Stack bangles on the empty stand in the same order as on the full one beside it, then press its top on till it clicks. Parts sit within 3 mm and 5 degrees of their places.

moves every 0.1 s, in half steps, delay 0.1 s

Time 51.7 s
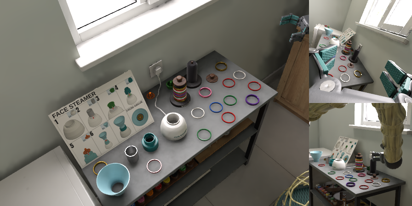C550 R645715535401506487486486598112e787630515

hold
R493510497498500497500
R485526496493500493497
R471546493487500484500
R460566491483500478500
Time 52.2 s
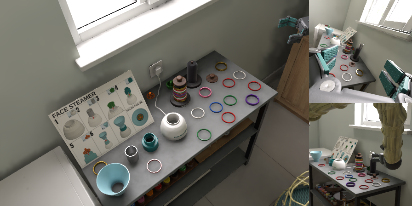C550 R643719534401510486485490598109e785631517

R451574487479502473500
R447574485480504470495
R447570485482504469500e432508550
R445564486483506468500
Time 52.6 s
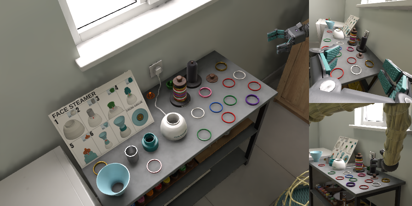C550 R632735532405527485487508599104e773634527

R443558487485508467497
R443554490488510467494
R452540493492510474500
R466524496495508482500e483532514
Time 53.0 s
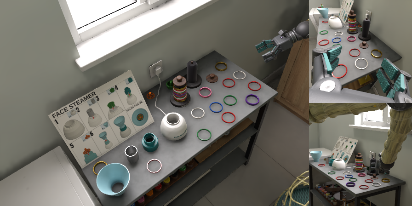C550 R619748530413547486496521598098e760638537

R480514499498508487500e496532505
R482510498498506489500e507544500
R481510496498506489500e515556497
R480510499499506488497e520566494
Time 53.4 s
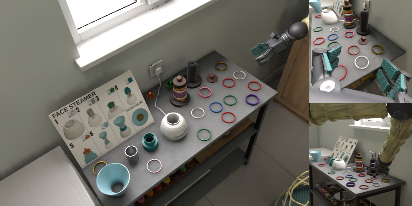C550 R614752530417555489503524597098e758646539

R479510502499506488500
R478510503499508491500
R474510505501510490500
R474510505501510490500e484540506
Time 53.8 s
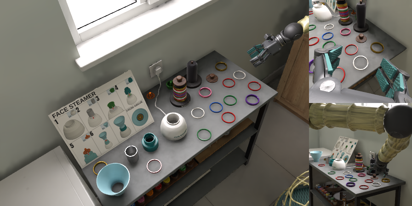C550 R609755531422562494511524597095e761662537

R474510505501508490500e474520512
R467512508501512487497e461524517
R451516516506522484500e441524527
R437516525511528483494e421524533
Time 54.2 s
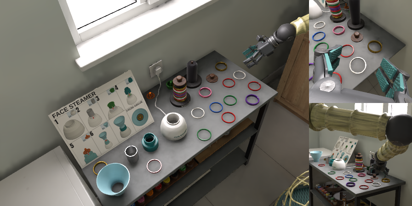C550 R601757533427569501522521595093e756669540

R431514534512532485500
R433512537515532490497
R439510538517532496500
R443510538516532499500
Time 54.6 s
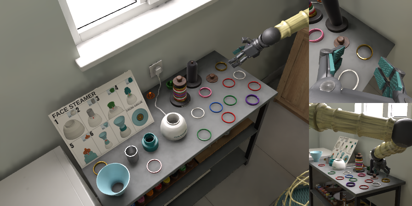C550 R587761540437574524545510589086e736673547

R447510535518530502500
R454508528517524503497
R469506518512518504500
R485502510507510503500
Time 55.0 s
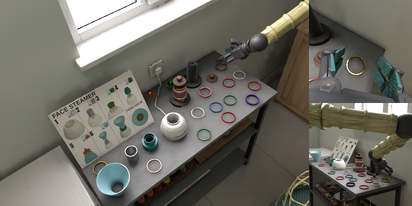C550 R576763548442569544562501579083e714667552

R495500503503504501500
hold
hold
hold
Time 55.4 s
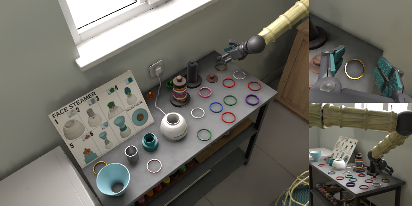C550 R575763549443567548564500577083e707664553

R497516499
R492532503
R489542502
R490546499
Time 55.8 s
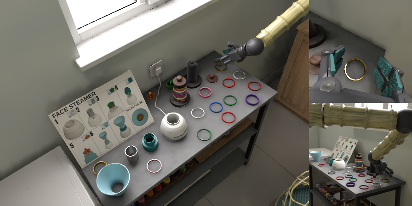C550 R573768550443567548564500577083e703662553

R494540499
R496528498
R499514498
hold
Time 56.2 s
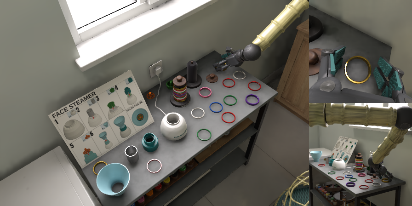C550 R572776550443567548564500577083e692658553

hold
R502498499501500502480
hold
R501498497500500500500
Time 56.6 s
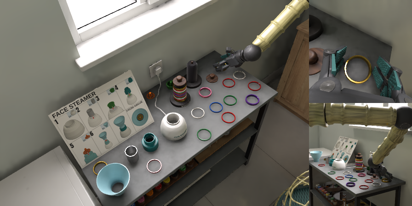C550 R572776550443567548564500577070e691658553

hold
hold
R500498500500500500494
hold
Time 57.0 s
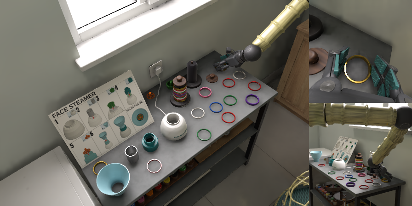C550 R572776550443567548564500577067e691658553

hold
hold
hold
R501498497
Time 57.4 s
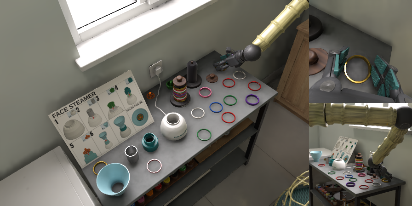C550 R572776550443567548564500577067e691658553

R501496497
R501496497
hold
hold
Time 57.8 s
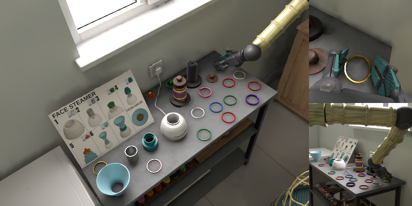C550 R572776550443567548564500577067e691658553

R501480497
R498456497
R483434489500498500500
R465420480500494500500
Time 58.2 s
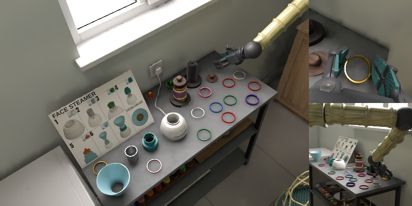C550 R572770550443567547564500577067e696659553

R451416473500492500500
R442418467500492500500
R435420464500494500500
R434424462500494500500
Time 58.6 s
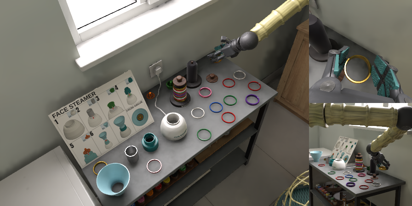C550 R560752544440567544560500580067e697658553

R430426460501492502500
R429432458501492502500e446464495
R425438456500492500500
R424452454500492500500
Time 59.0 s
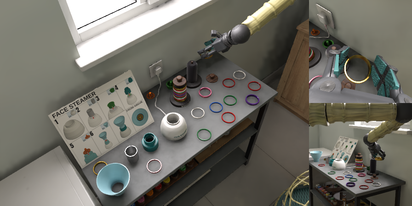C550 R545736535438567541555500583067e685650552

R427476455500492500500
R436502461500494500500
R455518472
R474522483500498500500
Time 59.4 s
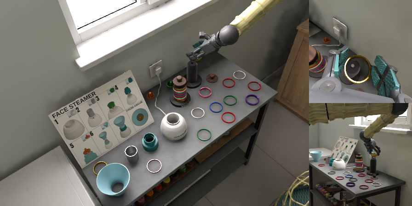C550 R530733526436567538551500586067e667641548

R489514491
hold
hold
hold
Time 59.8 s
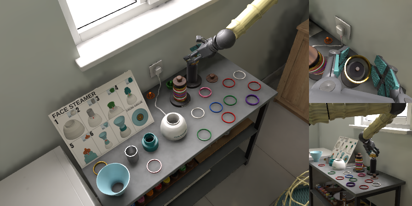C550 R527735525436567538551500586067e661640546

R500514500
R498530501
R498540501
R499544498
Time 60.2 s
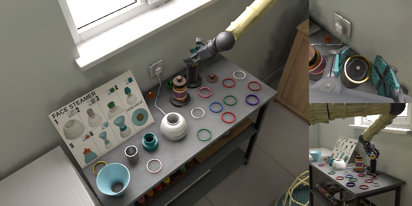C550 R527740525436567538551500586067e660641546

R501554497
R502562499
R502570499
R500572500
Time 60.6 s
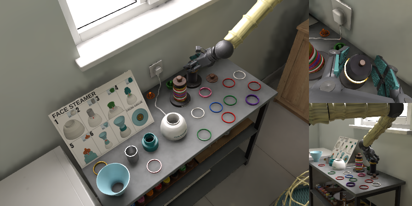C550 R527753525436567538551500586067e654644545

R501570497
R502562499
R501548497
R502532499
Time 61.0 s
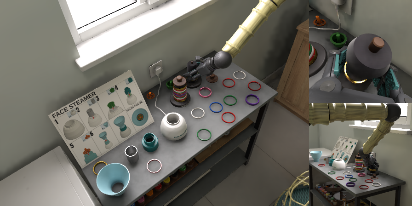C550 R527768525436567538550500586067e647650542

R502514499
hold
hold
R501498497500502500516
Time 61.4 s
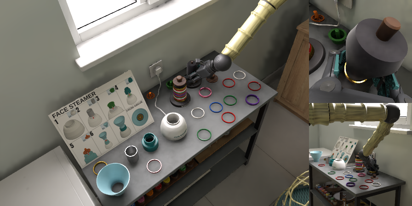C550 R527771525436567537550500586067e645653542

hold
hold
hold
hold
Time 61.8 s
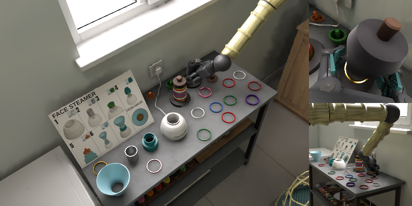C550 R527771525436567538551500586083e645653542

hold
R512486492
R525472483
R543454474
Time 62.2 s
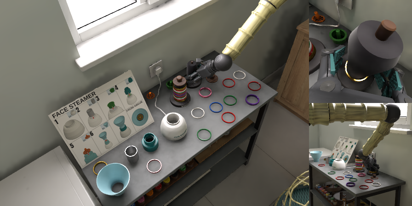C550 R529770524436567538551500586083e646652542

R556444465500498500500
R563448451500496500500
R564458438500494500500
R558476425501492497500
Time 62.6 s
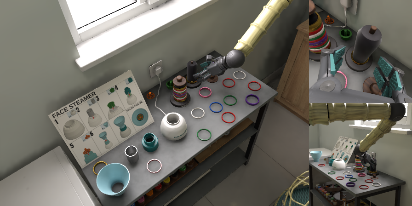C550 R541759515435567536549500587083e658649547

R550494416499492496500
R543508409498490497500
R538516405499490498500
R534518403499490498500
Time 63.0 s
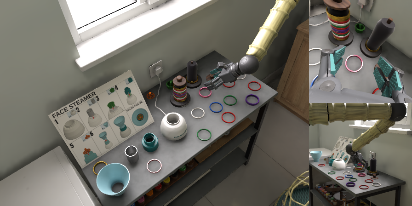C550 R552758497434569531543500590083e661649547

R529518403499490498500
R529518403499490496500
R531516405499492496500e441514477
R529512411499494498500e443516476
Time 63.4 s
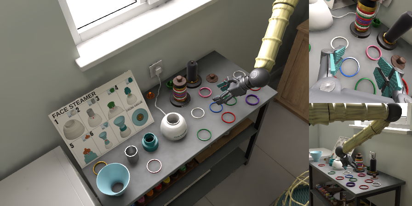C550 R559762476434570527537499593083e650651543

R528510419499494498500
R521506438
R514504460
R508502480
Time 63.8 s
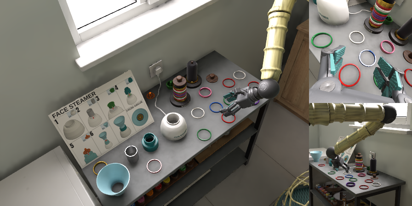C550 R564765460434571524534499594083e638653538

hold
hold
hold
hold
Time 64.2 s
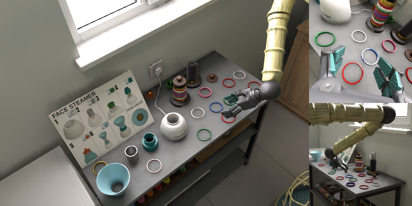C550 R565765459434571524534500594083e636654537

hold
R498500501
hold
hold
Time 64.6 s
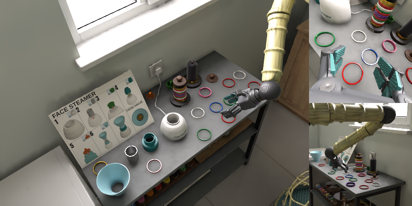C550 R565765459434571524534500594083e636654537

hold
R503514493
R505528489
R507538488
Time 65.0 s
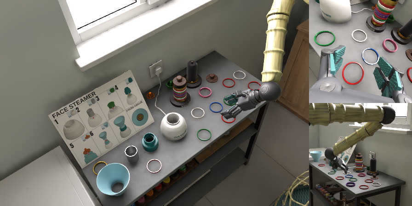C550 R565767458434571524534500594083e635655536

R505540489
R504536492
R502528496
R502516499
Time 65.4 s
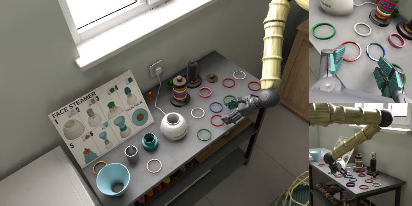C550 R566775456434571524534500594083e630660534

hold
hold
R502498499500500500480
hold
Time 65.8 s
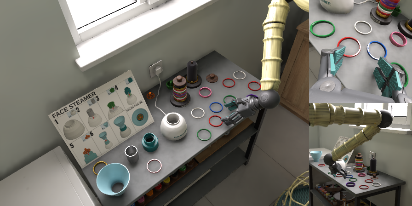C550 R566777456434571524534500594083e630661533

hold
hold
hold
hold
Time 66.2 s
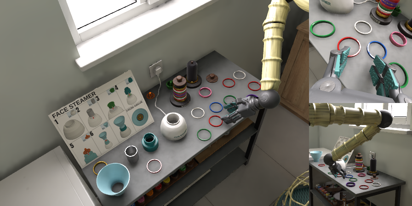C550 R566776456434571524534500594063e630661533

R499484498
R496466498500502500511
R487460494500510500500
R472464490500518500518
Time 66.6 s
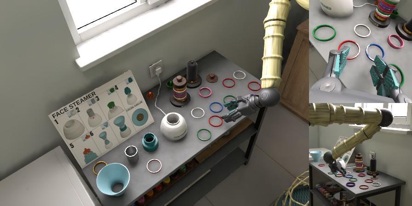C550 R565772456434571525535500594072e631659534

R455472487500524500500
R447480485500526500500
R452486486500520500500
R465492490500512500500
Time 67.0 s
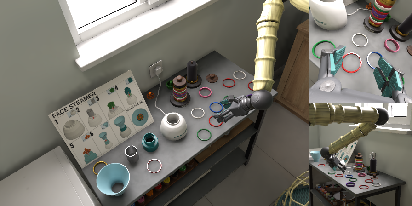C550 R555766453439571536551500586083e622657528

R483496497
hold
hold
hold
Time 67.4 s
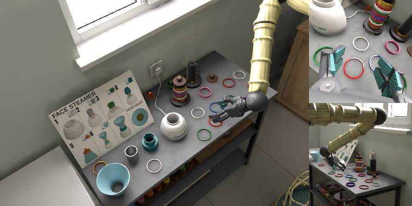C550 R552765453441571538554500584083e618657525

R495514496
R491528497
R489536498503500501500
R491538497
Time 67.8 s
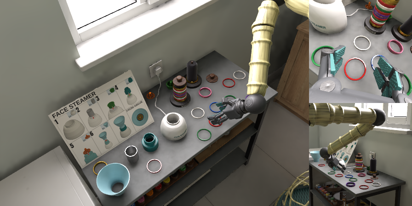C550 R551770453441571538554500584083e616658524

R493534497
R499526498
R499514498
hold
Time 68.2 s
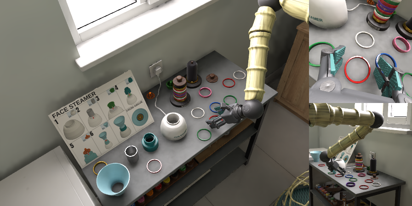C550 R549776452440570539554499584083e613663521

hold
R502498499500500500480
hold
hold
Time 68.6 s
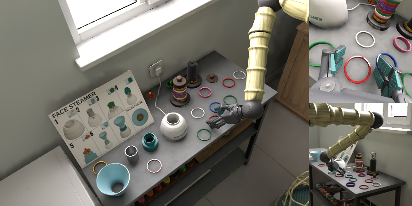C550 R549777452440570539554500584074e613663521

hold
hold
R499500498500500500492
hold
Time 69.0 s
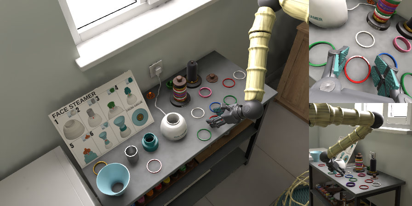C550 R549777452440570539554500584068e613663521

hold
R502500499
hold
hold
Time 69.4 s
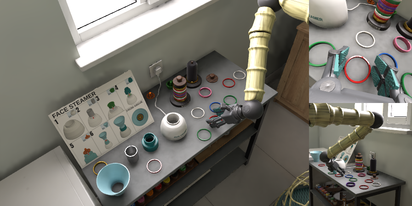C550 R549777452440570539554500584068e613663521

R500480500
R498460504
R493442522
R487434542500498500500
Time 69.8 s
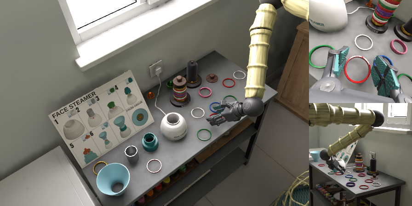C550 R549771453440570539554500584068e614660522

R481432561
R478436575
R477440580500500500500
R475444582
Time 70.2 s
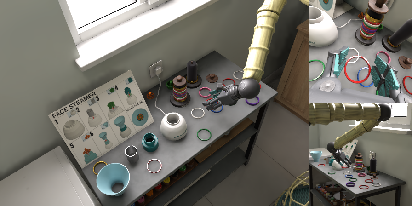C550 R545756467440570538553500585068e627651532

R473444583500498500500
R473446583
R474446584
R474448584
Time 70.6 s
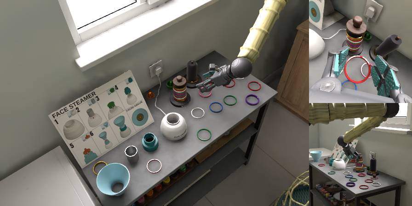C550 R539744486440571537552500585068e644644540

R474450584501498502500
R473454585
R471462589
R471470589500500500500
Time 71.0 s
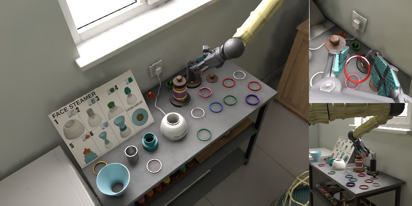C550 R533734506439570537551500586068e657642545

R473492583500498500500
R476510572
R483524547
R491526523
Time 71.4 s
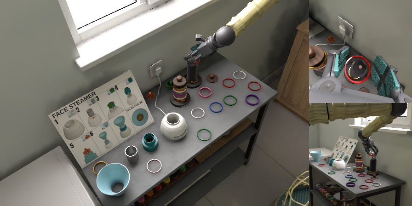C550 R527733523439571536551500586068e663643547

R497516507
R500504500
hold
hold
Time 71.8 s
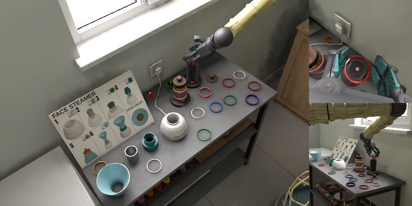C550 R526736526439570536551500586068e662643547

hold
hold
hold
R501498497
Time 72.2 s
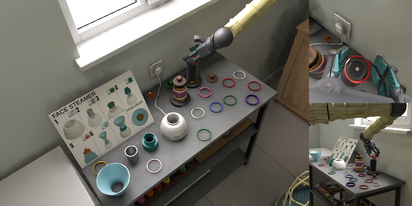C550 R526737526439570536551500586068e662643547

R501498497
hold
hold
R502516499
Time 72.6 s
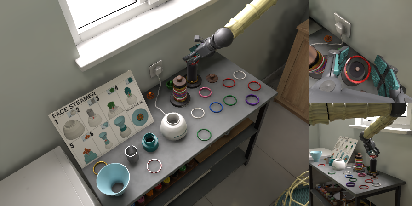C550 R526736525439570536551500586068e662643547

R502534499
R499546498
R499552498
R502564499
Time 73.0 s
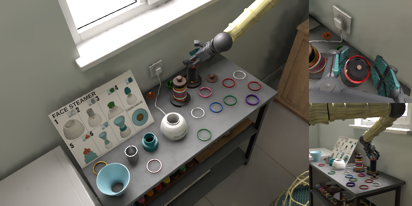C550 R526745525439570536551500586068e659645546

R502574499
R501576497
R499572498
R502556499e478528493
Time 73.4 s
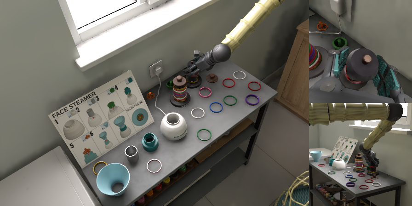C550 R526761525439570536551500586068e652650544

R502536499e488520496
R502516499e497510499
R501502497
hold
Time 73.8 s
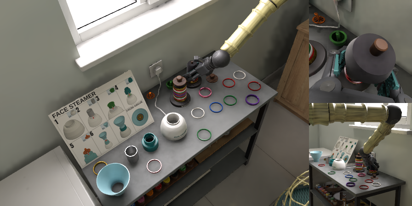C550 R526768525439570536550500586068e649654543

hold
hold
hold
R502498499500500500515
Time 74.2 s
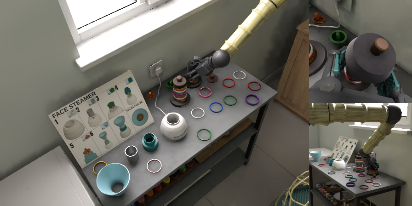C550 R526768525439570536550500586068e649654543

hold
hold
hold
hold
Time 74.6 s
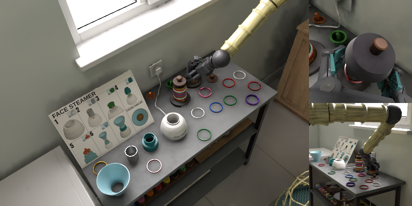C550 R527768525439571536550500586083e649654543

hold
R513486491
R528470481
R546452472
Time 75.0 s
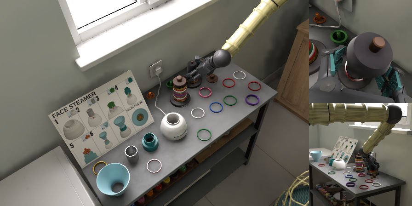C550 R529766524439571536550500586083e651654544

R558440461
R560444450500496500500
R553458438499494498500
R531484427501492497500
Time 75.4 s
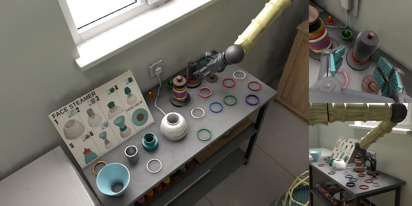C550 R541755515438571535549500587083e663651548

R507506416499490498500
R482524408499488498500
R467530404500488500500
R460532404500488500500
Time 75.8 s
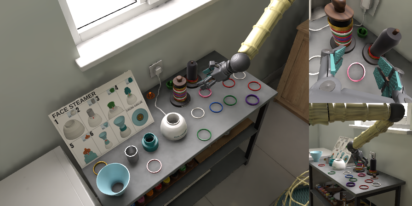C550 R541757496436571529542500591083e657650546

R457528406499490498500
R459524410499492498500
R465520418500492500500
R472512437
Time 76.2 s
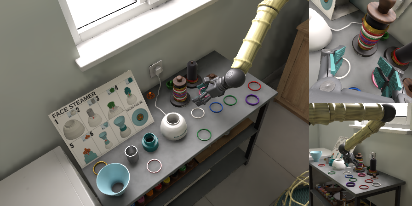C550 R532763476435572525536500593083e636651537

R484508458
R493504478
hold
hold
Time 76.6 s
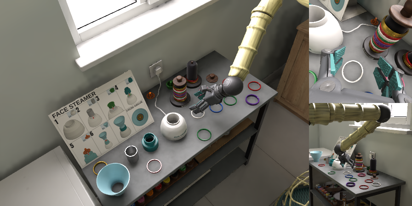C550 R528765469434572524534500594083e626652531

hold
hold
R501512494
R501526490
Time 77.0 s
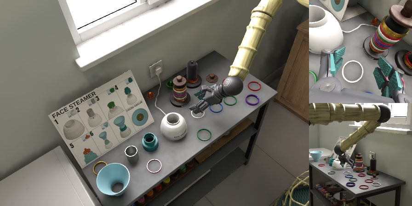C550 R528765469434571524534500594083e626653531

R499538488
R499540488
R502534492
R501524497
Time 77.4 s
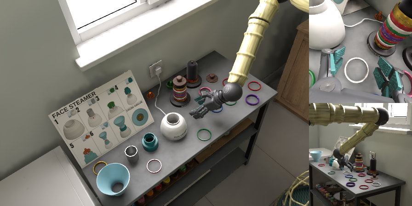C550 R528774466434572524534500594083e623657529

R502514499
hold
hold
R500498500499500498480
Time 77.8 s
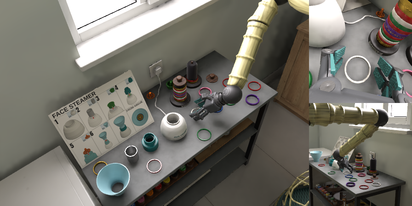C550 R528776466434572524534500594083e622659528

hold
hold
R501500497
hold
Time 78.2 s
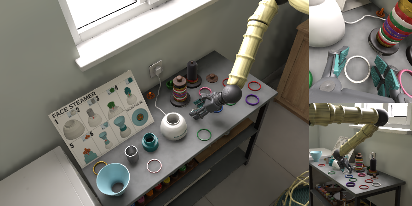C550 R528776466435572523534500594068e622659528

hold
R500500500500500500493
R500500500500500500504
hold
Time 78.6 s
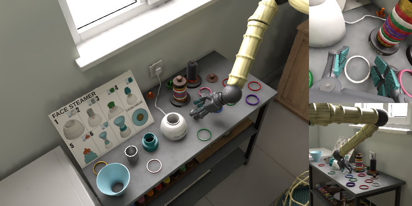C550 R528776466435572523534500594068e622659528

hold
hold
R500482500
R501460502
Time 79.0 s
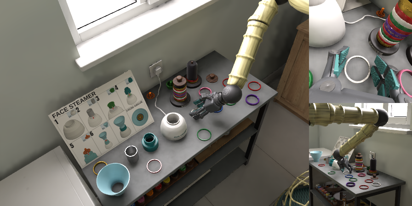C550 R529776466435572523534500594068e622659528

R504438514500502500500
R509424532502506499500
R512420550502506499500
R511424563500506500500
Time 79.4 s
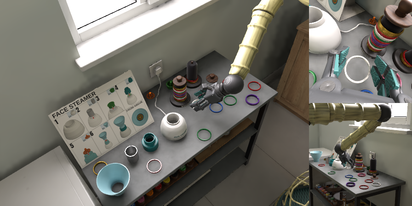C550 R530761471436572525536500593068e628652532

R509430571500508500500
R507432575500508500500
R503436577500508500500
R501438581500508500500e573490531
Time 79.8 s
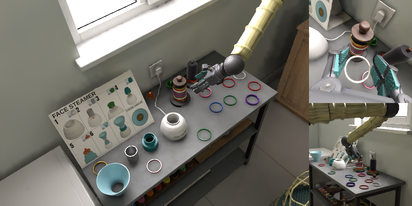C550 R532746488437572528541500591068e643644540

R498442583503508501500
R493448584503508501500
R487456588500508500500
R484470588500508500500
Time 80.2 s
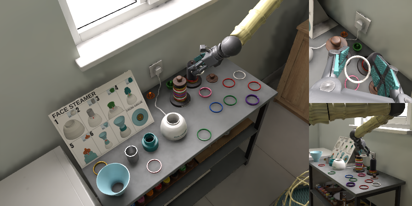C550 R531734507439572532547500589068e658642546

R484492580500506500500
R483512569501506502500
R488524547
R491524523
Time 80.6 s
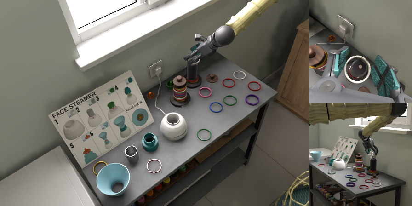C550 R527734524440572535551500586068e663643547

R497514507
hold
hold
hold
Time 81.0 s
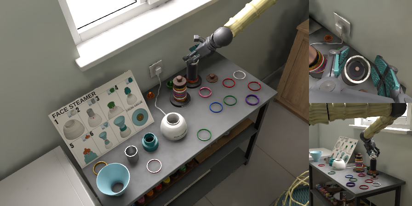C550 R527736526440572535551500586068e662644547

R499516498
R499532498
R501542497
R502548499
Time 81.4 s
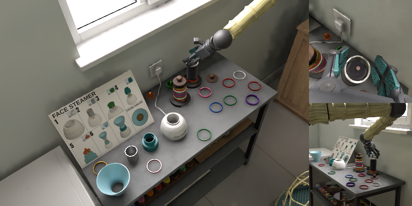C550 R526741525440572535551500586068e660644547

R502560499
R502570499
R502574499
R500566500
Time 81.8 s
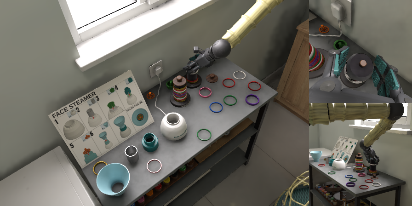C550 R526755525440572535551500586068e655648545

R502550499
R501532497
R502516499
hold
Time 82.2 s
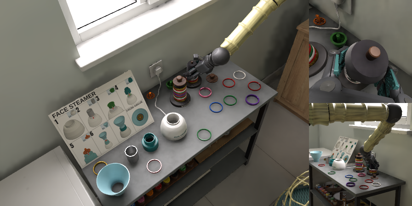C550 R526766526440572535551500586068e650652544

hold
hold
R501498497500500500515
hold
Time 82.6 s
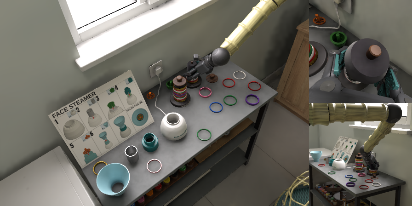C550 R526766526440572535551500586068e650652544

hold
hold
hold
hold
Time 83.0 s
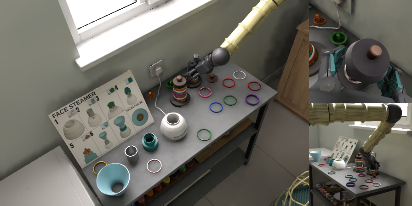C550 R526766525440572535550500586083e650652544

R513486491
R529470483
R544454473
R558446464499500498500
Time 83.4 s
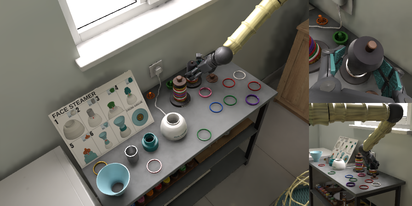C550 R531762523440572535551500586083e653651545

R570460453501498497500
R576482445501498497500
R576506437498496497500
R573522430498496497500e527520508
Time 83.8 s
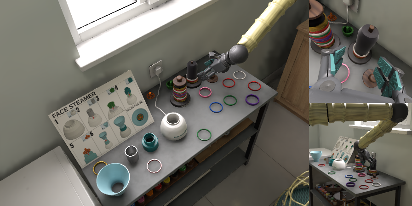C550 R546755512441573534550500587083e666651549

R571528426498496497500
R569530423498496497500
R565528425498498497500
R558524432499498496500
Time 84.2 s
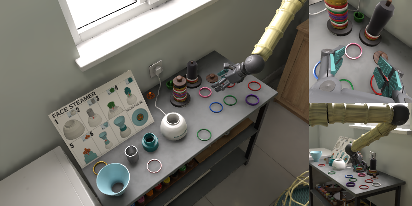C550 R562762496441575531547500588083e669654550

R545516448
R530510466
R515504483
hold
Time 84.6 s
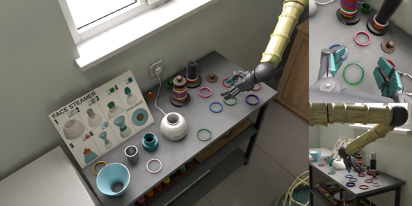C550 R571765486442576531546500589083e666656549

hold
hold
hold
R504514495
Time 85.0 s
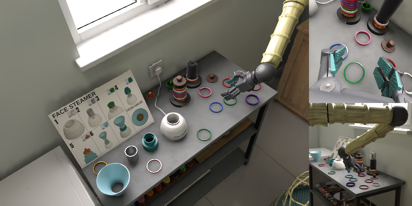C550 R571765486442576530546500589083e666656549

R507530493
R507540493
R506542494
R504536495
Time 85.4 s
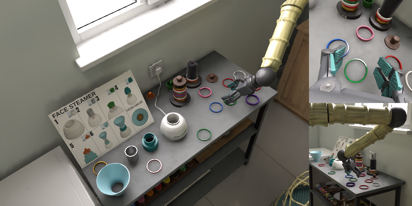C550 R572772485442576530546499589083e662658548

R503526498
R501512497
R501504497
hold
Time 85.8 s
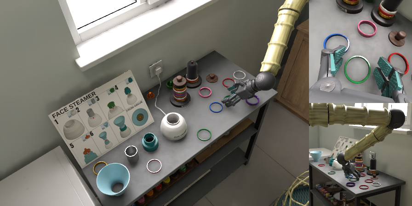C550 R573777485442576530546500589083e659660547

R500498500498500501480
hold
hold
hold
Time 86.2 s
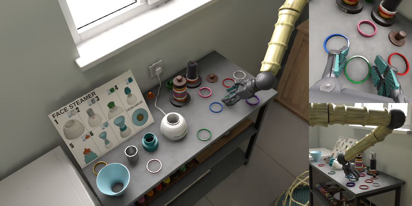C550 R573777485442576530546500589067e659660547

hold
R501500497502500499494
hold
R499500498500500500500
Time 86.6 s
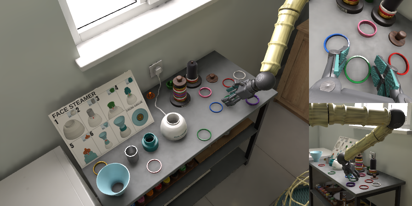C550 R573777485442576530546500589067e659660547

R500500500
R500496500
R500480500
R497460502
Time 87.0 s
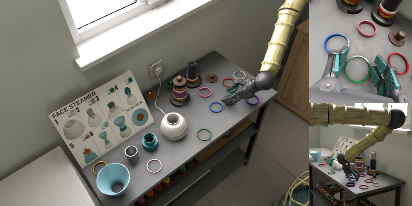C550 R573776485442576530546500589067e659660547

R486440512
R471426524
R455424537500502500500
R446428545
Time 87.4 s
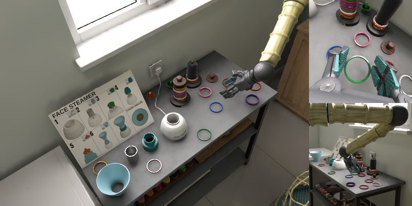C550 R568762489442576530546500589067e666655549

R441432549
R440434550501502502500
R439436553501504502500
R437438554
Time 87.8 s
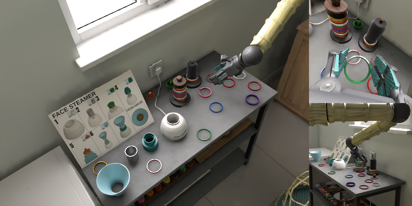C550 R555747500442576531548500588067e672651550

R435442553
R434446556502502499500
R432454557
R432464560501502502500e473488492
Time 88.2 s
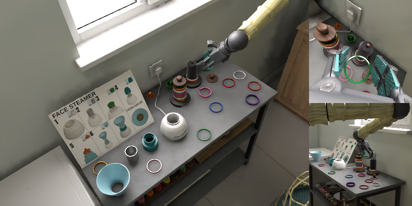C550 R540735513443576532549500587067e671646550

R437488554501502502500e471496493
R449510546500502500500e465496490
R465524530
R481528515
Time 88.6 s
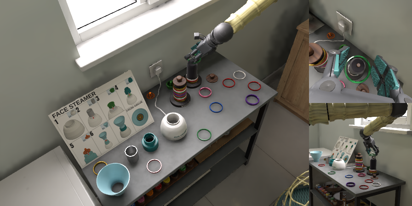C550 R527733524444576533550500586067e664644548

R494518506
hold
hold
hold
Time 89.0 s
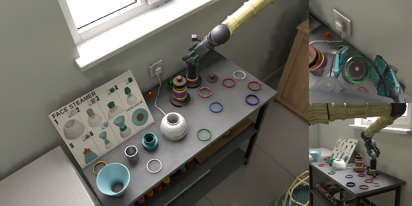C550 R526737526444576533550500586067e661644547

R501514497
R501530497
R501542497
R501546497
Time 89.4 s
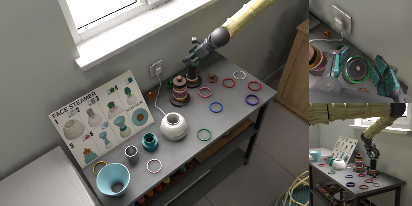C550 R526741526444576533550500586067e660645547

R502556499
R502564499
R502566499
R501562497
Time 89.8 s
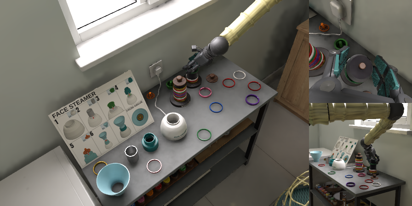C550 R526754526444576533550500586067e655648545

R500548500
R502530499
R503514498500502500500
R502502499
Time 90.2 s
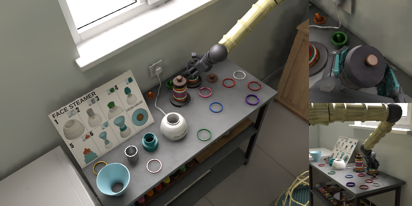C550 R526764526444576533550500586067e650651544

hold
hold
hold
hold
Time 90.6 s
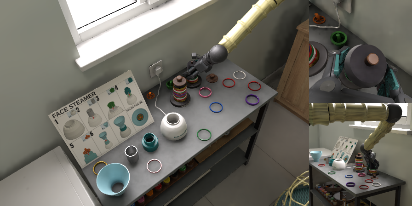C550 R526764526444576533551500586067e650652544

hold
hold
R500498500
hold
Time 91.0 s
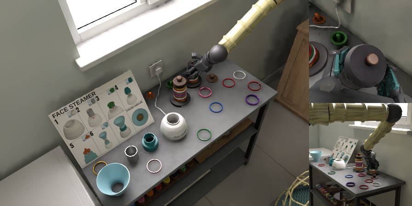C550 R526764526444576533551500586067e650652544

hold
hold
R501498497500500500516
hold
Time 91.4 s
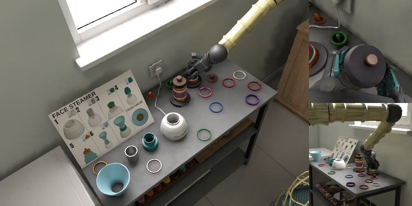C550 R526764526444576533551500586067e650652544

hold
hold
hold
hold
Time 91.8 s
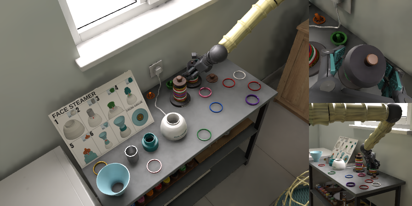C550 R526764526444576533551500586083e650652544

R513486491
R529470483
R548452471
R564442462
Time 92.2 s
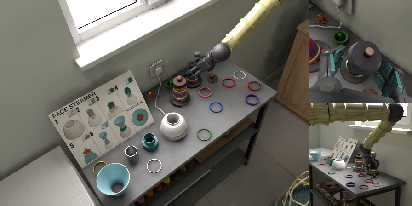C550 R530760523444576533551500586083e654651545

R578450458500502500500
R589466460499504498500
R597490465498506497500
R601510471498508497500
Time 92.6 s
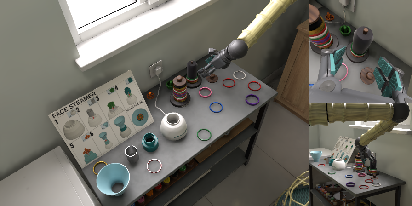C550 R548751515445576534553500585083e669651550

R603522477498508497500
R603528482497508495500
R602530487497508495500
R604530493498506497500
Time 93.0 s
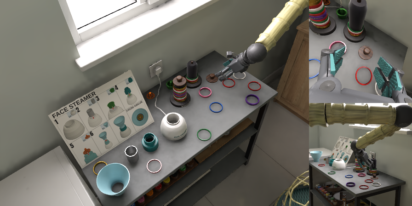C550 R571756511449578536558501582083e686656553

R605530495498506497500
R605528495498506497500
R599524494498506497500
R589518493e587520490
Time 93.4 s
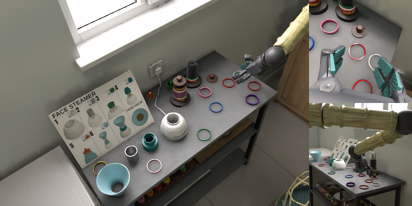C550 R594763510452580536561501579083e706663553

R568512493501502497500e564510491
R544510494e544508494
R519504497
hold
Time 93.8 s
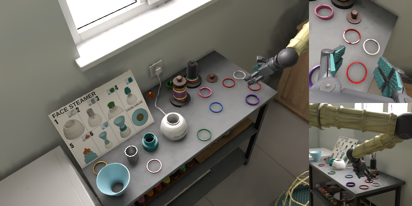C550 R607765508454581537562500578083e722667551

hold
hold
R503514498
R508530497
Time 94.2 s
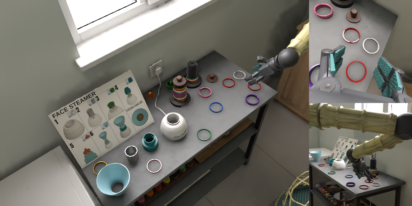C550 R607766509454581537563500578083e723667551

R509540496
R508542497500502500500
R505536497
R502526499
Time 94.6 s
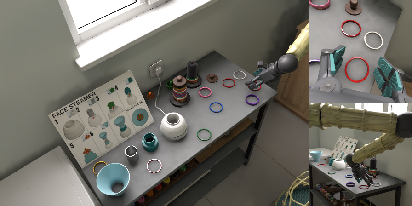C550 R609775508454581537563500578083e717666552

R500514500
R502504499
hold
R501498497500500500480
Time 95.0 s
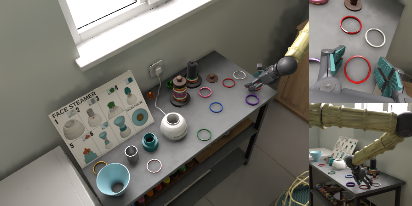C550 R609777508454581537563500578083e713666552

hold
hold
R500500500
hold
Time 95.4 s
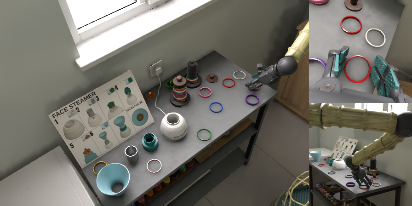C550 R609777508454581537563500578067e713666552

R500500500500500500494
hold
hold
R499480498
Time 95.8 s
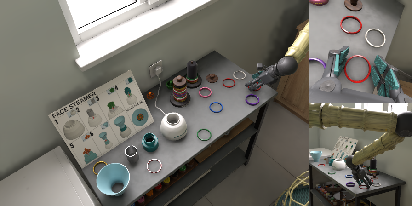C550 R609777508454581537563500578067e713666552

R493458500
R474440505500498500500
R449432510500494500500
R427434513500494500500
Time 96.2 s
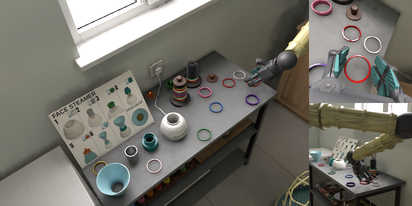C550 R605767509454581536562500578067e719667551

R413438517500496500500
R407440519500496500500
R406442517501494502500
R406444517501494502500
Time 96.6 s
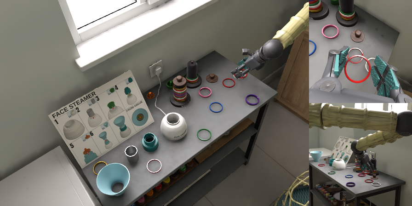C550 R586754513453581534559500581067e711664553

R404446518
R402448519500496500500
R402448519500494500500
R404452518500494500500
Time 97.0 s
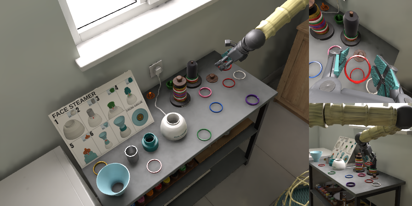C550 R565742517452581533556500583067e695658553

R402454519501496502500
R398460520501496502500
R398470520501494502500
R405490520500494500500e424478483
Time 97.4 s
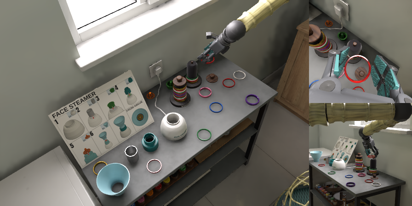C550 R542733522450581531553500585067e678649551

R417510519
R444524513501498502500
R471528507
R492518503
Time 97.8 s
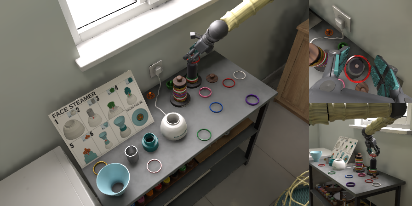C550 R526735526450581530551500586067e662645547

R500506500
hold
hold
hold
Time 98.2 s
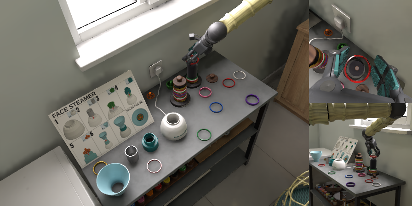C550 R526737526449581530551500586067e660646547

R501520497
R501540497
R501552497
R502560499
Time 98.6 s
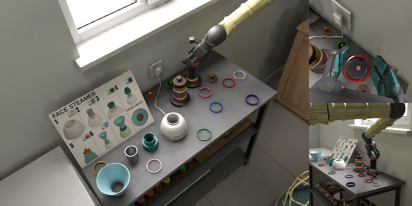C550 R526743526449581530551500586067e659646546

R502570499
R502574499
R501562497
R500542500
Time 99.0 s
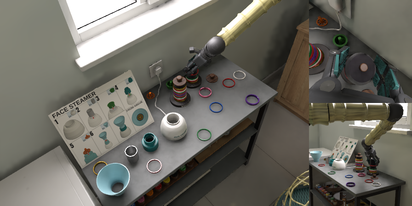C550 R526759526449581530551500586067e653650545

R502520499
hold
hold
hold
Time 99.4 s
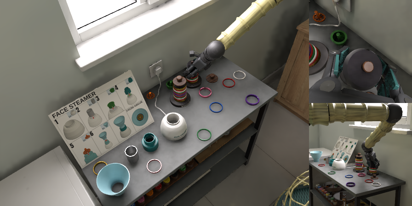C550 R526763526449581530551500586067e651652544

R499498498499500498516
hold
hold
R502500499
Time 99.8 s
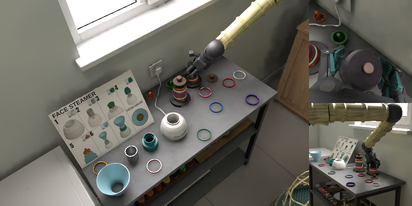C550 R526763526450581529551500586083e651652544

hold
hold
hold
R513484491
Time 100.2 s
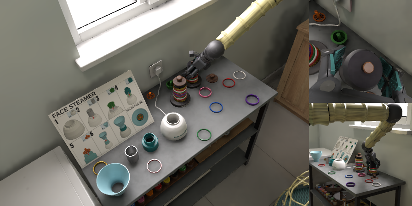C550 R526763526450581530551500586083e651652544

R528468481
R548452471
R562446463e568500522
R574458453
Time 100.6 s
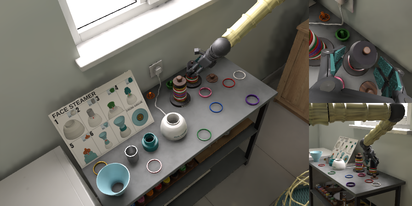C550 R534755522450581530551500586083e657651546

R583478447499500498500
R586496445
R589510446498500497500
R590522445
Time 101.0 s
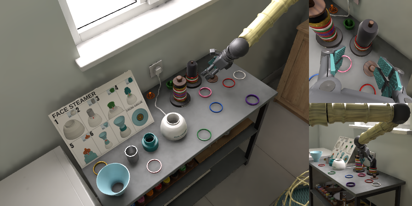C550 R552752510450582529551500586083e672652550

R592528446499502496500
R590528447499502496500
R590528447498500497500
R591530449498500497500
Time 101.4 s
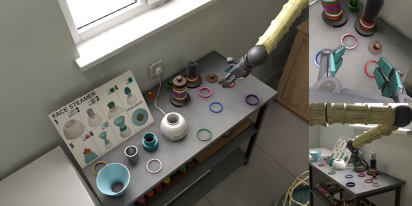C550 R572758499452583529551500586083e681656552

R591528449498500497500
R585526451498500497500
R577522456
R559516466
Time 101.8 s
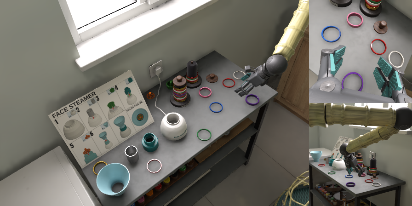C550 R591764488454584527551500586083e688659553

R539510476
R518506488
hold
R500500500
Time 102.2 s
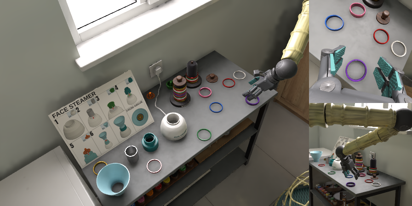C550 R599766484454584527551500586083e689661553

hold
R502500499
R505512497
R507528496
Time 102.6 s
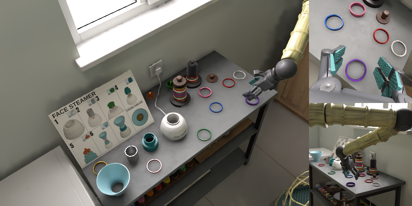C550 R599766484454585527551500586083e689661553

R507538493
R507540493
R505534497e478510496
R502526499
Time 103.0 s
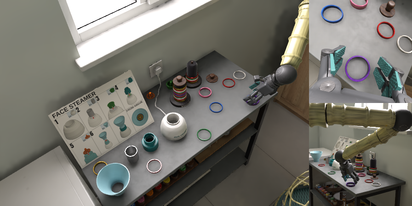C550 R600775483454585527551500586083e683661552

R503514498499500498500
hold
hold
hold
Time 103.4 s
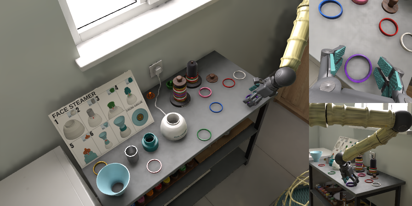C550 R601777483455585527551500586083e681662552

R500500500500500500480
hold
hold
hold
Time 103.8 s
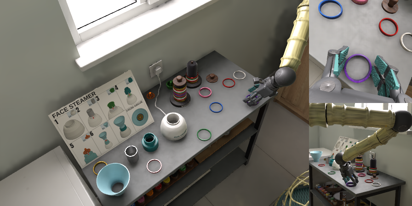C550 R601777483455585527551500586069e681662552

hold
R499498498500500500492
hold
hold
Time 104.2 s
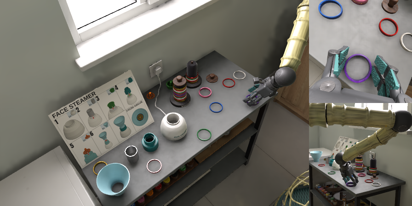C550 R601777483455585527551500586068e682662552

hold
R500480500
R495458503
R477440513
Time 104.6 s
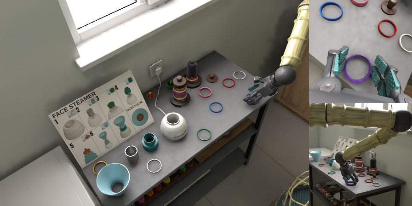C550 R600774483455585527551500586068e683662552

R455432525
R433434537
R421438543
R417442545
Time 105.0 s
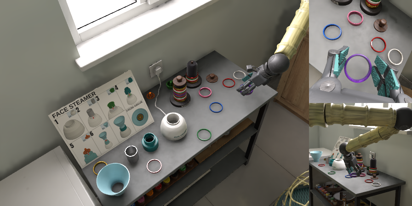C550 R589760489455585527551501586068e690660553

R416444547
R416446547
R416448547
R415448549
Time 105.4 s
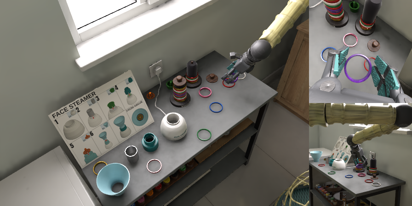C550 R570748500455585527552500586068e687656553

R413450550
R412452549501498502500
R412454549
R411460550e453480491
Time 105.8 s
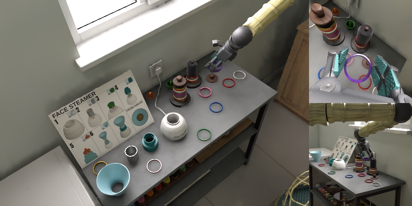C550 R551737512454585527551500586068e679651552

R409470551e446482488
R414490548e436484483
R426510540e441488484
R448524527e452496486
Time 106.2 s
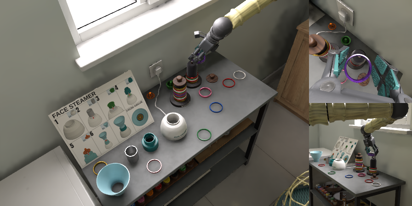C550 R531733523454585527551500586068e666646549

R473528513e470502491
R493520504500500500500e485506496
hold
hold
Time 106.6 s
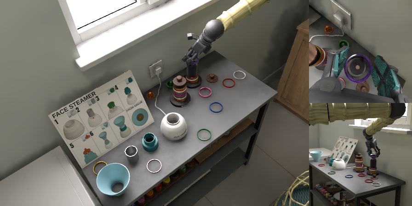C550 R526737526454585527551500586068e659646546

R501500497
R501502497
R501518497
R502536499
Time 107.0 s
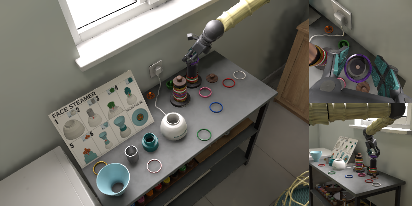C550 R526738526454585527551500586068e659646546

R500548500
R500554500
R501564497
R501570497
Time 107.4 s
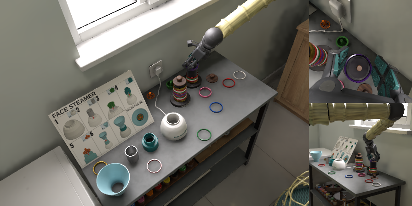C550 R526750526455585527551500586068e656648546

R501558497
R502540499
R502518499
hold
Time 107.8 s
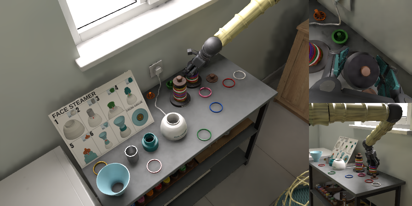C550 R526761526454585527551500586069e651651544

hold
hold
hold
R501500497500500500514
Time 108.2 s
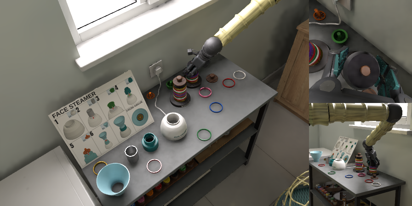C550 R526761526454585527551500586068e651652544

hold
hold
hold
hold
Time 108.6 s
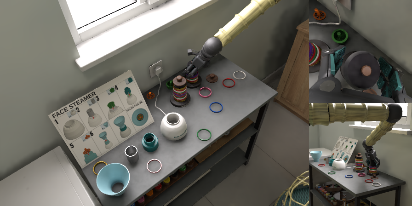C550 R526761526454585527551500586082e651652544

hold
R513484491
R530466480
R548448471
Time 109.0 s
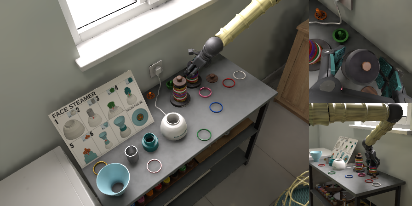C550 R528759525455585527551500586082e652651544

R561436462
R561430447501496502500
R553430436501494502500
R534438422501492502500e526496507
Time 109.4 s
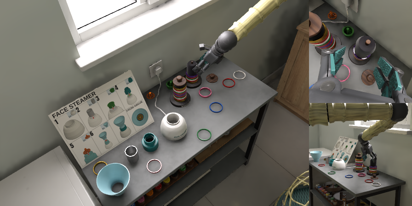C550 R540745515453584526549500587082e665649549

R516448408501490502500e493494497
R493462399502490503500e462486489
R475474397502490503500
R460486397501490502500
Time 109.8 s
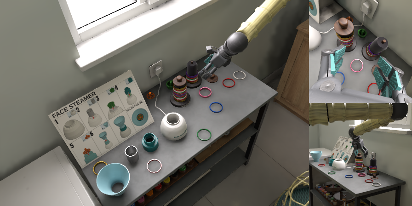C550 R542735495449583524543501590082e665648548

R452494400501490504500
R448500400501488504500
R445504402501488504500
R441508405501490504500e408496453
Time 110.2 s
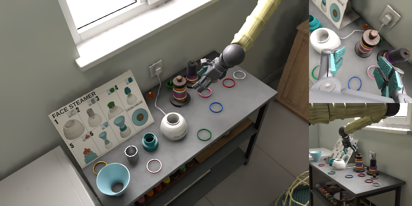C550 R531734473445581520535501594082e645643541

R438510407501490504500e411500449
R439512408501490504500e413502445
R438514411501490504500e415504441
R437518410501490504500e417508437
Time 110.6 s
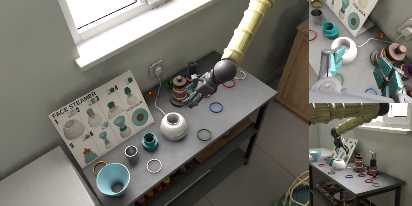C550 R518737453441579517528501596082e625642529

R437520410502490503500e420514433
R438522411502490503500
R438524414501490504500
R438528414501490504500
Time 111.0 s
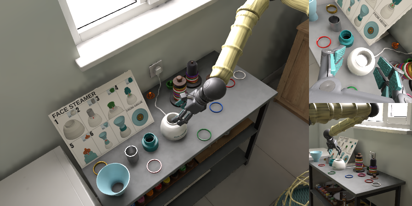C550 R504742433439578513521500598082e606644514

R439530416499490503500
R436534418499492503500
R437540420501492504500
R436544422501492504500
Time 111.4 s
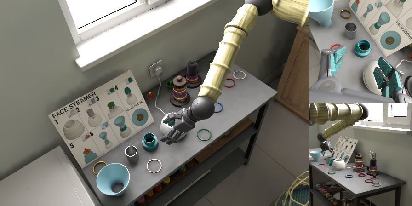C550 R490749414436577510515500599082e592649497

R437550427501494504500
R440552435499496503500
R446554445499496503500
R459544460
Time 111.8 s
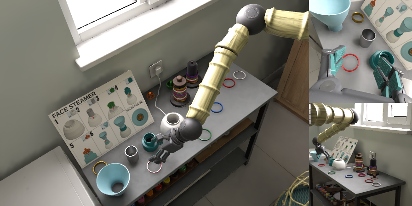C550 R476760398435575507511500599082e581658479

R473530477
R487514492
hold
hold
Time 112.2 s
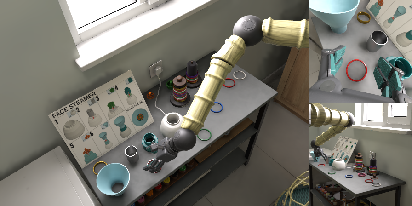C550 R471766393434575507510500599082e578664470

hold
hold
R499500503
hold
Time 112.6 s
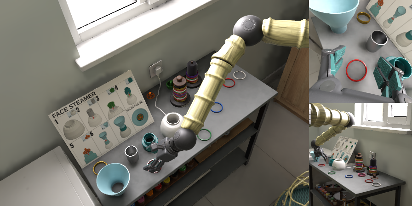C550 R471766393434575507510500599082e578664470

hold
hold
R500514500
R500528500
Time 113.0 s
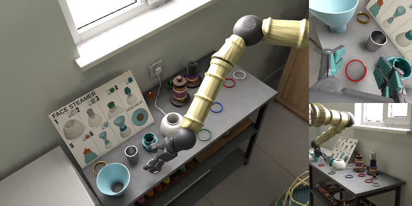C550 R471766394434575507510500599082e578664470

R500538500
R500536500
R500530500
R503524501
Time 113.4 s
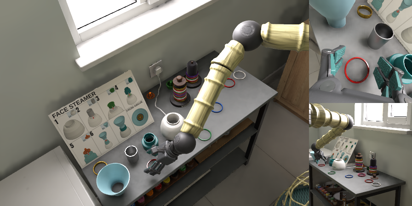C550 R471774394434575507510500600082e577669468

R502514499
hold
hold
R502498499500500500480
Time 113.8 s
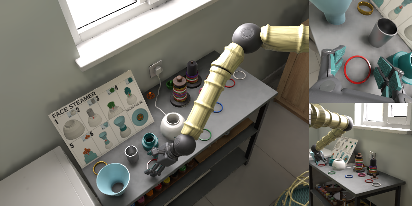C550 R471777394434575507510500599082e577671467

hold
hold
hold
hold
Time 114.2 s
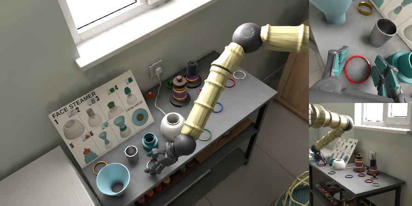C550 R471776394434575507510500599068e577671468

R500500500500500500492
hold
hold
R500480500
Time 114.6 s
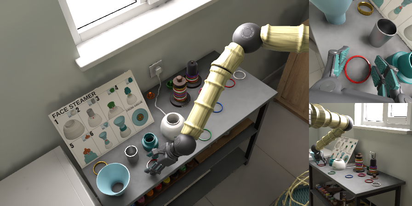C550 R471776394434575507510500599068e577671468

R501456502
R507428514500504500500
R516414531500508500500
R523412549500508500500
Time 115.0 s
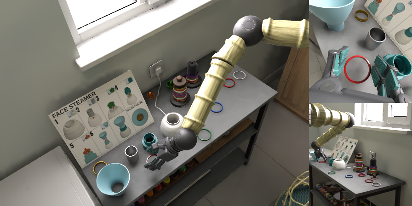C550 R472765396434574508512500599068e578665471

R531422568501508497500
R537434581501510497500e539458577
R542444588502510499500e547462582
R541454590500510500500
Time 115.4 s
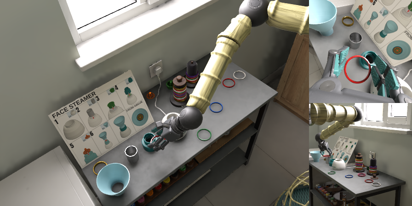C550 R479749411435575512519500598068e585653485

R542456592500510500500
R543460597502510499500
R543464597502510499500
R544468598500510500500
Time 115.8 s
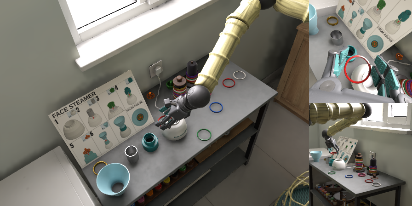C550 R489739432436575517526500597068e596646502

R542470599500510500500
R542472599502510499500
R541472598501510497500
R540474596500508500500
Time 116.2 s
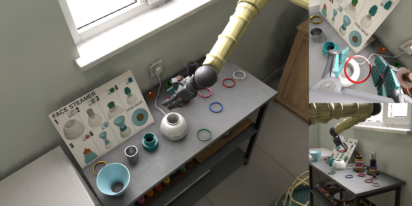C550 R498733454437575522532500595068e611642517

R541478598500508500500e576500560
R540480600502510499500
R540482603502510499500
R539484602500510500500
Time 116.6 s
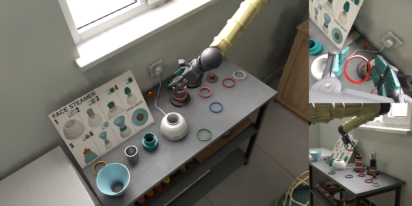C550 R507728476439575526539500592068e627640530

R540486600500510500500
R540492600502508499500
R538498600500508500500
R538508600500510500500
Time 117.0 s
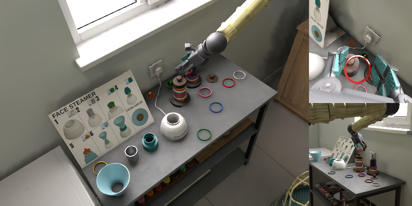C550 R516726499441575530545500590068e644641540

R538518600500510500500
R535532589500508500500
R529542577503506501500e545528518
R520540552
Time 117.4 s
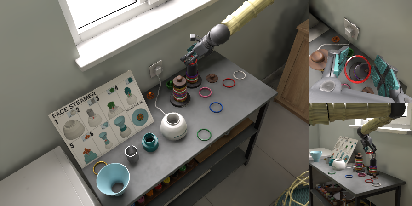C550 R524731520443575533550500587068e659645546

R512532528
R505516511
hold
hold
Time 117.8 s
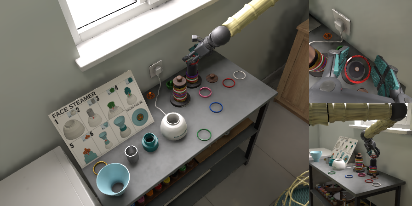C550 R526737526443575534551500586068e663649548

hold
hold
hold
hold
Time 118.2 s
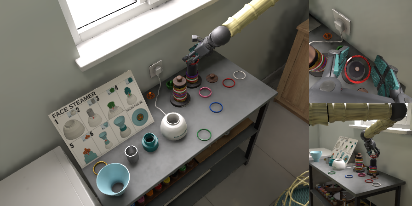C550 R526737526443575534551499586068e663649548

R501496497
hold
R501498497
hold
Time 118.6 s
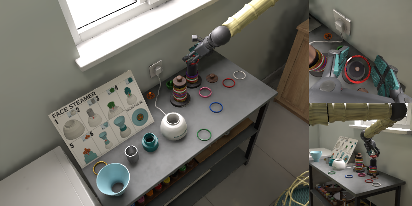C550 R526737526443575534551499586068e663649548

hold
R501514497
R501532497
R502544499
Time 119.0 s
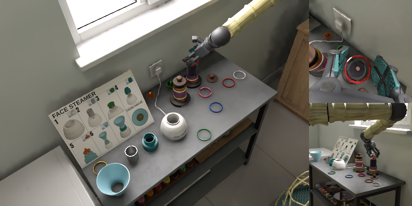C550 R526739525443575534551500586068e662649548

R502548499498500501500
R502554499
R502558499500500500500
R499548498
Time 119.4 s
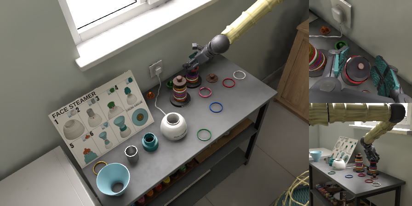C550 R526751526443575534551500586068e659652547

R501532497
R502516499
hold
hold
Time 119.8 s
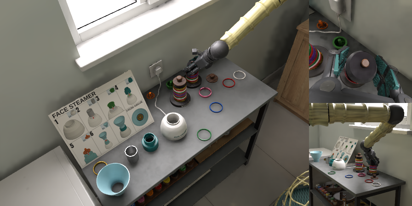C550 R526758526443575534551500586068e656654546

R501498497500500500515
R501498497
hold
hold
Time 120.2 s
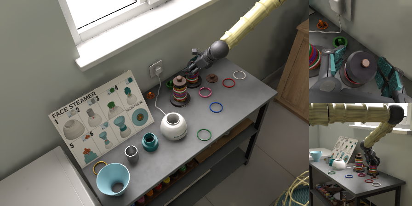C550 R526758525443575534551500586083e655654546

hold
hold
R513484491
R530468480
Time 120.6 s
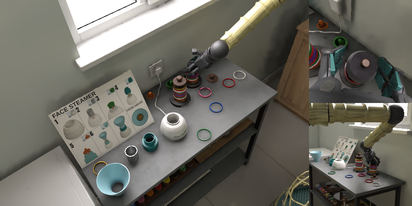C550 R526757525443575534551500586083e655654546

R547450469
R555444456500498500500
R549454436499492498500
R536472416499490496500
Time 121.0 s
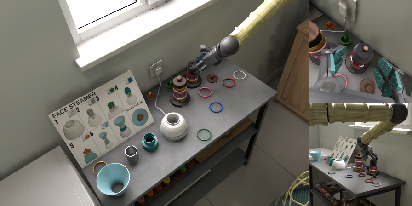C550 R537747517442575533550500587083e665652549

R517496400499488496500e477500494
R502512391501486497500
R495524391499486498500
R490528391498486497500
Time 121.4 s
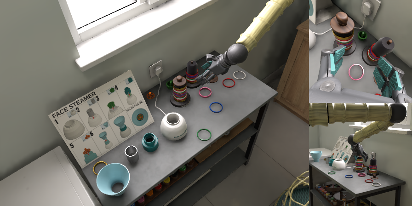C550 R540747495441576527541499591083e662652548

R486532392498488497500
R484534393499488498500
R484534393499486498500e416512460
R485532395498488497500e420514459
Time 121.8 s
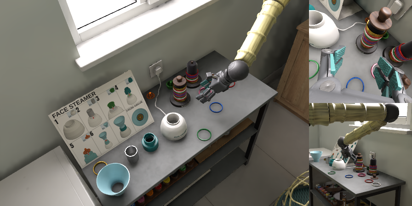C550 R537754472440577521532500595083e643651541

R485532395499488498500
R486532392499490498500
R487528398499492498500
R490526406499492498500
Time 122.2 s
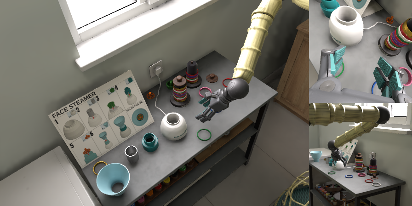C550 R533761448440579515525500597083e625655530

R491518429
R495512453
R499506477
hold
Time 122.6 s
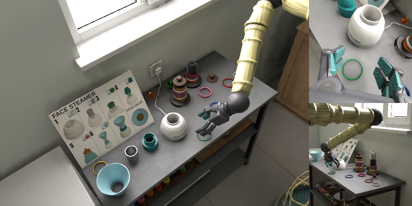C550 R531765435440579514522500598083e612658520

hold
hold
hold
hold
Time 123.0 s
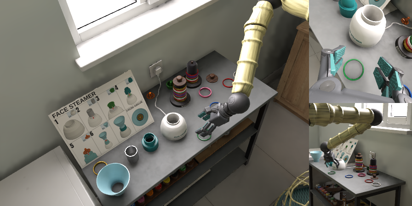C550 R532765434440579513522500598083e612658520

hold
hold
hold
R502514496
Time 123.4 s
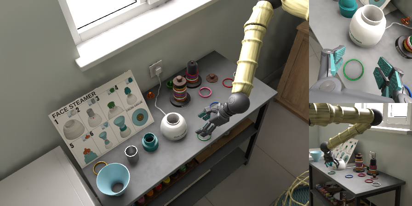C550 R532765435440579513522500598083e612658520

R502528492e492524491
R501538490e492532491
R500540493e491528489
R501534494
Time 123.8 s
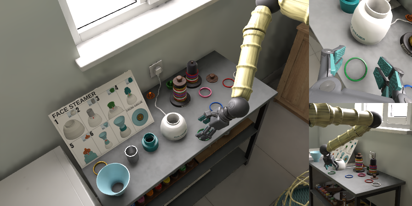C550 R532772433440579514522500598083e610662518

R501526494
R501514497
hold
hold
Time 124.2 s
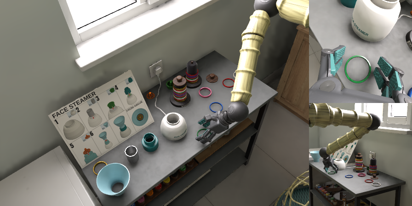C550 R532777432440579513522500598083e609666517

R500500500500500500480
R500500500
hold
hold
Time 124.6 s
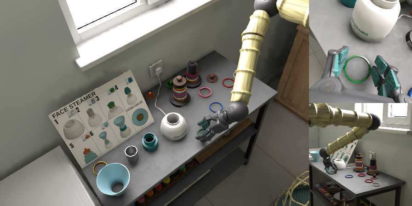C550 R532777433440579513522500598069e609666517

hold
R500498500500500500492
hold
hold
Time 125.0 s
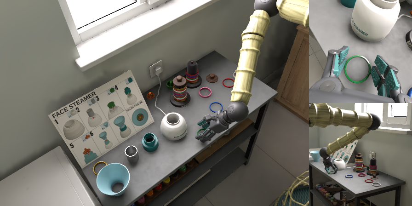C550 R532777433440579513522500598068e609666517

hold
R502480499
R501460504500502500500
R501444523500504500500
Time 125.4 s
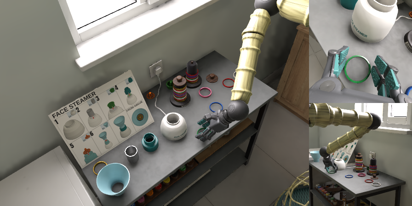C550 R532774433440579513522500598068e609665517

R501436545500506500500
R501438569500510500500
R499442585500510500500
R499444592502508499500
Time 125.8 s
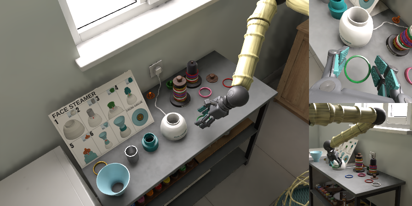C550 R532760445441579517528501596068e617657524

R499448592502510499500
R499450592500510500500
R497452593500510500500
R497452596500510500500
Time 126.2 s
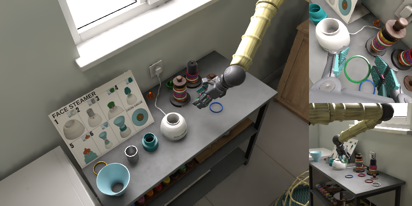C550 R532749466442579521534500594068e632650535

R497454596502508499500e567492532
R496456594503508501500
R494458595501510502500
R492458597500510500500
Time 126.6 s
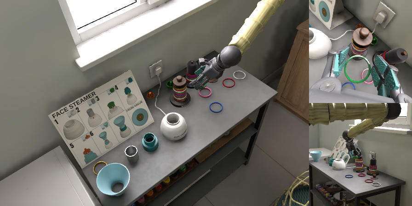C550 R531739487444579525540500592068e648647542

R493464598500510500500
R490472600500510500500
R489480599502510499500
R487498593502508499500
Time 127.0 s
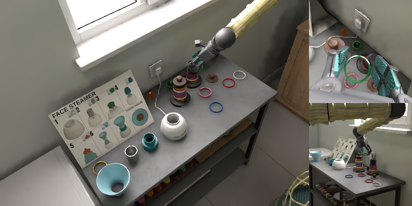C550 R529732510446579528547501588068e659646547

R486514579501508502500
R491526554
R493528529
R497516509
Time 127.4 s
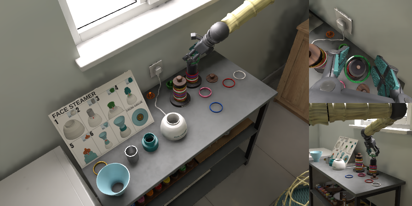C550 R526736525447579531551500586068e662647548

hold
hold
hold
hold
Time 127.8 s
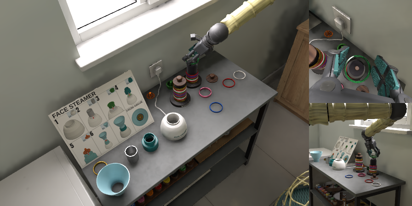C550 R526737526447579531551500586068e662647547

hold
hold
R501498497
hold
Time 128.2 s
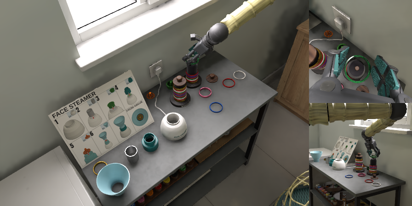C550 R526737526447579531551500586068e662647547

hold
R499514498
R499530498
R501540497
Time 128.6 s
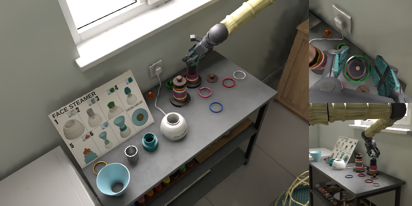C550 R526739526447579531551500586068e661648547

R501542497e489516498
R501548497
R501550497
R500540500
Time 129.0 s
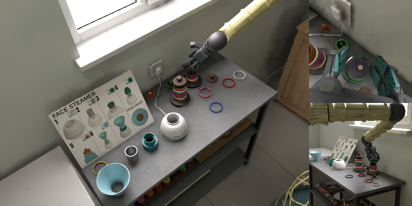C550 R526750526447579531551500586068e658651547

R502530499
R502514499
hold
R501498497
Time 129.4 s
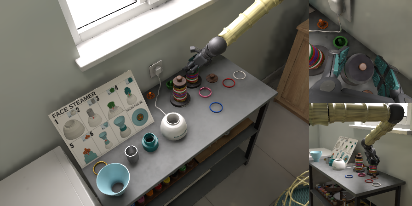C550 R526755526447579531551500586068e656652546

hold
R501498497500500500514
hold
hold
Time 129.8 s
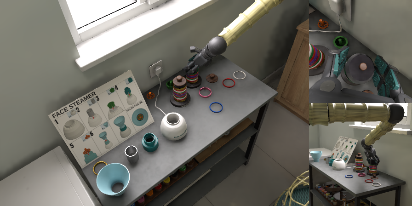C550 R526755526447579531551500586072e656652546

hold
hold
hold
R513486491
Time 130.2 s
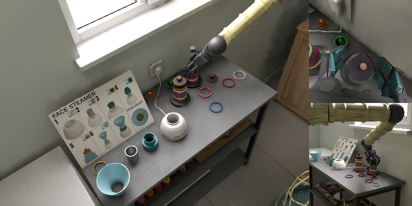C550 R526755526447579531551500586082e656652546

R529470483
R544456476
R555450471
R569466478500498500500
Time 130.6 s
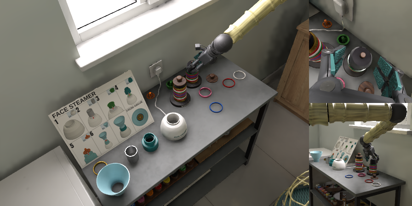C550 R533748522447579531551500586083e662651548

R581490492499496498500
R594514504499496498500
R600528513500496500500
R599538518500494500500
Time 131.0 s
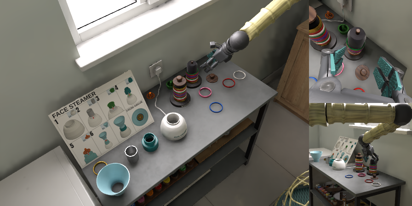C550 R552748521446579529548500588083e680654552

R598542521501494497500
R597544522501496497500
R595544523499496498500
R591540521500496500500
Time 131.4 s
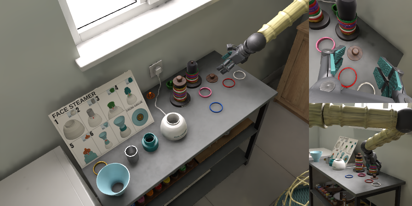C550 R573758526446580527545500589082e703661553

R585536520
R565528514500498500500
R542518508
R519508504
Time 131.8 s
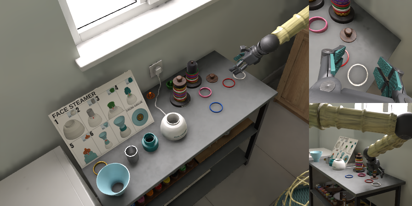C550 R590765530445580526543500590083e723667551

hold
R499498498
hold
R499500498
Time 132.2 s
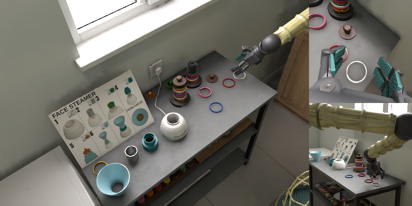C550 R591765530445580526543500590083e726668550

R503512498
R509528499
R510538501
R509540499
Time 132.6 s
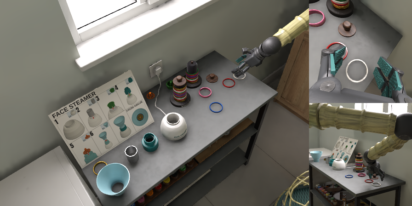C550 R593770530446580526543500590082e725667550

R506536498
R503526498
R502512499
R502504499
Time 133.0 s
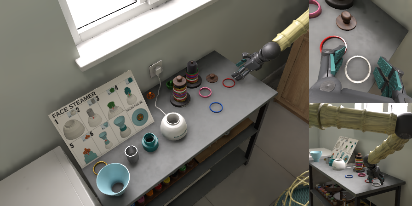C550 R594777530445580526543500590083e721667551

hold
hold
R499498498500500500480
hold
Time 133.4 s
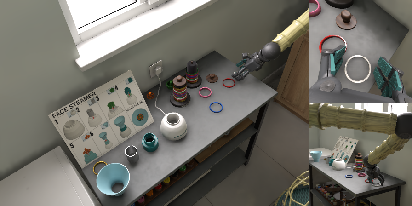C550 R594777530446580526543500590083e721667551

hold
hold
hold
R500500500500500500492
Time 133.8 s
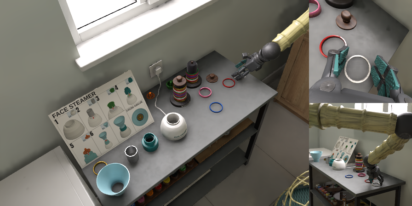C550 R594777530445580526543500590068e721667551

hold
hold
R499478498
R496456498
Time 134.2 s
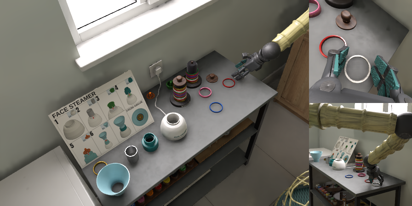C550 R594777530446580526543500590068e721667551

R476436497500502500500
R453426495
R432424495502504499500
R419428494
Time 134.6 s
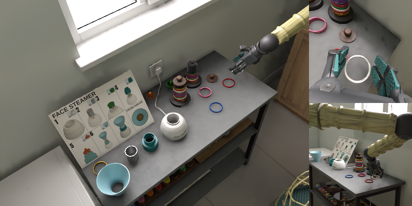C550 R587762530446580526544500590068e723667551

R413432493500502500500
R413436493500504500500
R413436496
R410440495500502500500
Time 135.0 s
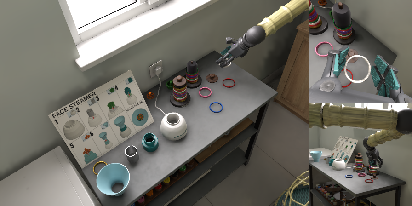C550 R568748529447580528547500588068e707662553

R407442494500504500500e411468499
R406446493e408468496
R403452492501504502500e408472492
R403464492e403466485
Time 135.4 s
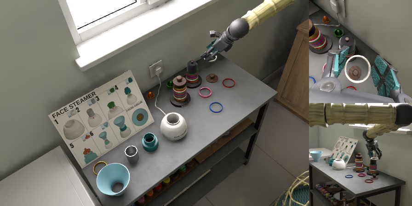C550 R547735528448580529549500587068e687655553

R410486491500502500500e407474483
R420506491500502500500e412482479
R447524492e440492485
R472526497
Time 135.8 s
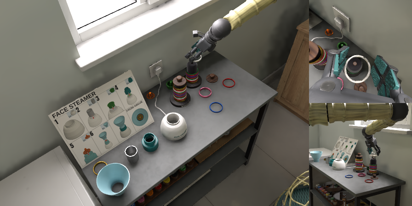C550 R528734526449580530551500586068e667649549

R492518498
hold
hold
hold
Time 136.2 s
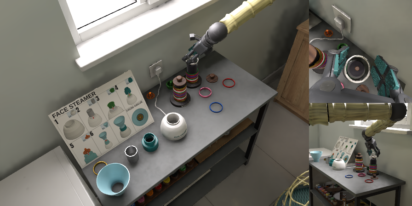C550 R526737526448580530550500586068e662649548

hold
hold
R502498499
R502498499
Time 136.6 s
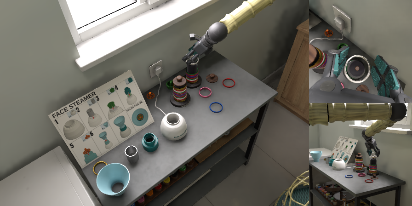C550 R526737526448580530550500586068e662649548

hold
hold
R502512499500502500500
R502526499
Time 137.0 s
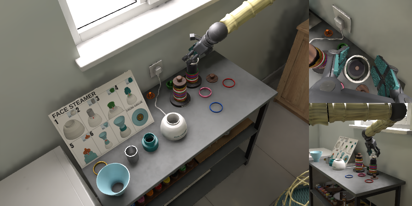C550 R526737526448580530551500586068e662649548

R499536498
R499540498
R501542497
R502542499
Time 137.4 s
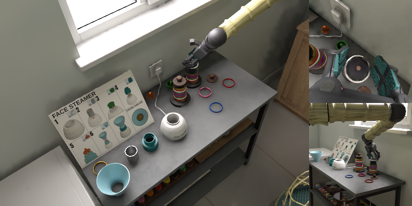C550 R526746526448580531551500586068e659651547

R502536499
R502526499
R502514499
hold
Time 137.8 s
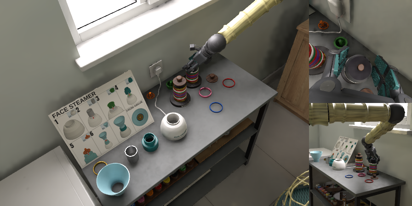C550 R526753526448580530551500586068e657653546

hold
R501498497500500500515
hold
hold
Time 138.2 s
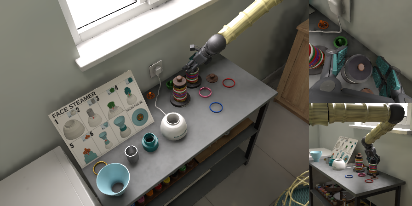C550 R526753526448580530551500586082e657653546

hold
hold
R500498500
hold
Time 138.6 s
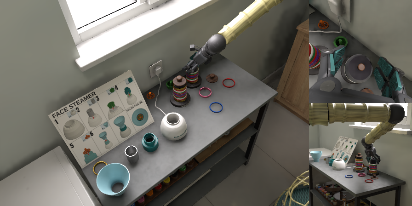C550 R526753526448580530551500586083e657653546

hold
hold
R513484491
R528470481
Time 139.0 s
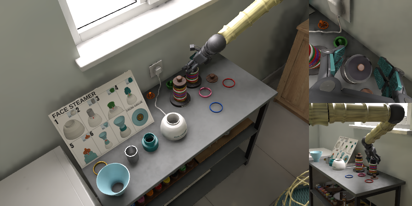C550 R526753526448580530551500586083e657653546

R539460476
R544458473
R555474475502502499500
R565498478502504499500
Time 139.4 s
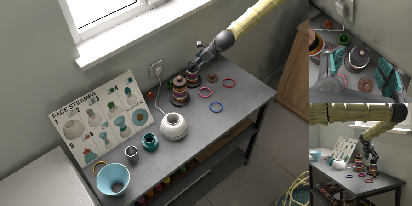C550 R535745521448580531551500586083e665652549

R578526484500506500500
R589544489500506500500
R591554492501506502500
R588556494501506502500
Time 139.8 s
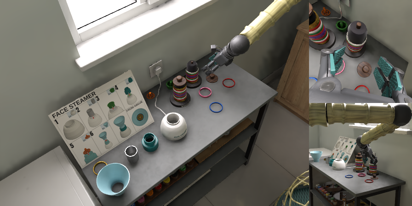C550 R553751518449580533555500584083e677655551

R584556497500504500500
R577550497500504500500
R559538499
R538522499
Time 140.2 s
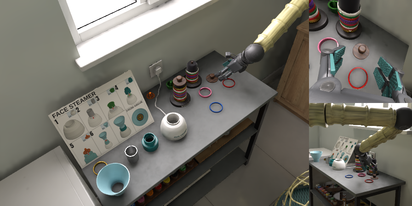C550 R571763517450579535557500582083e689659553

R518512498
hold
hold
hold
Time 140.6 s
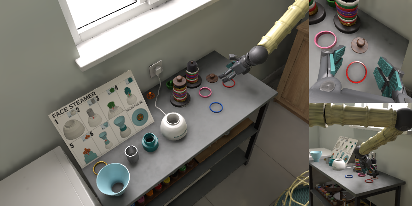C550 R574766517450579535557500582083e692660553

R502498499
R502500499
R503512498
R508526497
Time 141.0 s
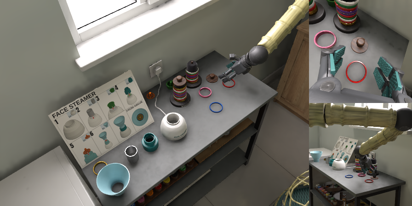C550 R575766518450579535558500582083e692660553

R509538496
R509540496
R506536498e484508498
R502526499e486510497
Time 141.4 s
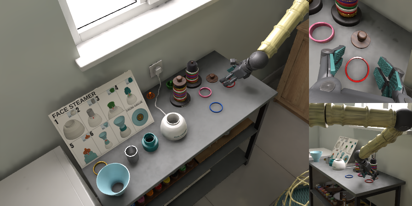C550 R576774517450579535557500582083e689661553

R502514499
hold
hold
R501498497500500500479
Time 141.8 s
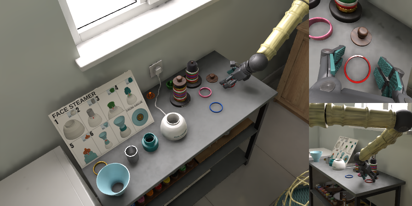C550 R577777517450579535557500582083e687662553

hold
hold
hold
hold
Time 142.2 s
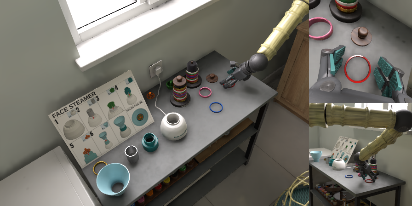C550 R577777517450579535558500582081e687662553

hold
hold
hold
R500498500500500500494
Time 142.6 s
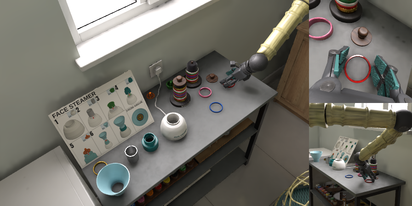C550 R577777517450579535557500582067e687662553

hold
hold
hold
hold
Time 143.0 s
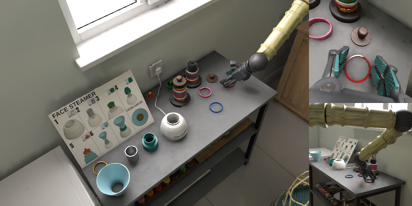C550 R577777517450579535558500582067e687662553

hold
R498498497
hold
hold
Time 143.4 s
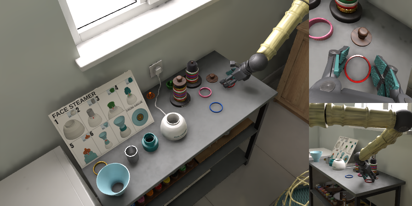C550 R576777517450579535557500582067e687662553

hold
R500478500
R497456499
R483434499
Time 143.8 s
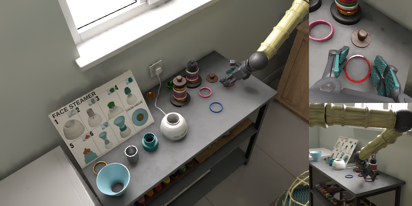C550 R576774517450579535557500582067e688662553

R464416504500498500500
R448414506501496497500
R435416507500496500500
R428422507500496500500
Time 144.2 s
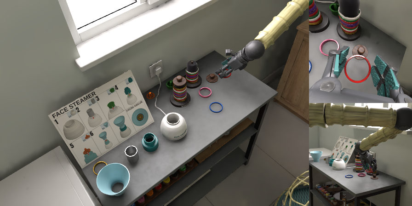C550 R567756518450580534556500583067e691660553

R423422510500496500500
R422428509
R418432511501496502500
R412442513
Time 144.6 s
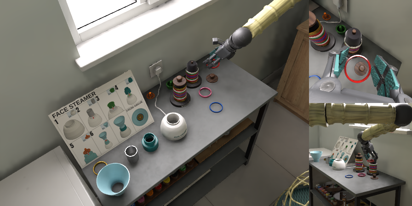C550 R550740521449580533554500584067e683655552

R409454515500496500500
R415480516500496500500e432484485
R428506514501496502500e440494485
R455524511e456498488
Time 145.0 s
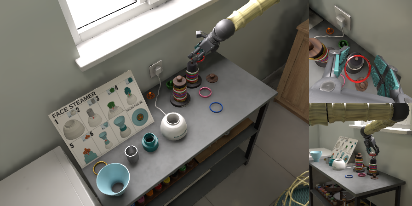C550 R531733524449580531551500586067e669650550

R476528507e474506493
R492518503
R499506498
hold
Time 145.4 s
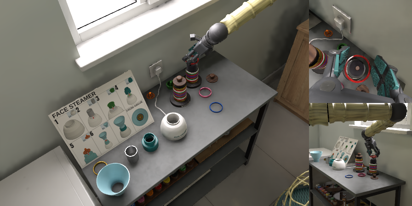C550 R526737526448579531551500586067e662650548

hold
R502516499
R502534499
R500546500
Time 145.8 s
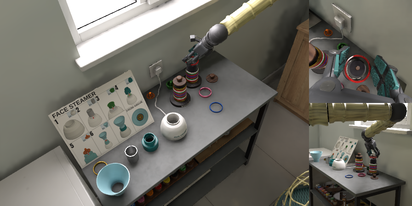C550 R526740526448579531551500586067e662650548

R499548498
R501544497
R501534497
R502518499
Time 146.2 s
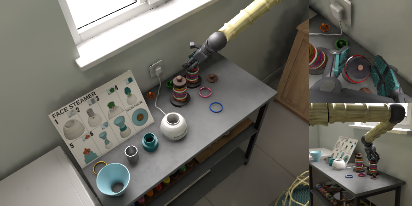C550 R526750526448579531551500586067e658652547

hold
hold
R501496497
hold
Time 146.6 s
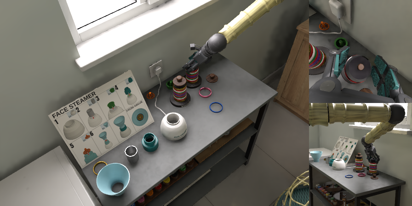C550 R526751526448579531551500586067e658653546

hold
R501498497500500500516
hold
hold
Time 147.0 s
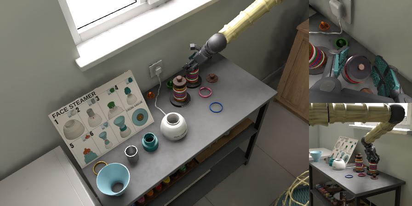C550 R526751526448579531551500586074e658653546

hold
R500500500
hold
hold
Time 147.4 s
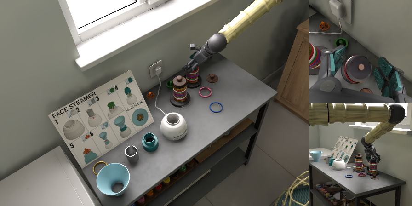C550 R526751526448579531551500586083e658653546

hold
R513486491
R525472483
R538460477
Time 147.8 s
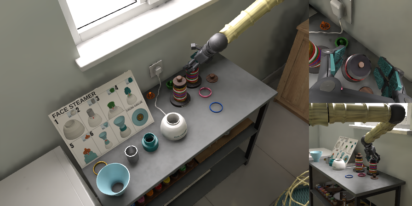C550 R528750525448579531551500586083e659653547

R542454472499502498500
R532458465497510495500
R516464456493518493500
R503466443489524488500
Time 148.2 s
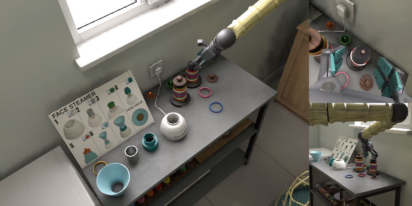C550 R535741518451581532555501584083e665651549

R496466433488528486500
R491464425488530486500
R488464424488530486500e428476471
R485466423488530486500e430480470
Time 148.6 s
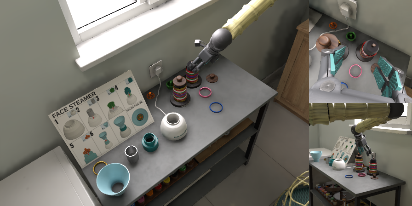C550 R534733504465588533571502570083e654646545

R486466421487528487500
R486464421489526488500
R488464424491522489500
R492472441493514493500
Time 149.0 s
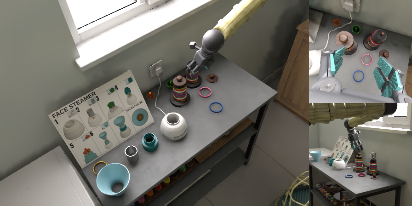C550 R531725487480593531584501554083e639641538

R494480463
R498490482
R499498496500500500500
R500500500
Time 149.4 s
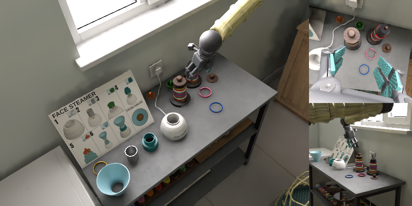C550 R530722480483594530587500550083e633638534

hold
hold
B507500506
B518500516
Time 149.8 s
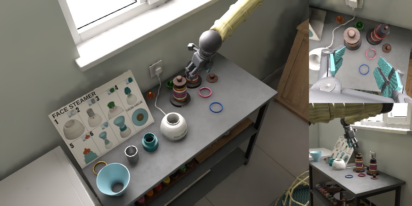C550 R530722480483594530587500550083e633638534

B530501527
R489506495 B541501537
B549502542
R498500497 B553502547
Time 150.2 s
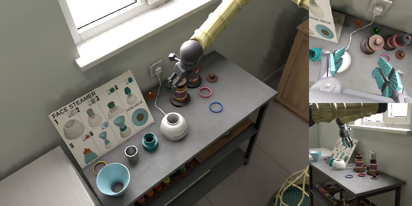C550 R505722463480594528582500558083e608638528

B555502548
B554502547
B549502544
B541502537
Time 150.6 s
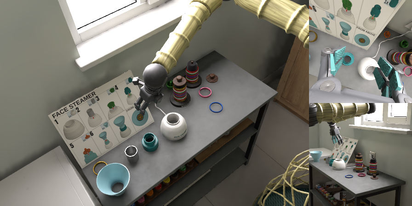C550 R469722432477594525572500569083e562638511

B530501526
B518501514
R511492505
hold
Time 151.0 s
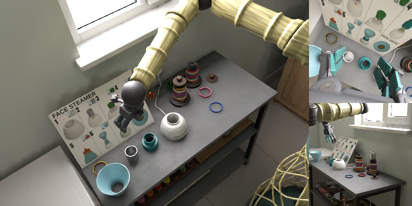C550 R453722416475594523568499574083e536638498

hold
hold
hold
hold
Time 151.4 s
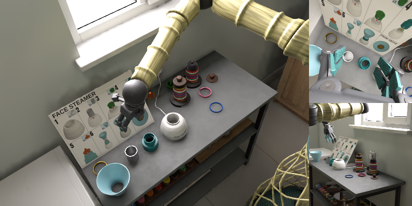C550 R454722416475594523567500574083e536638499

hold
hold
R499500498
hold
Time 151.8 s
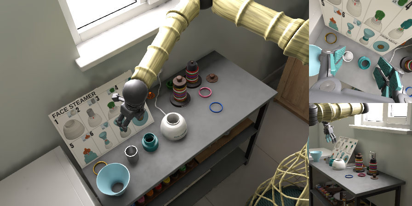C550 R454722416475594523567500574083e536638499

R496504498 B500500500
R484516491499502498500
R469532482498504497500
R450552476495506496500
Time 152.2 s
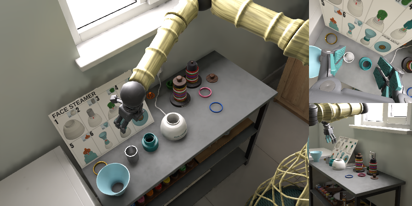C550 R452724415476594523568500573083e535639497

R437564470494506494500
R431570469492508496500
R430570467491510494500
R430570467491510494500e454550435
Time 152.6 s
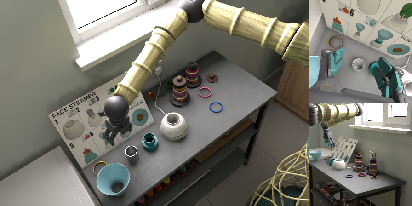C550 R438739409482596519573500569083e525644486

R427572467491510494500
R428574468491510494500
R430570467492510496500
R434566469493508497500
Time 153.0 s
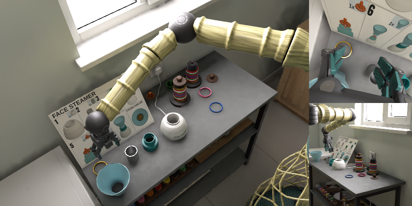C550 R422755403489598515578499563083e515655470

R443556473494506499500
R459542482
R475524488498500501500
R489508495
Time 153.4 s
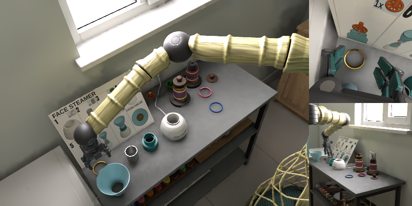C550 R411766398492599512580499560083e509665455

hold
hold
hold
R498514497
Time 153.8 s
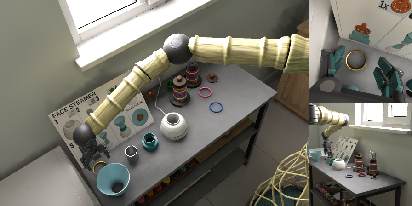C550 R410766398491599512580500560083e509666453

R494530494
R494540494
R495542496
R496534498
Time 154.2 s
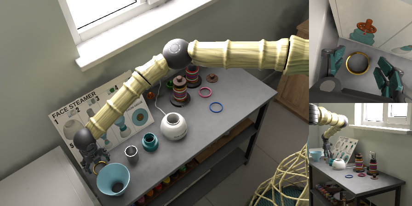C550 R409773397491599512580500560083e508670450

R499528498
R500514500
hold
hold
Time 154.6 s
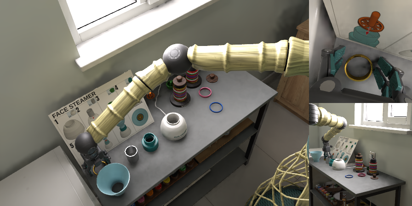C550 R408778397491599512580500560083e508674447

R502498499500500500480
hold
hold
hold
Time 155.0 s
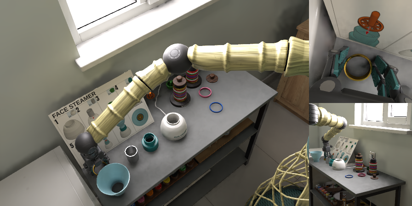C550 R408778396491599511580500560068e508674447

hold
R500498500500500500492
hold
hold
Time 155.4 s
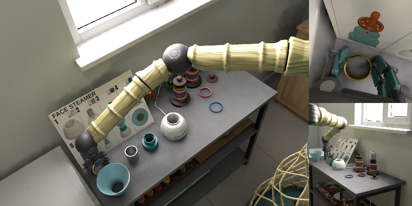C550 R408778397491599511580500560068e508674447

hold
R502478499
R504454502
R520432516
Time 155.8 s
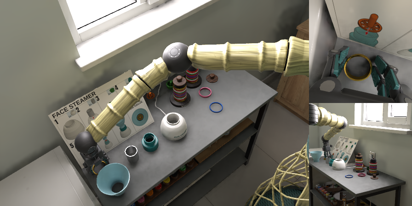C550 R408775397491599512580500560068e508673448

R540422531500498500500
R557424546e530448593
R570432554e542454602
R575442558501498497500
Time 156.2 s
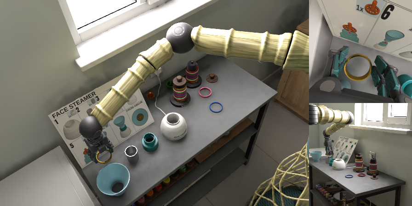C550 R418760404490599512579501561068e512661463

R579448561
R582454561501498497500
R582456561
R583460563499498498500
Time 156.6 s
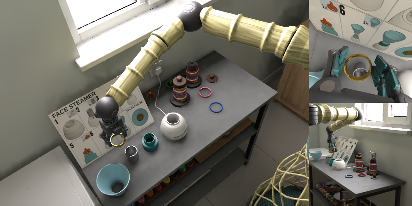C550 R435749417490599511578501562068e524653484

R585464563
R586466565502498499500e575494584
R585466563
R585470563501498497500
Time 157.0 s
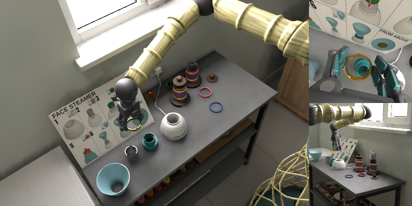C550 R453741432490599511577501563068e539649504

R586472565501498497500
R588474567
R585476566501498497500
R586478568
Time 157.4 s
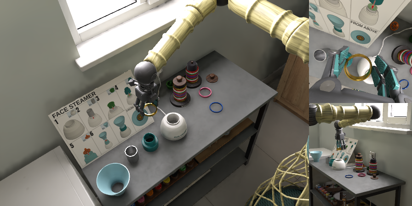C550 R472735446490599511577501564068e559649520

R586480568502498499500
R585482570
R584484572500498500500
R582488573
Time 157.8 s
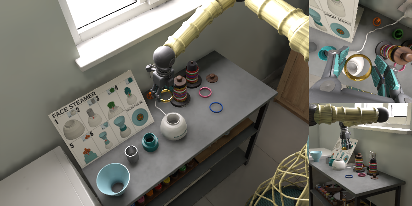C550 R491731461490599511575501566068e582654533

R580488574501498497500
R578492578
R577494579502498499500e621540520
R574498583e619534512
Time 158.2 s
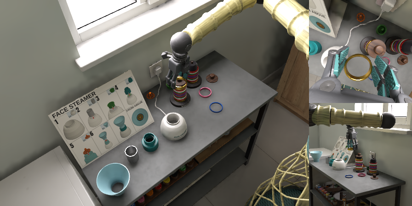C550 R508729478490599510574501567068e609664541

R569500586
R563506590502498499500
R552510593
R542516599
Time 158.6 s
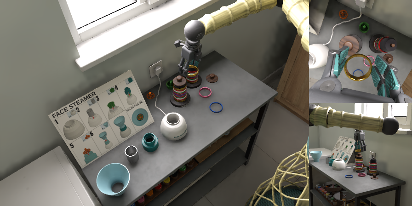C550 R522730498490599511573500568068e635672543

R529522601500498500500
R511526596
R497526589
R488522565
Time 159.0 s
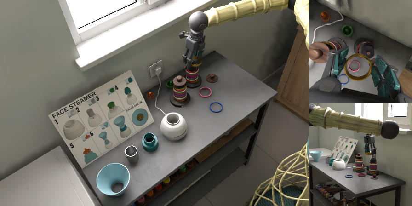C550 R527735520490599510573501569068e650676541

R488516539
R491506516
hold
hold
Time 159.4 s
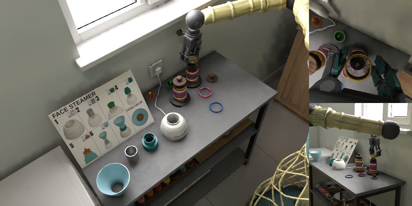C550 R525739528490599511573500569068e650676541

hold
hold
hold
R502494489
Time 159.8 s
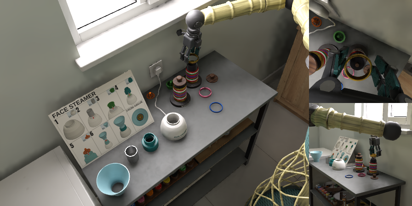C550 R525739528490599511573500569068e651676541

R503494486
hold
R502498492
hold
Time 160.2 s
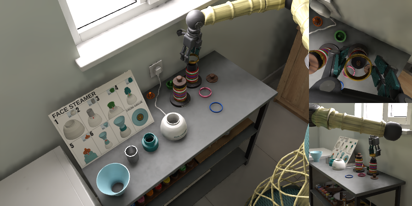C550 R525738527489599511573500569068e651676541

hold
R499518498499500498500e494494502
R498536501e492490503
R498548501e494498502
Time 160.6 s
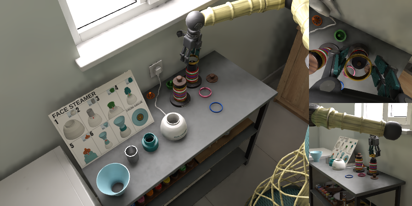C550 R525740527490599511573500569068e650675541

R498550501e491500501
R498544501e491500501
R500538500
R501524497
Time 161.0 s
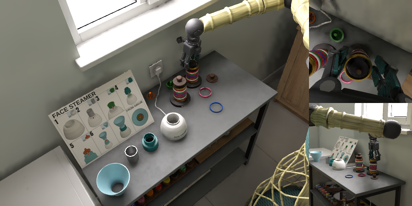C550 R525750527490599511573499569068e649675541

hold
hold
R501500497
hold
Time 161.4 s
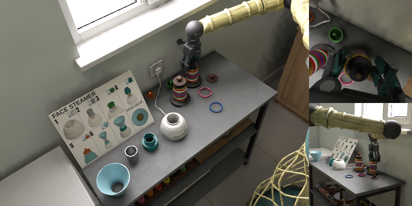C550 R525752527490599510573500569068e648675541

hold
R501500497
R501502502
R501504502
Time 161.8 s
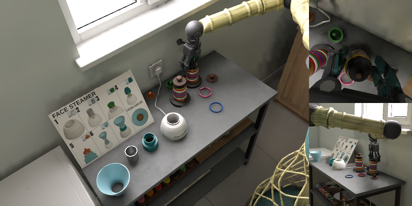C550 R525752527490599510573500569068e648675541

hold
hold
R500502500500500500515
hold
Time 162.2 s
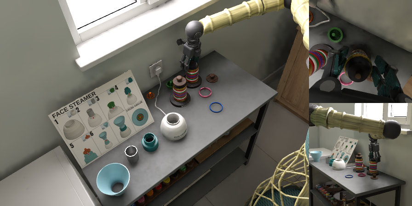C550 R525752528490599510573500569068e648675541

hold
hold
hold
hold
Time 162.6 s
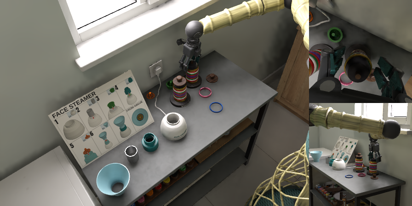C550 R525753528490599510573500569083e648675541

hold
hold
R500500500
hold
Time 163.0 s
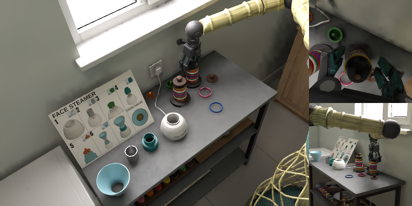C550 R525753528490599510573500569083e648675541

hold
R512486485
R524468472501500502497
R542450458504502502497
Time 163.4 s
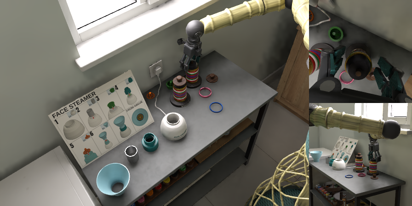C550 R526751527490599510573500569083e649675541

R555440446507504503491
R567454448512508507500
R574478460518512512490
R576504481526516517500
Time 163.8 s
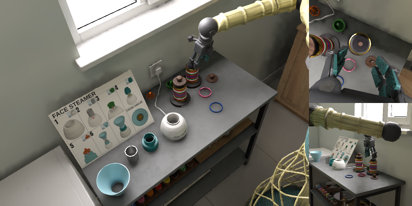C550 R539741517486597518576499565069e661677539

R573526502527516518492
R564544520527518518500
R549558534527518518500
R527568547524516518500
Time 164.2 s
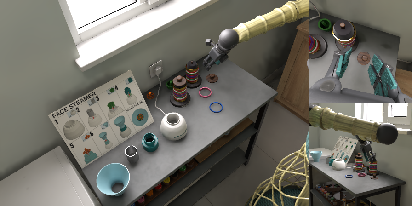C550 R554747518476589539584499554054e680679533

R503574555520514516500
R487564549513508508500
R482544534
R487516513501500502500
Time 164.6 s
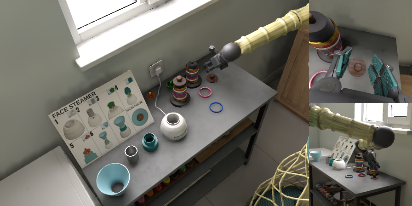C550 R554761528472581552588500548054e684684530

hold
hold
hold
hold
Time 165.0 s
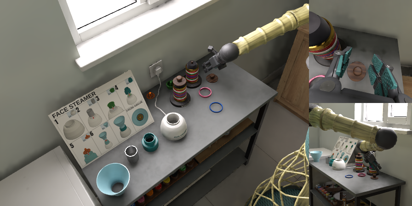C550 R553762530472581552588500548054e683684531

hold
R499500496
R498502497
hold
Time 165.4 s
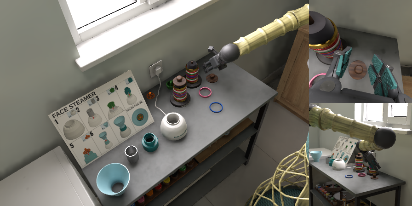C550 R554761528471580552588500548054e683684531

R499504506
hold
hold
R506516498
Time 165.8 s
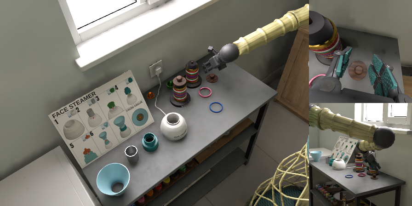C550 R553762529472581552588500548054e682685531

R512532497
R513542498
R509544499
R504540499
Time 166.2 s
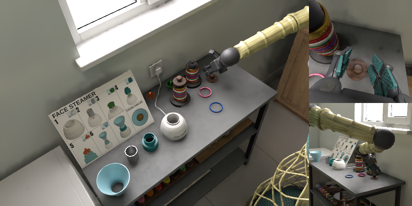C550 R555769529471580552588500548054e683686530

R501534502
R499520503499502498500
hold
R501498497500500500500
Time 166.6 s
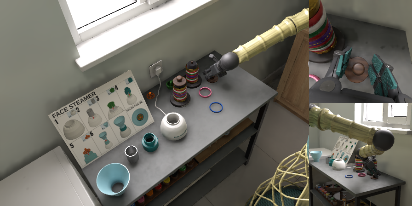C550 R555775530472581552588500547054e681688530

hold
R501496494500500500464
hold
hold
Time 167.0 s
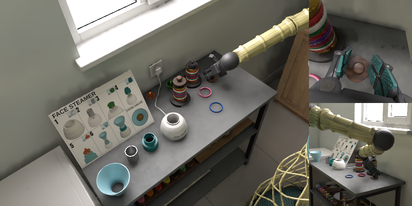C550 R556775529472581552588500547046e681688530

hold
hold
hold
hold
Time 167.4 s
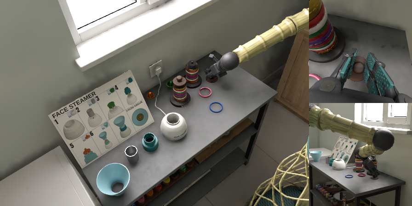C550 R556775529472581552588500547028e681688530

hold
R500480500
R499456498500498500500
R496430491500492500500
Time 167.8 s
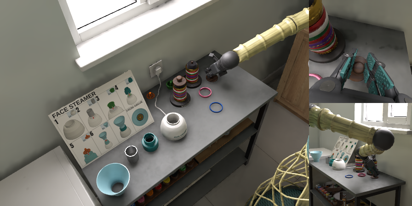C550 R555772529472581552588500547028e682687530

R491410482500488500500
R485400474502486499500
R476402468503484501500
R463404467501482502500
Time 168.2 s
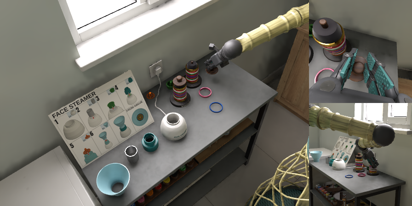C550 R553752525468581549583500555028e685681530

R455410468500480500500
R443428473500482500500
R435450478500484500500
R441478487500490500500e441488523
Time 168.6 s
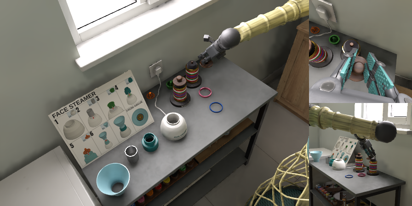C550 R542735519461581544575500566028e680677533

R457498493
R479502497
hold
R501498497
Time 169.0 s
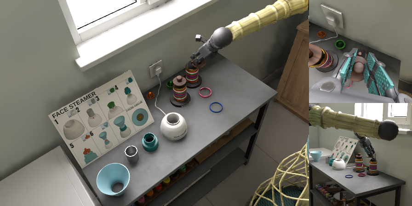C550 R534734518460581543573500568028e670676537

hold
hold
hold
R501498502
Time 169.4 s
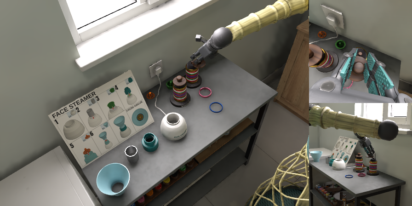C550 R534734517460581543573500568028e669676537

R501500502
R501500502
hold
hold
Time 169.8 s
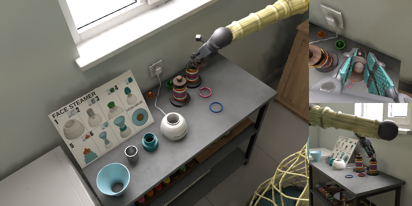C550 R534734518460581543573500568028e670676537

hold
R490500507
R478500517
R473500525
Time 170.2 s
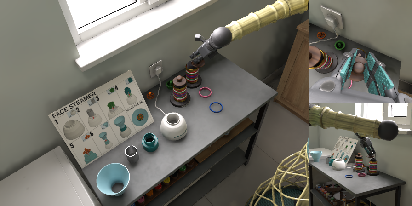C550 R533734519460581543573500568028e669676537

R472500526
R476500521
R483500514
R491504511
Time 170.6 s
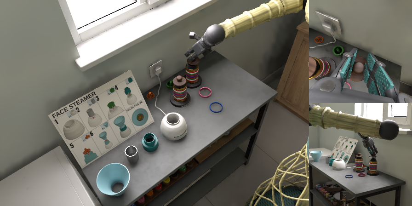C550 R527734525460581543573500568028e665676538

R494506506
R497508502
R500510500
R502512499
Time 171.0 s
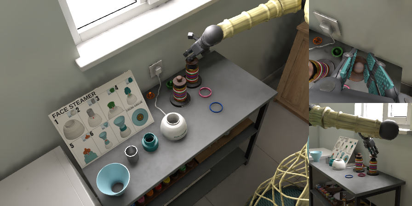C550 R526736526460581543573500568028e663676539

R502512499
R500514500
R497514499
R497512499
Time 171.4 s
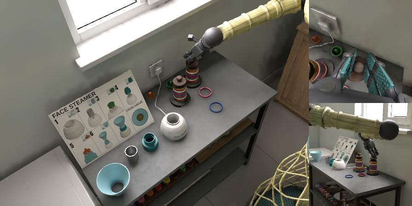C550 R526739526460581543573500568028e663676539

R497516502
R495522503
R493524504
R493526504
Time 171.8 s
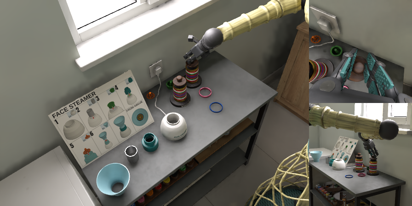C550 R526740526460580544573500568028e663676539

hold
R495520503
hold
R495518503
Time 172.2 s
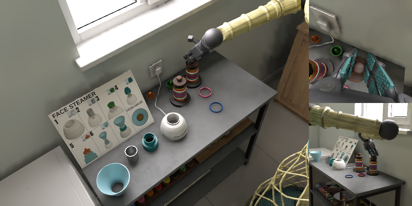C550 R526740526459581543573500568027e663676539

R497514502
R498508501
R500502500
R500498500
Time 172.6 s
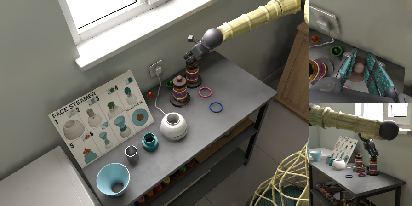C550 R526740526459581543573500568027e663676539

hold
hold
R499498498500498500526
hold
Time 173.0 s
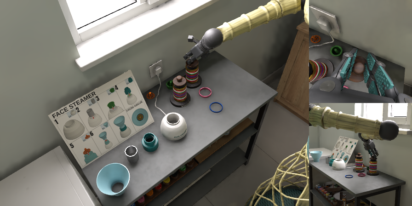C550 R526740526459581543573500568027e663676539

R502498499
hold
R506492491502500499504
R516478480
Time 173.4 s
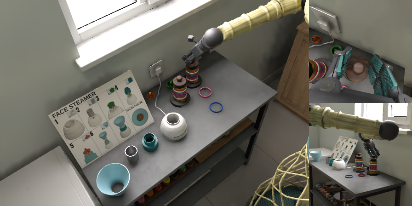C550 R526740526459581543573500569056e664676538

R531460467500500500507
R546442453
R553434443500500500507e538498489
R554432440e534494489
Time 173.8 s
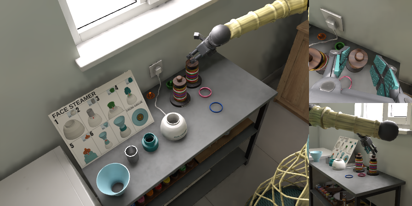C550 R534730518459581543573500569068e669677537

R543442450
R532458465502502499503
R518478481
R506492494
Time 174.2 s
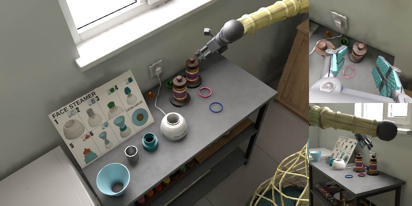C550 R543719509459580544573500568075e675676535

hold
hold
hold
hold
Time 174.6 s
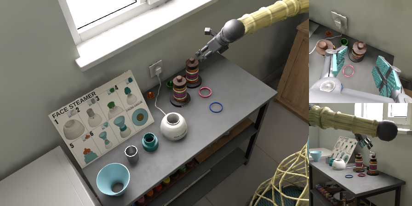C550 R543719509460580544573500568075e675676535

hold
hold
hold
hold
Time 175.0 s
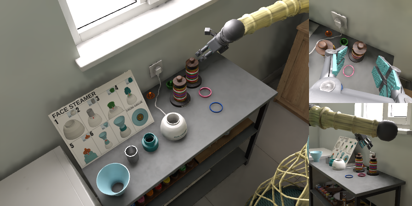C550 R543719509460580544573500568075e675676535

hold
hold
hold
hold
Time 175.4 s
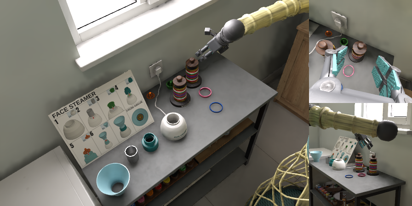C550 R543719509460580544573500568075e675676535

hold
hold
hold
hold
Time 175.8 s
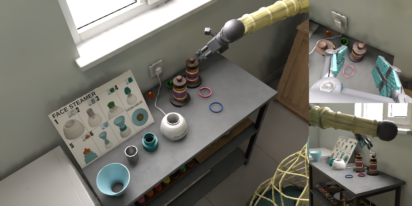C550 R543719509460580544573500568075e675676535

done
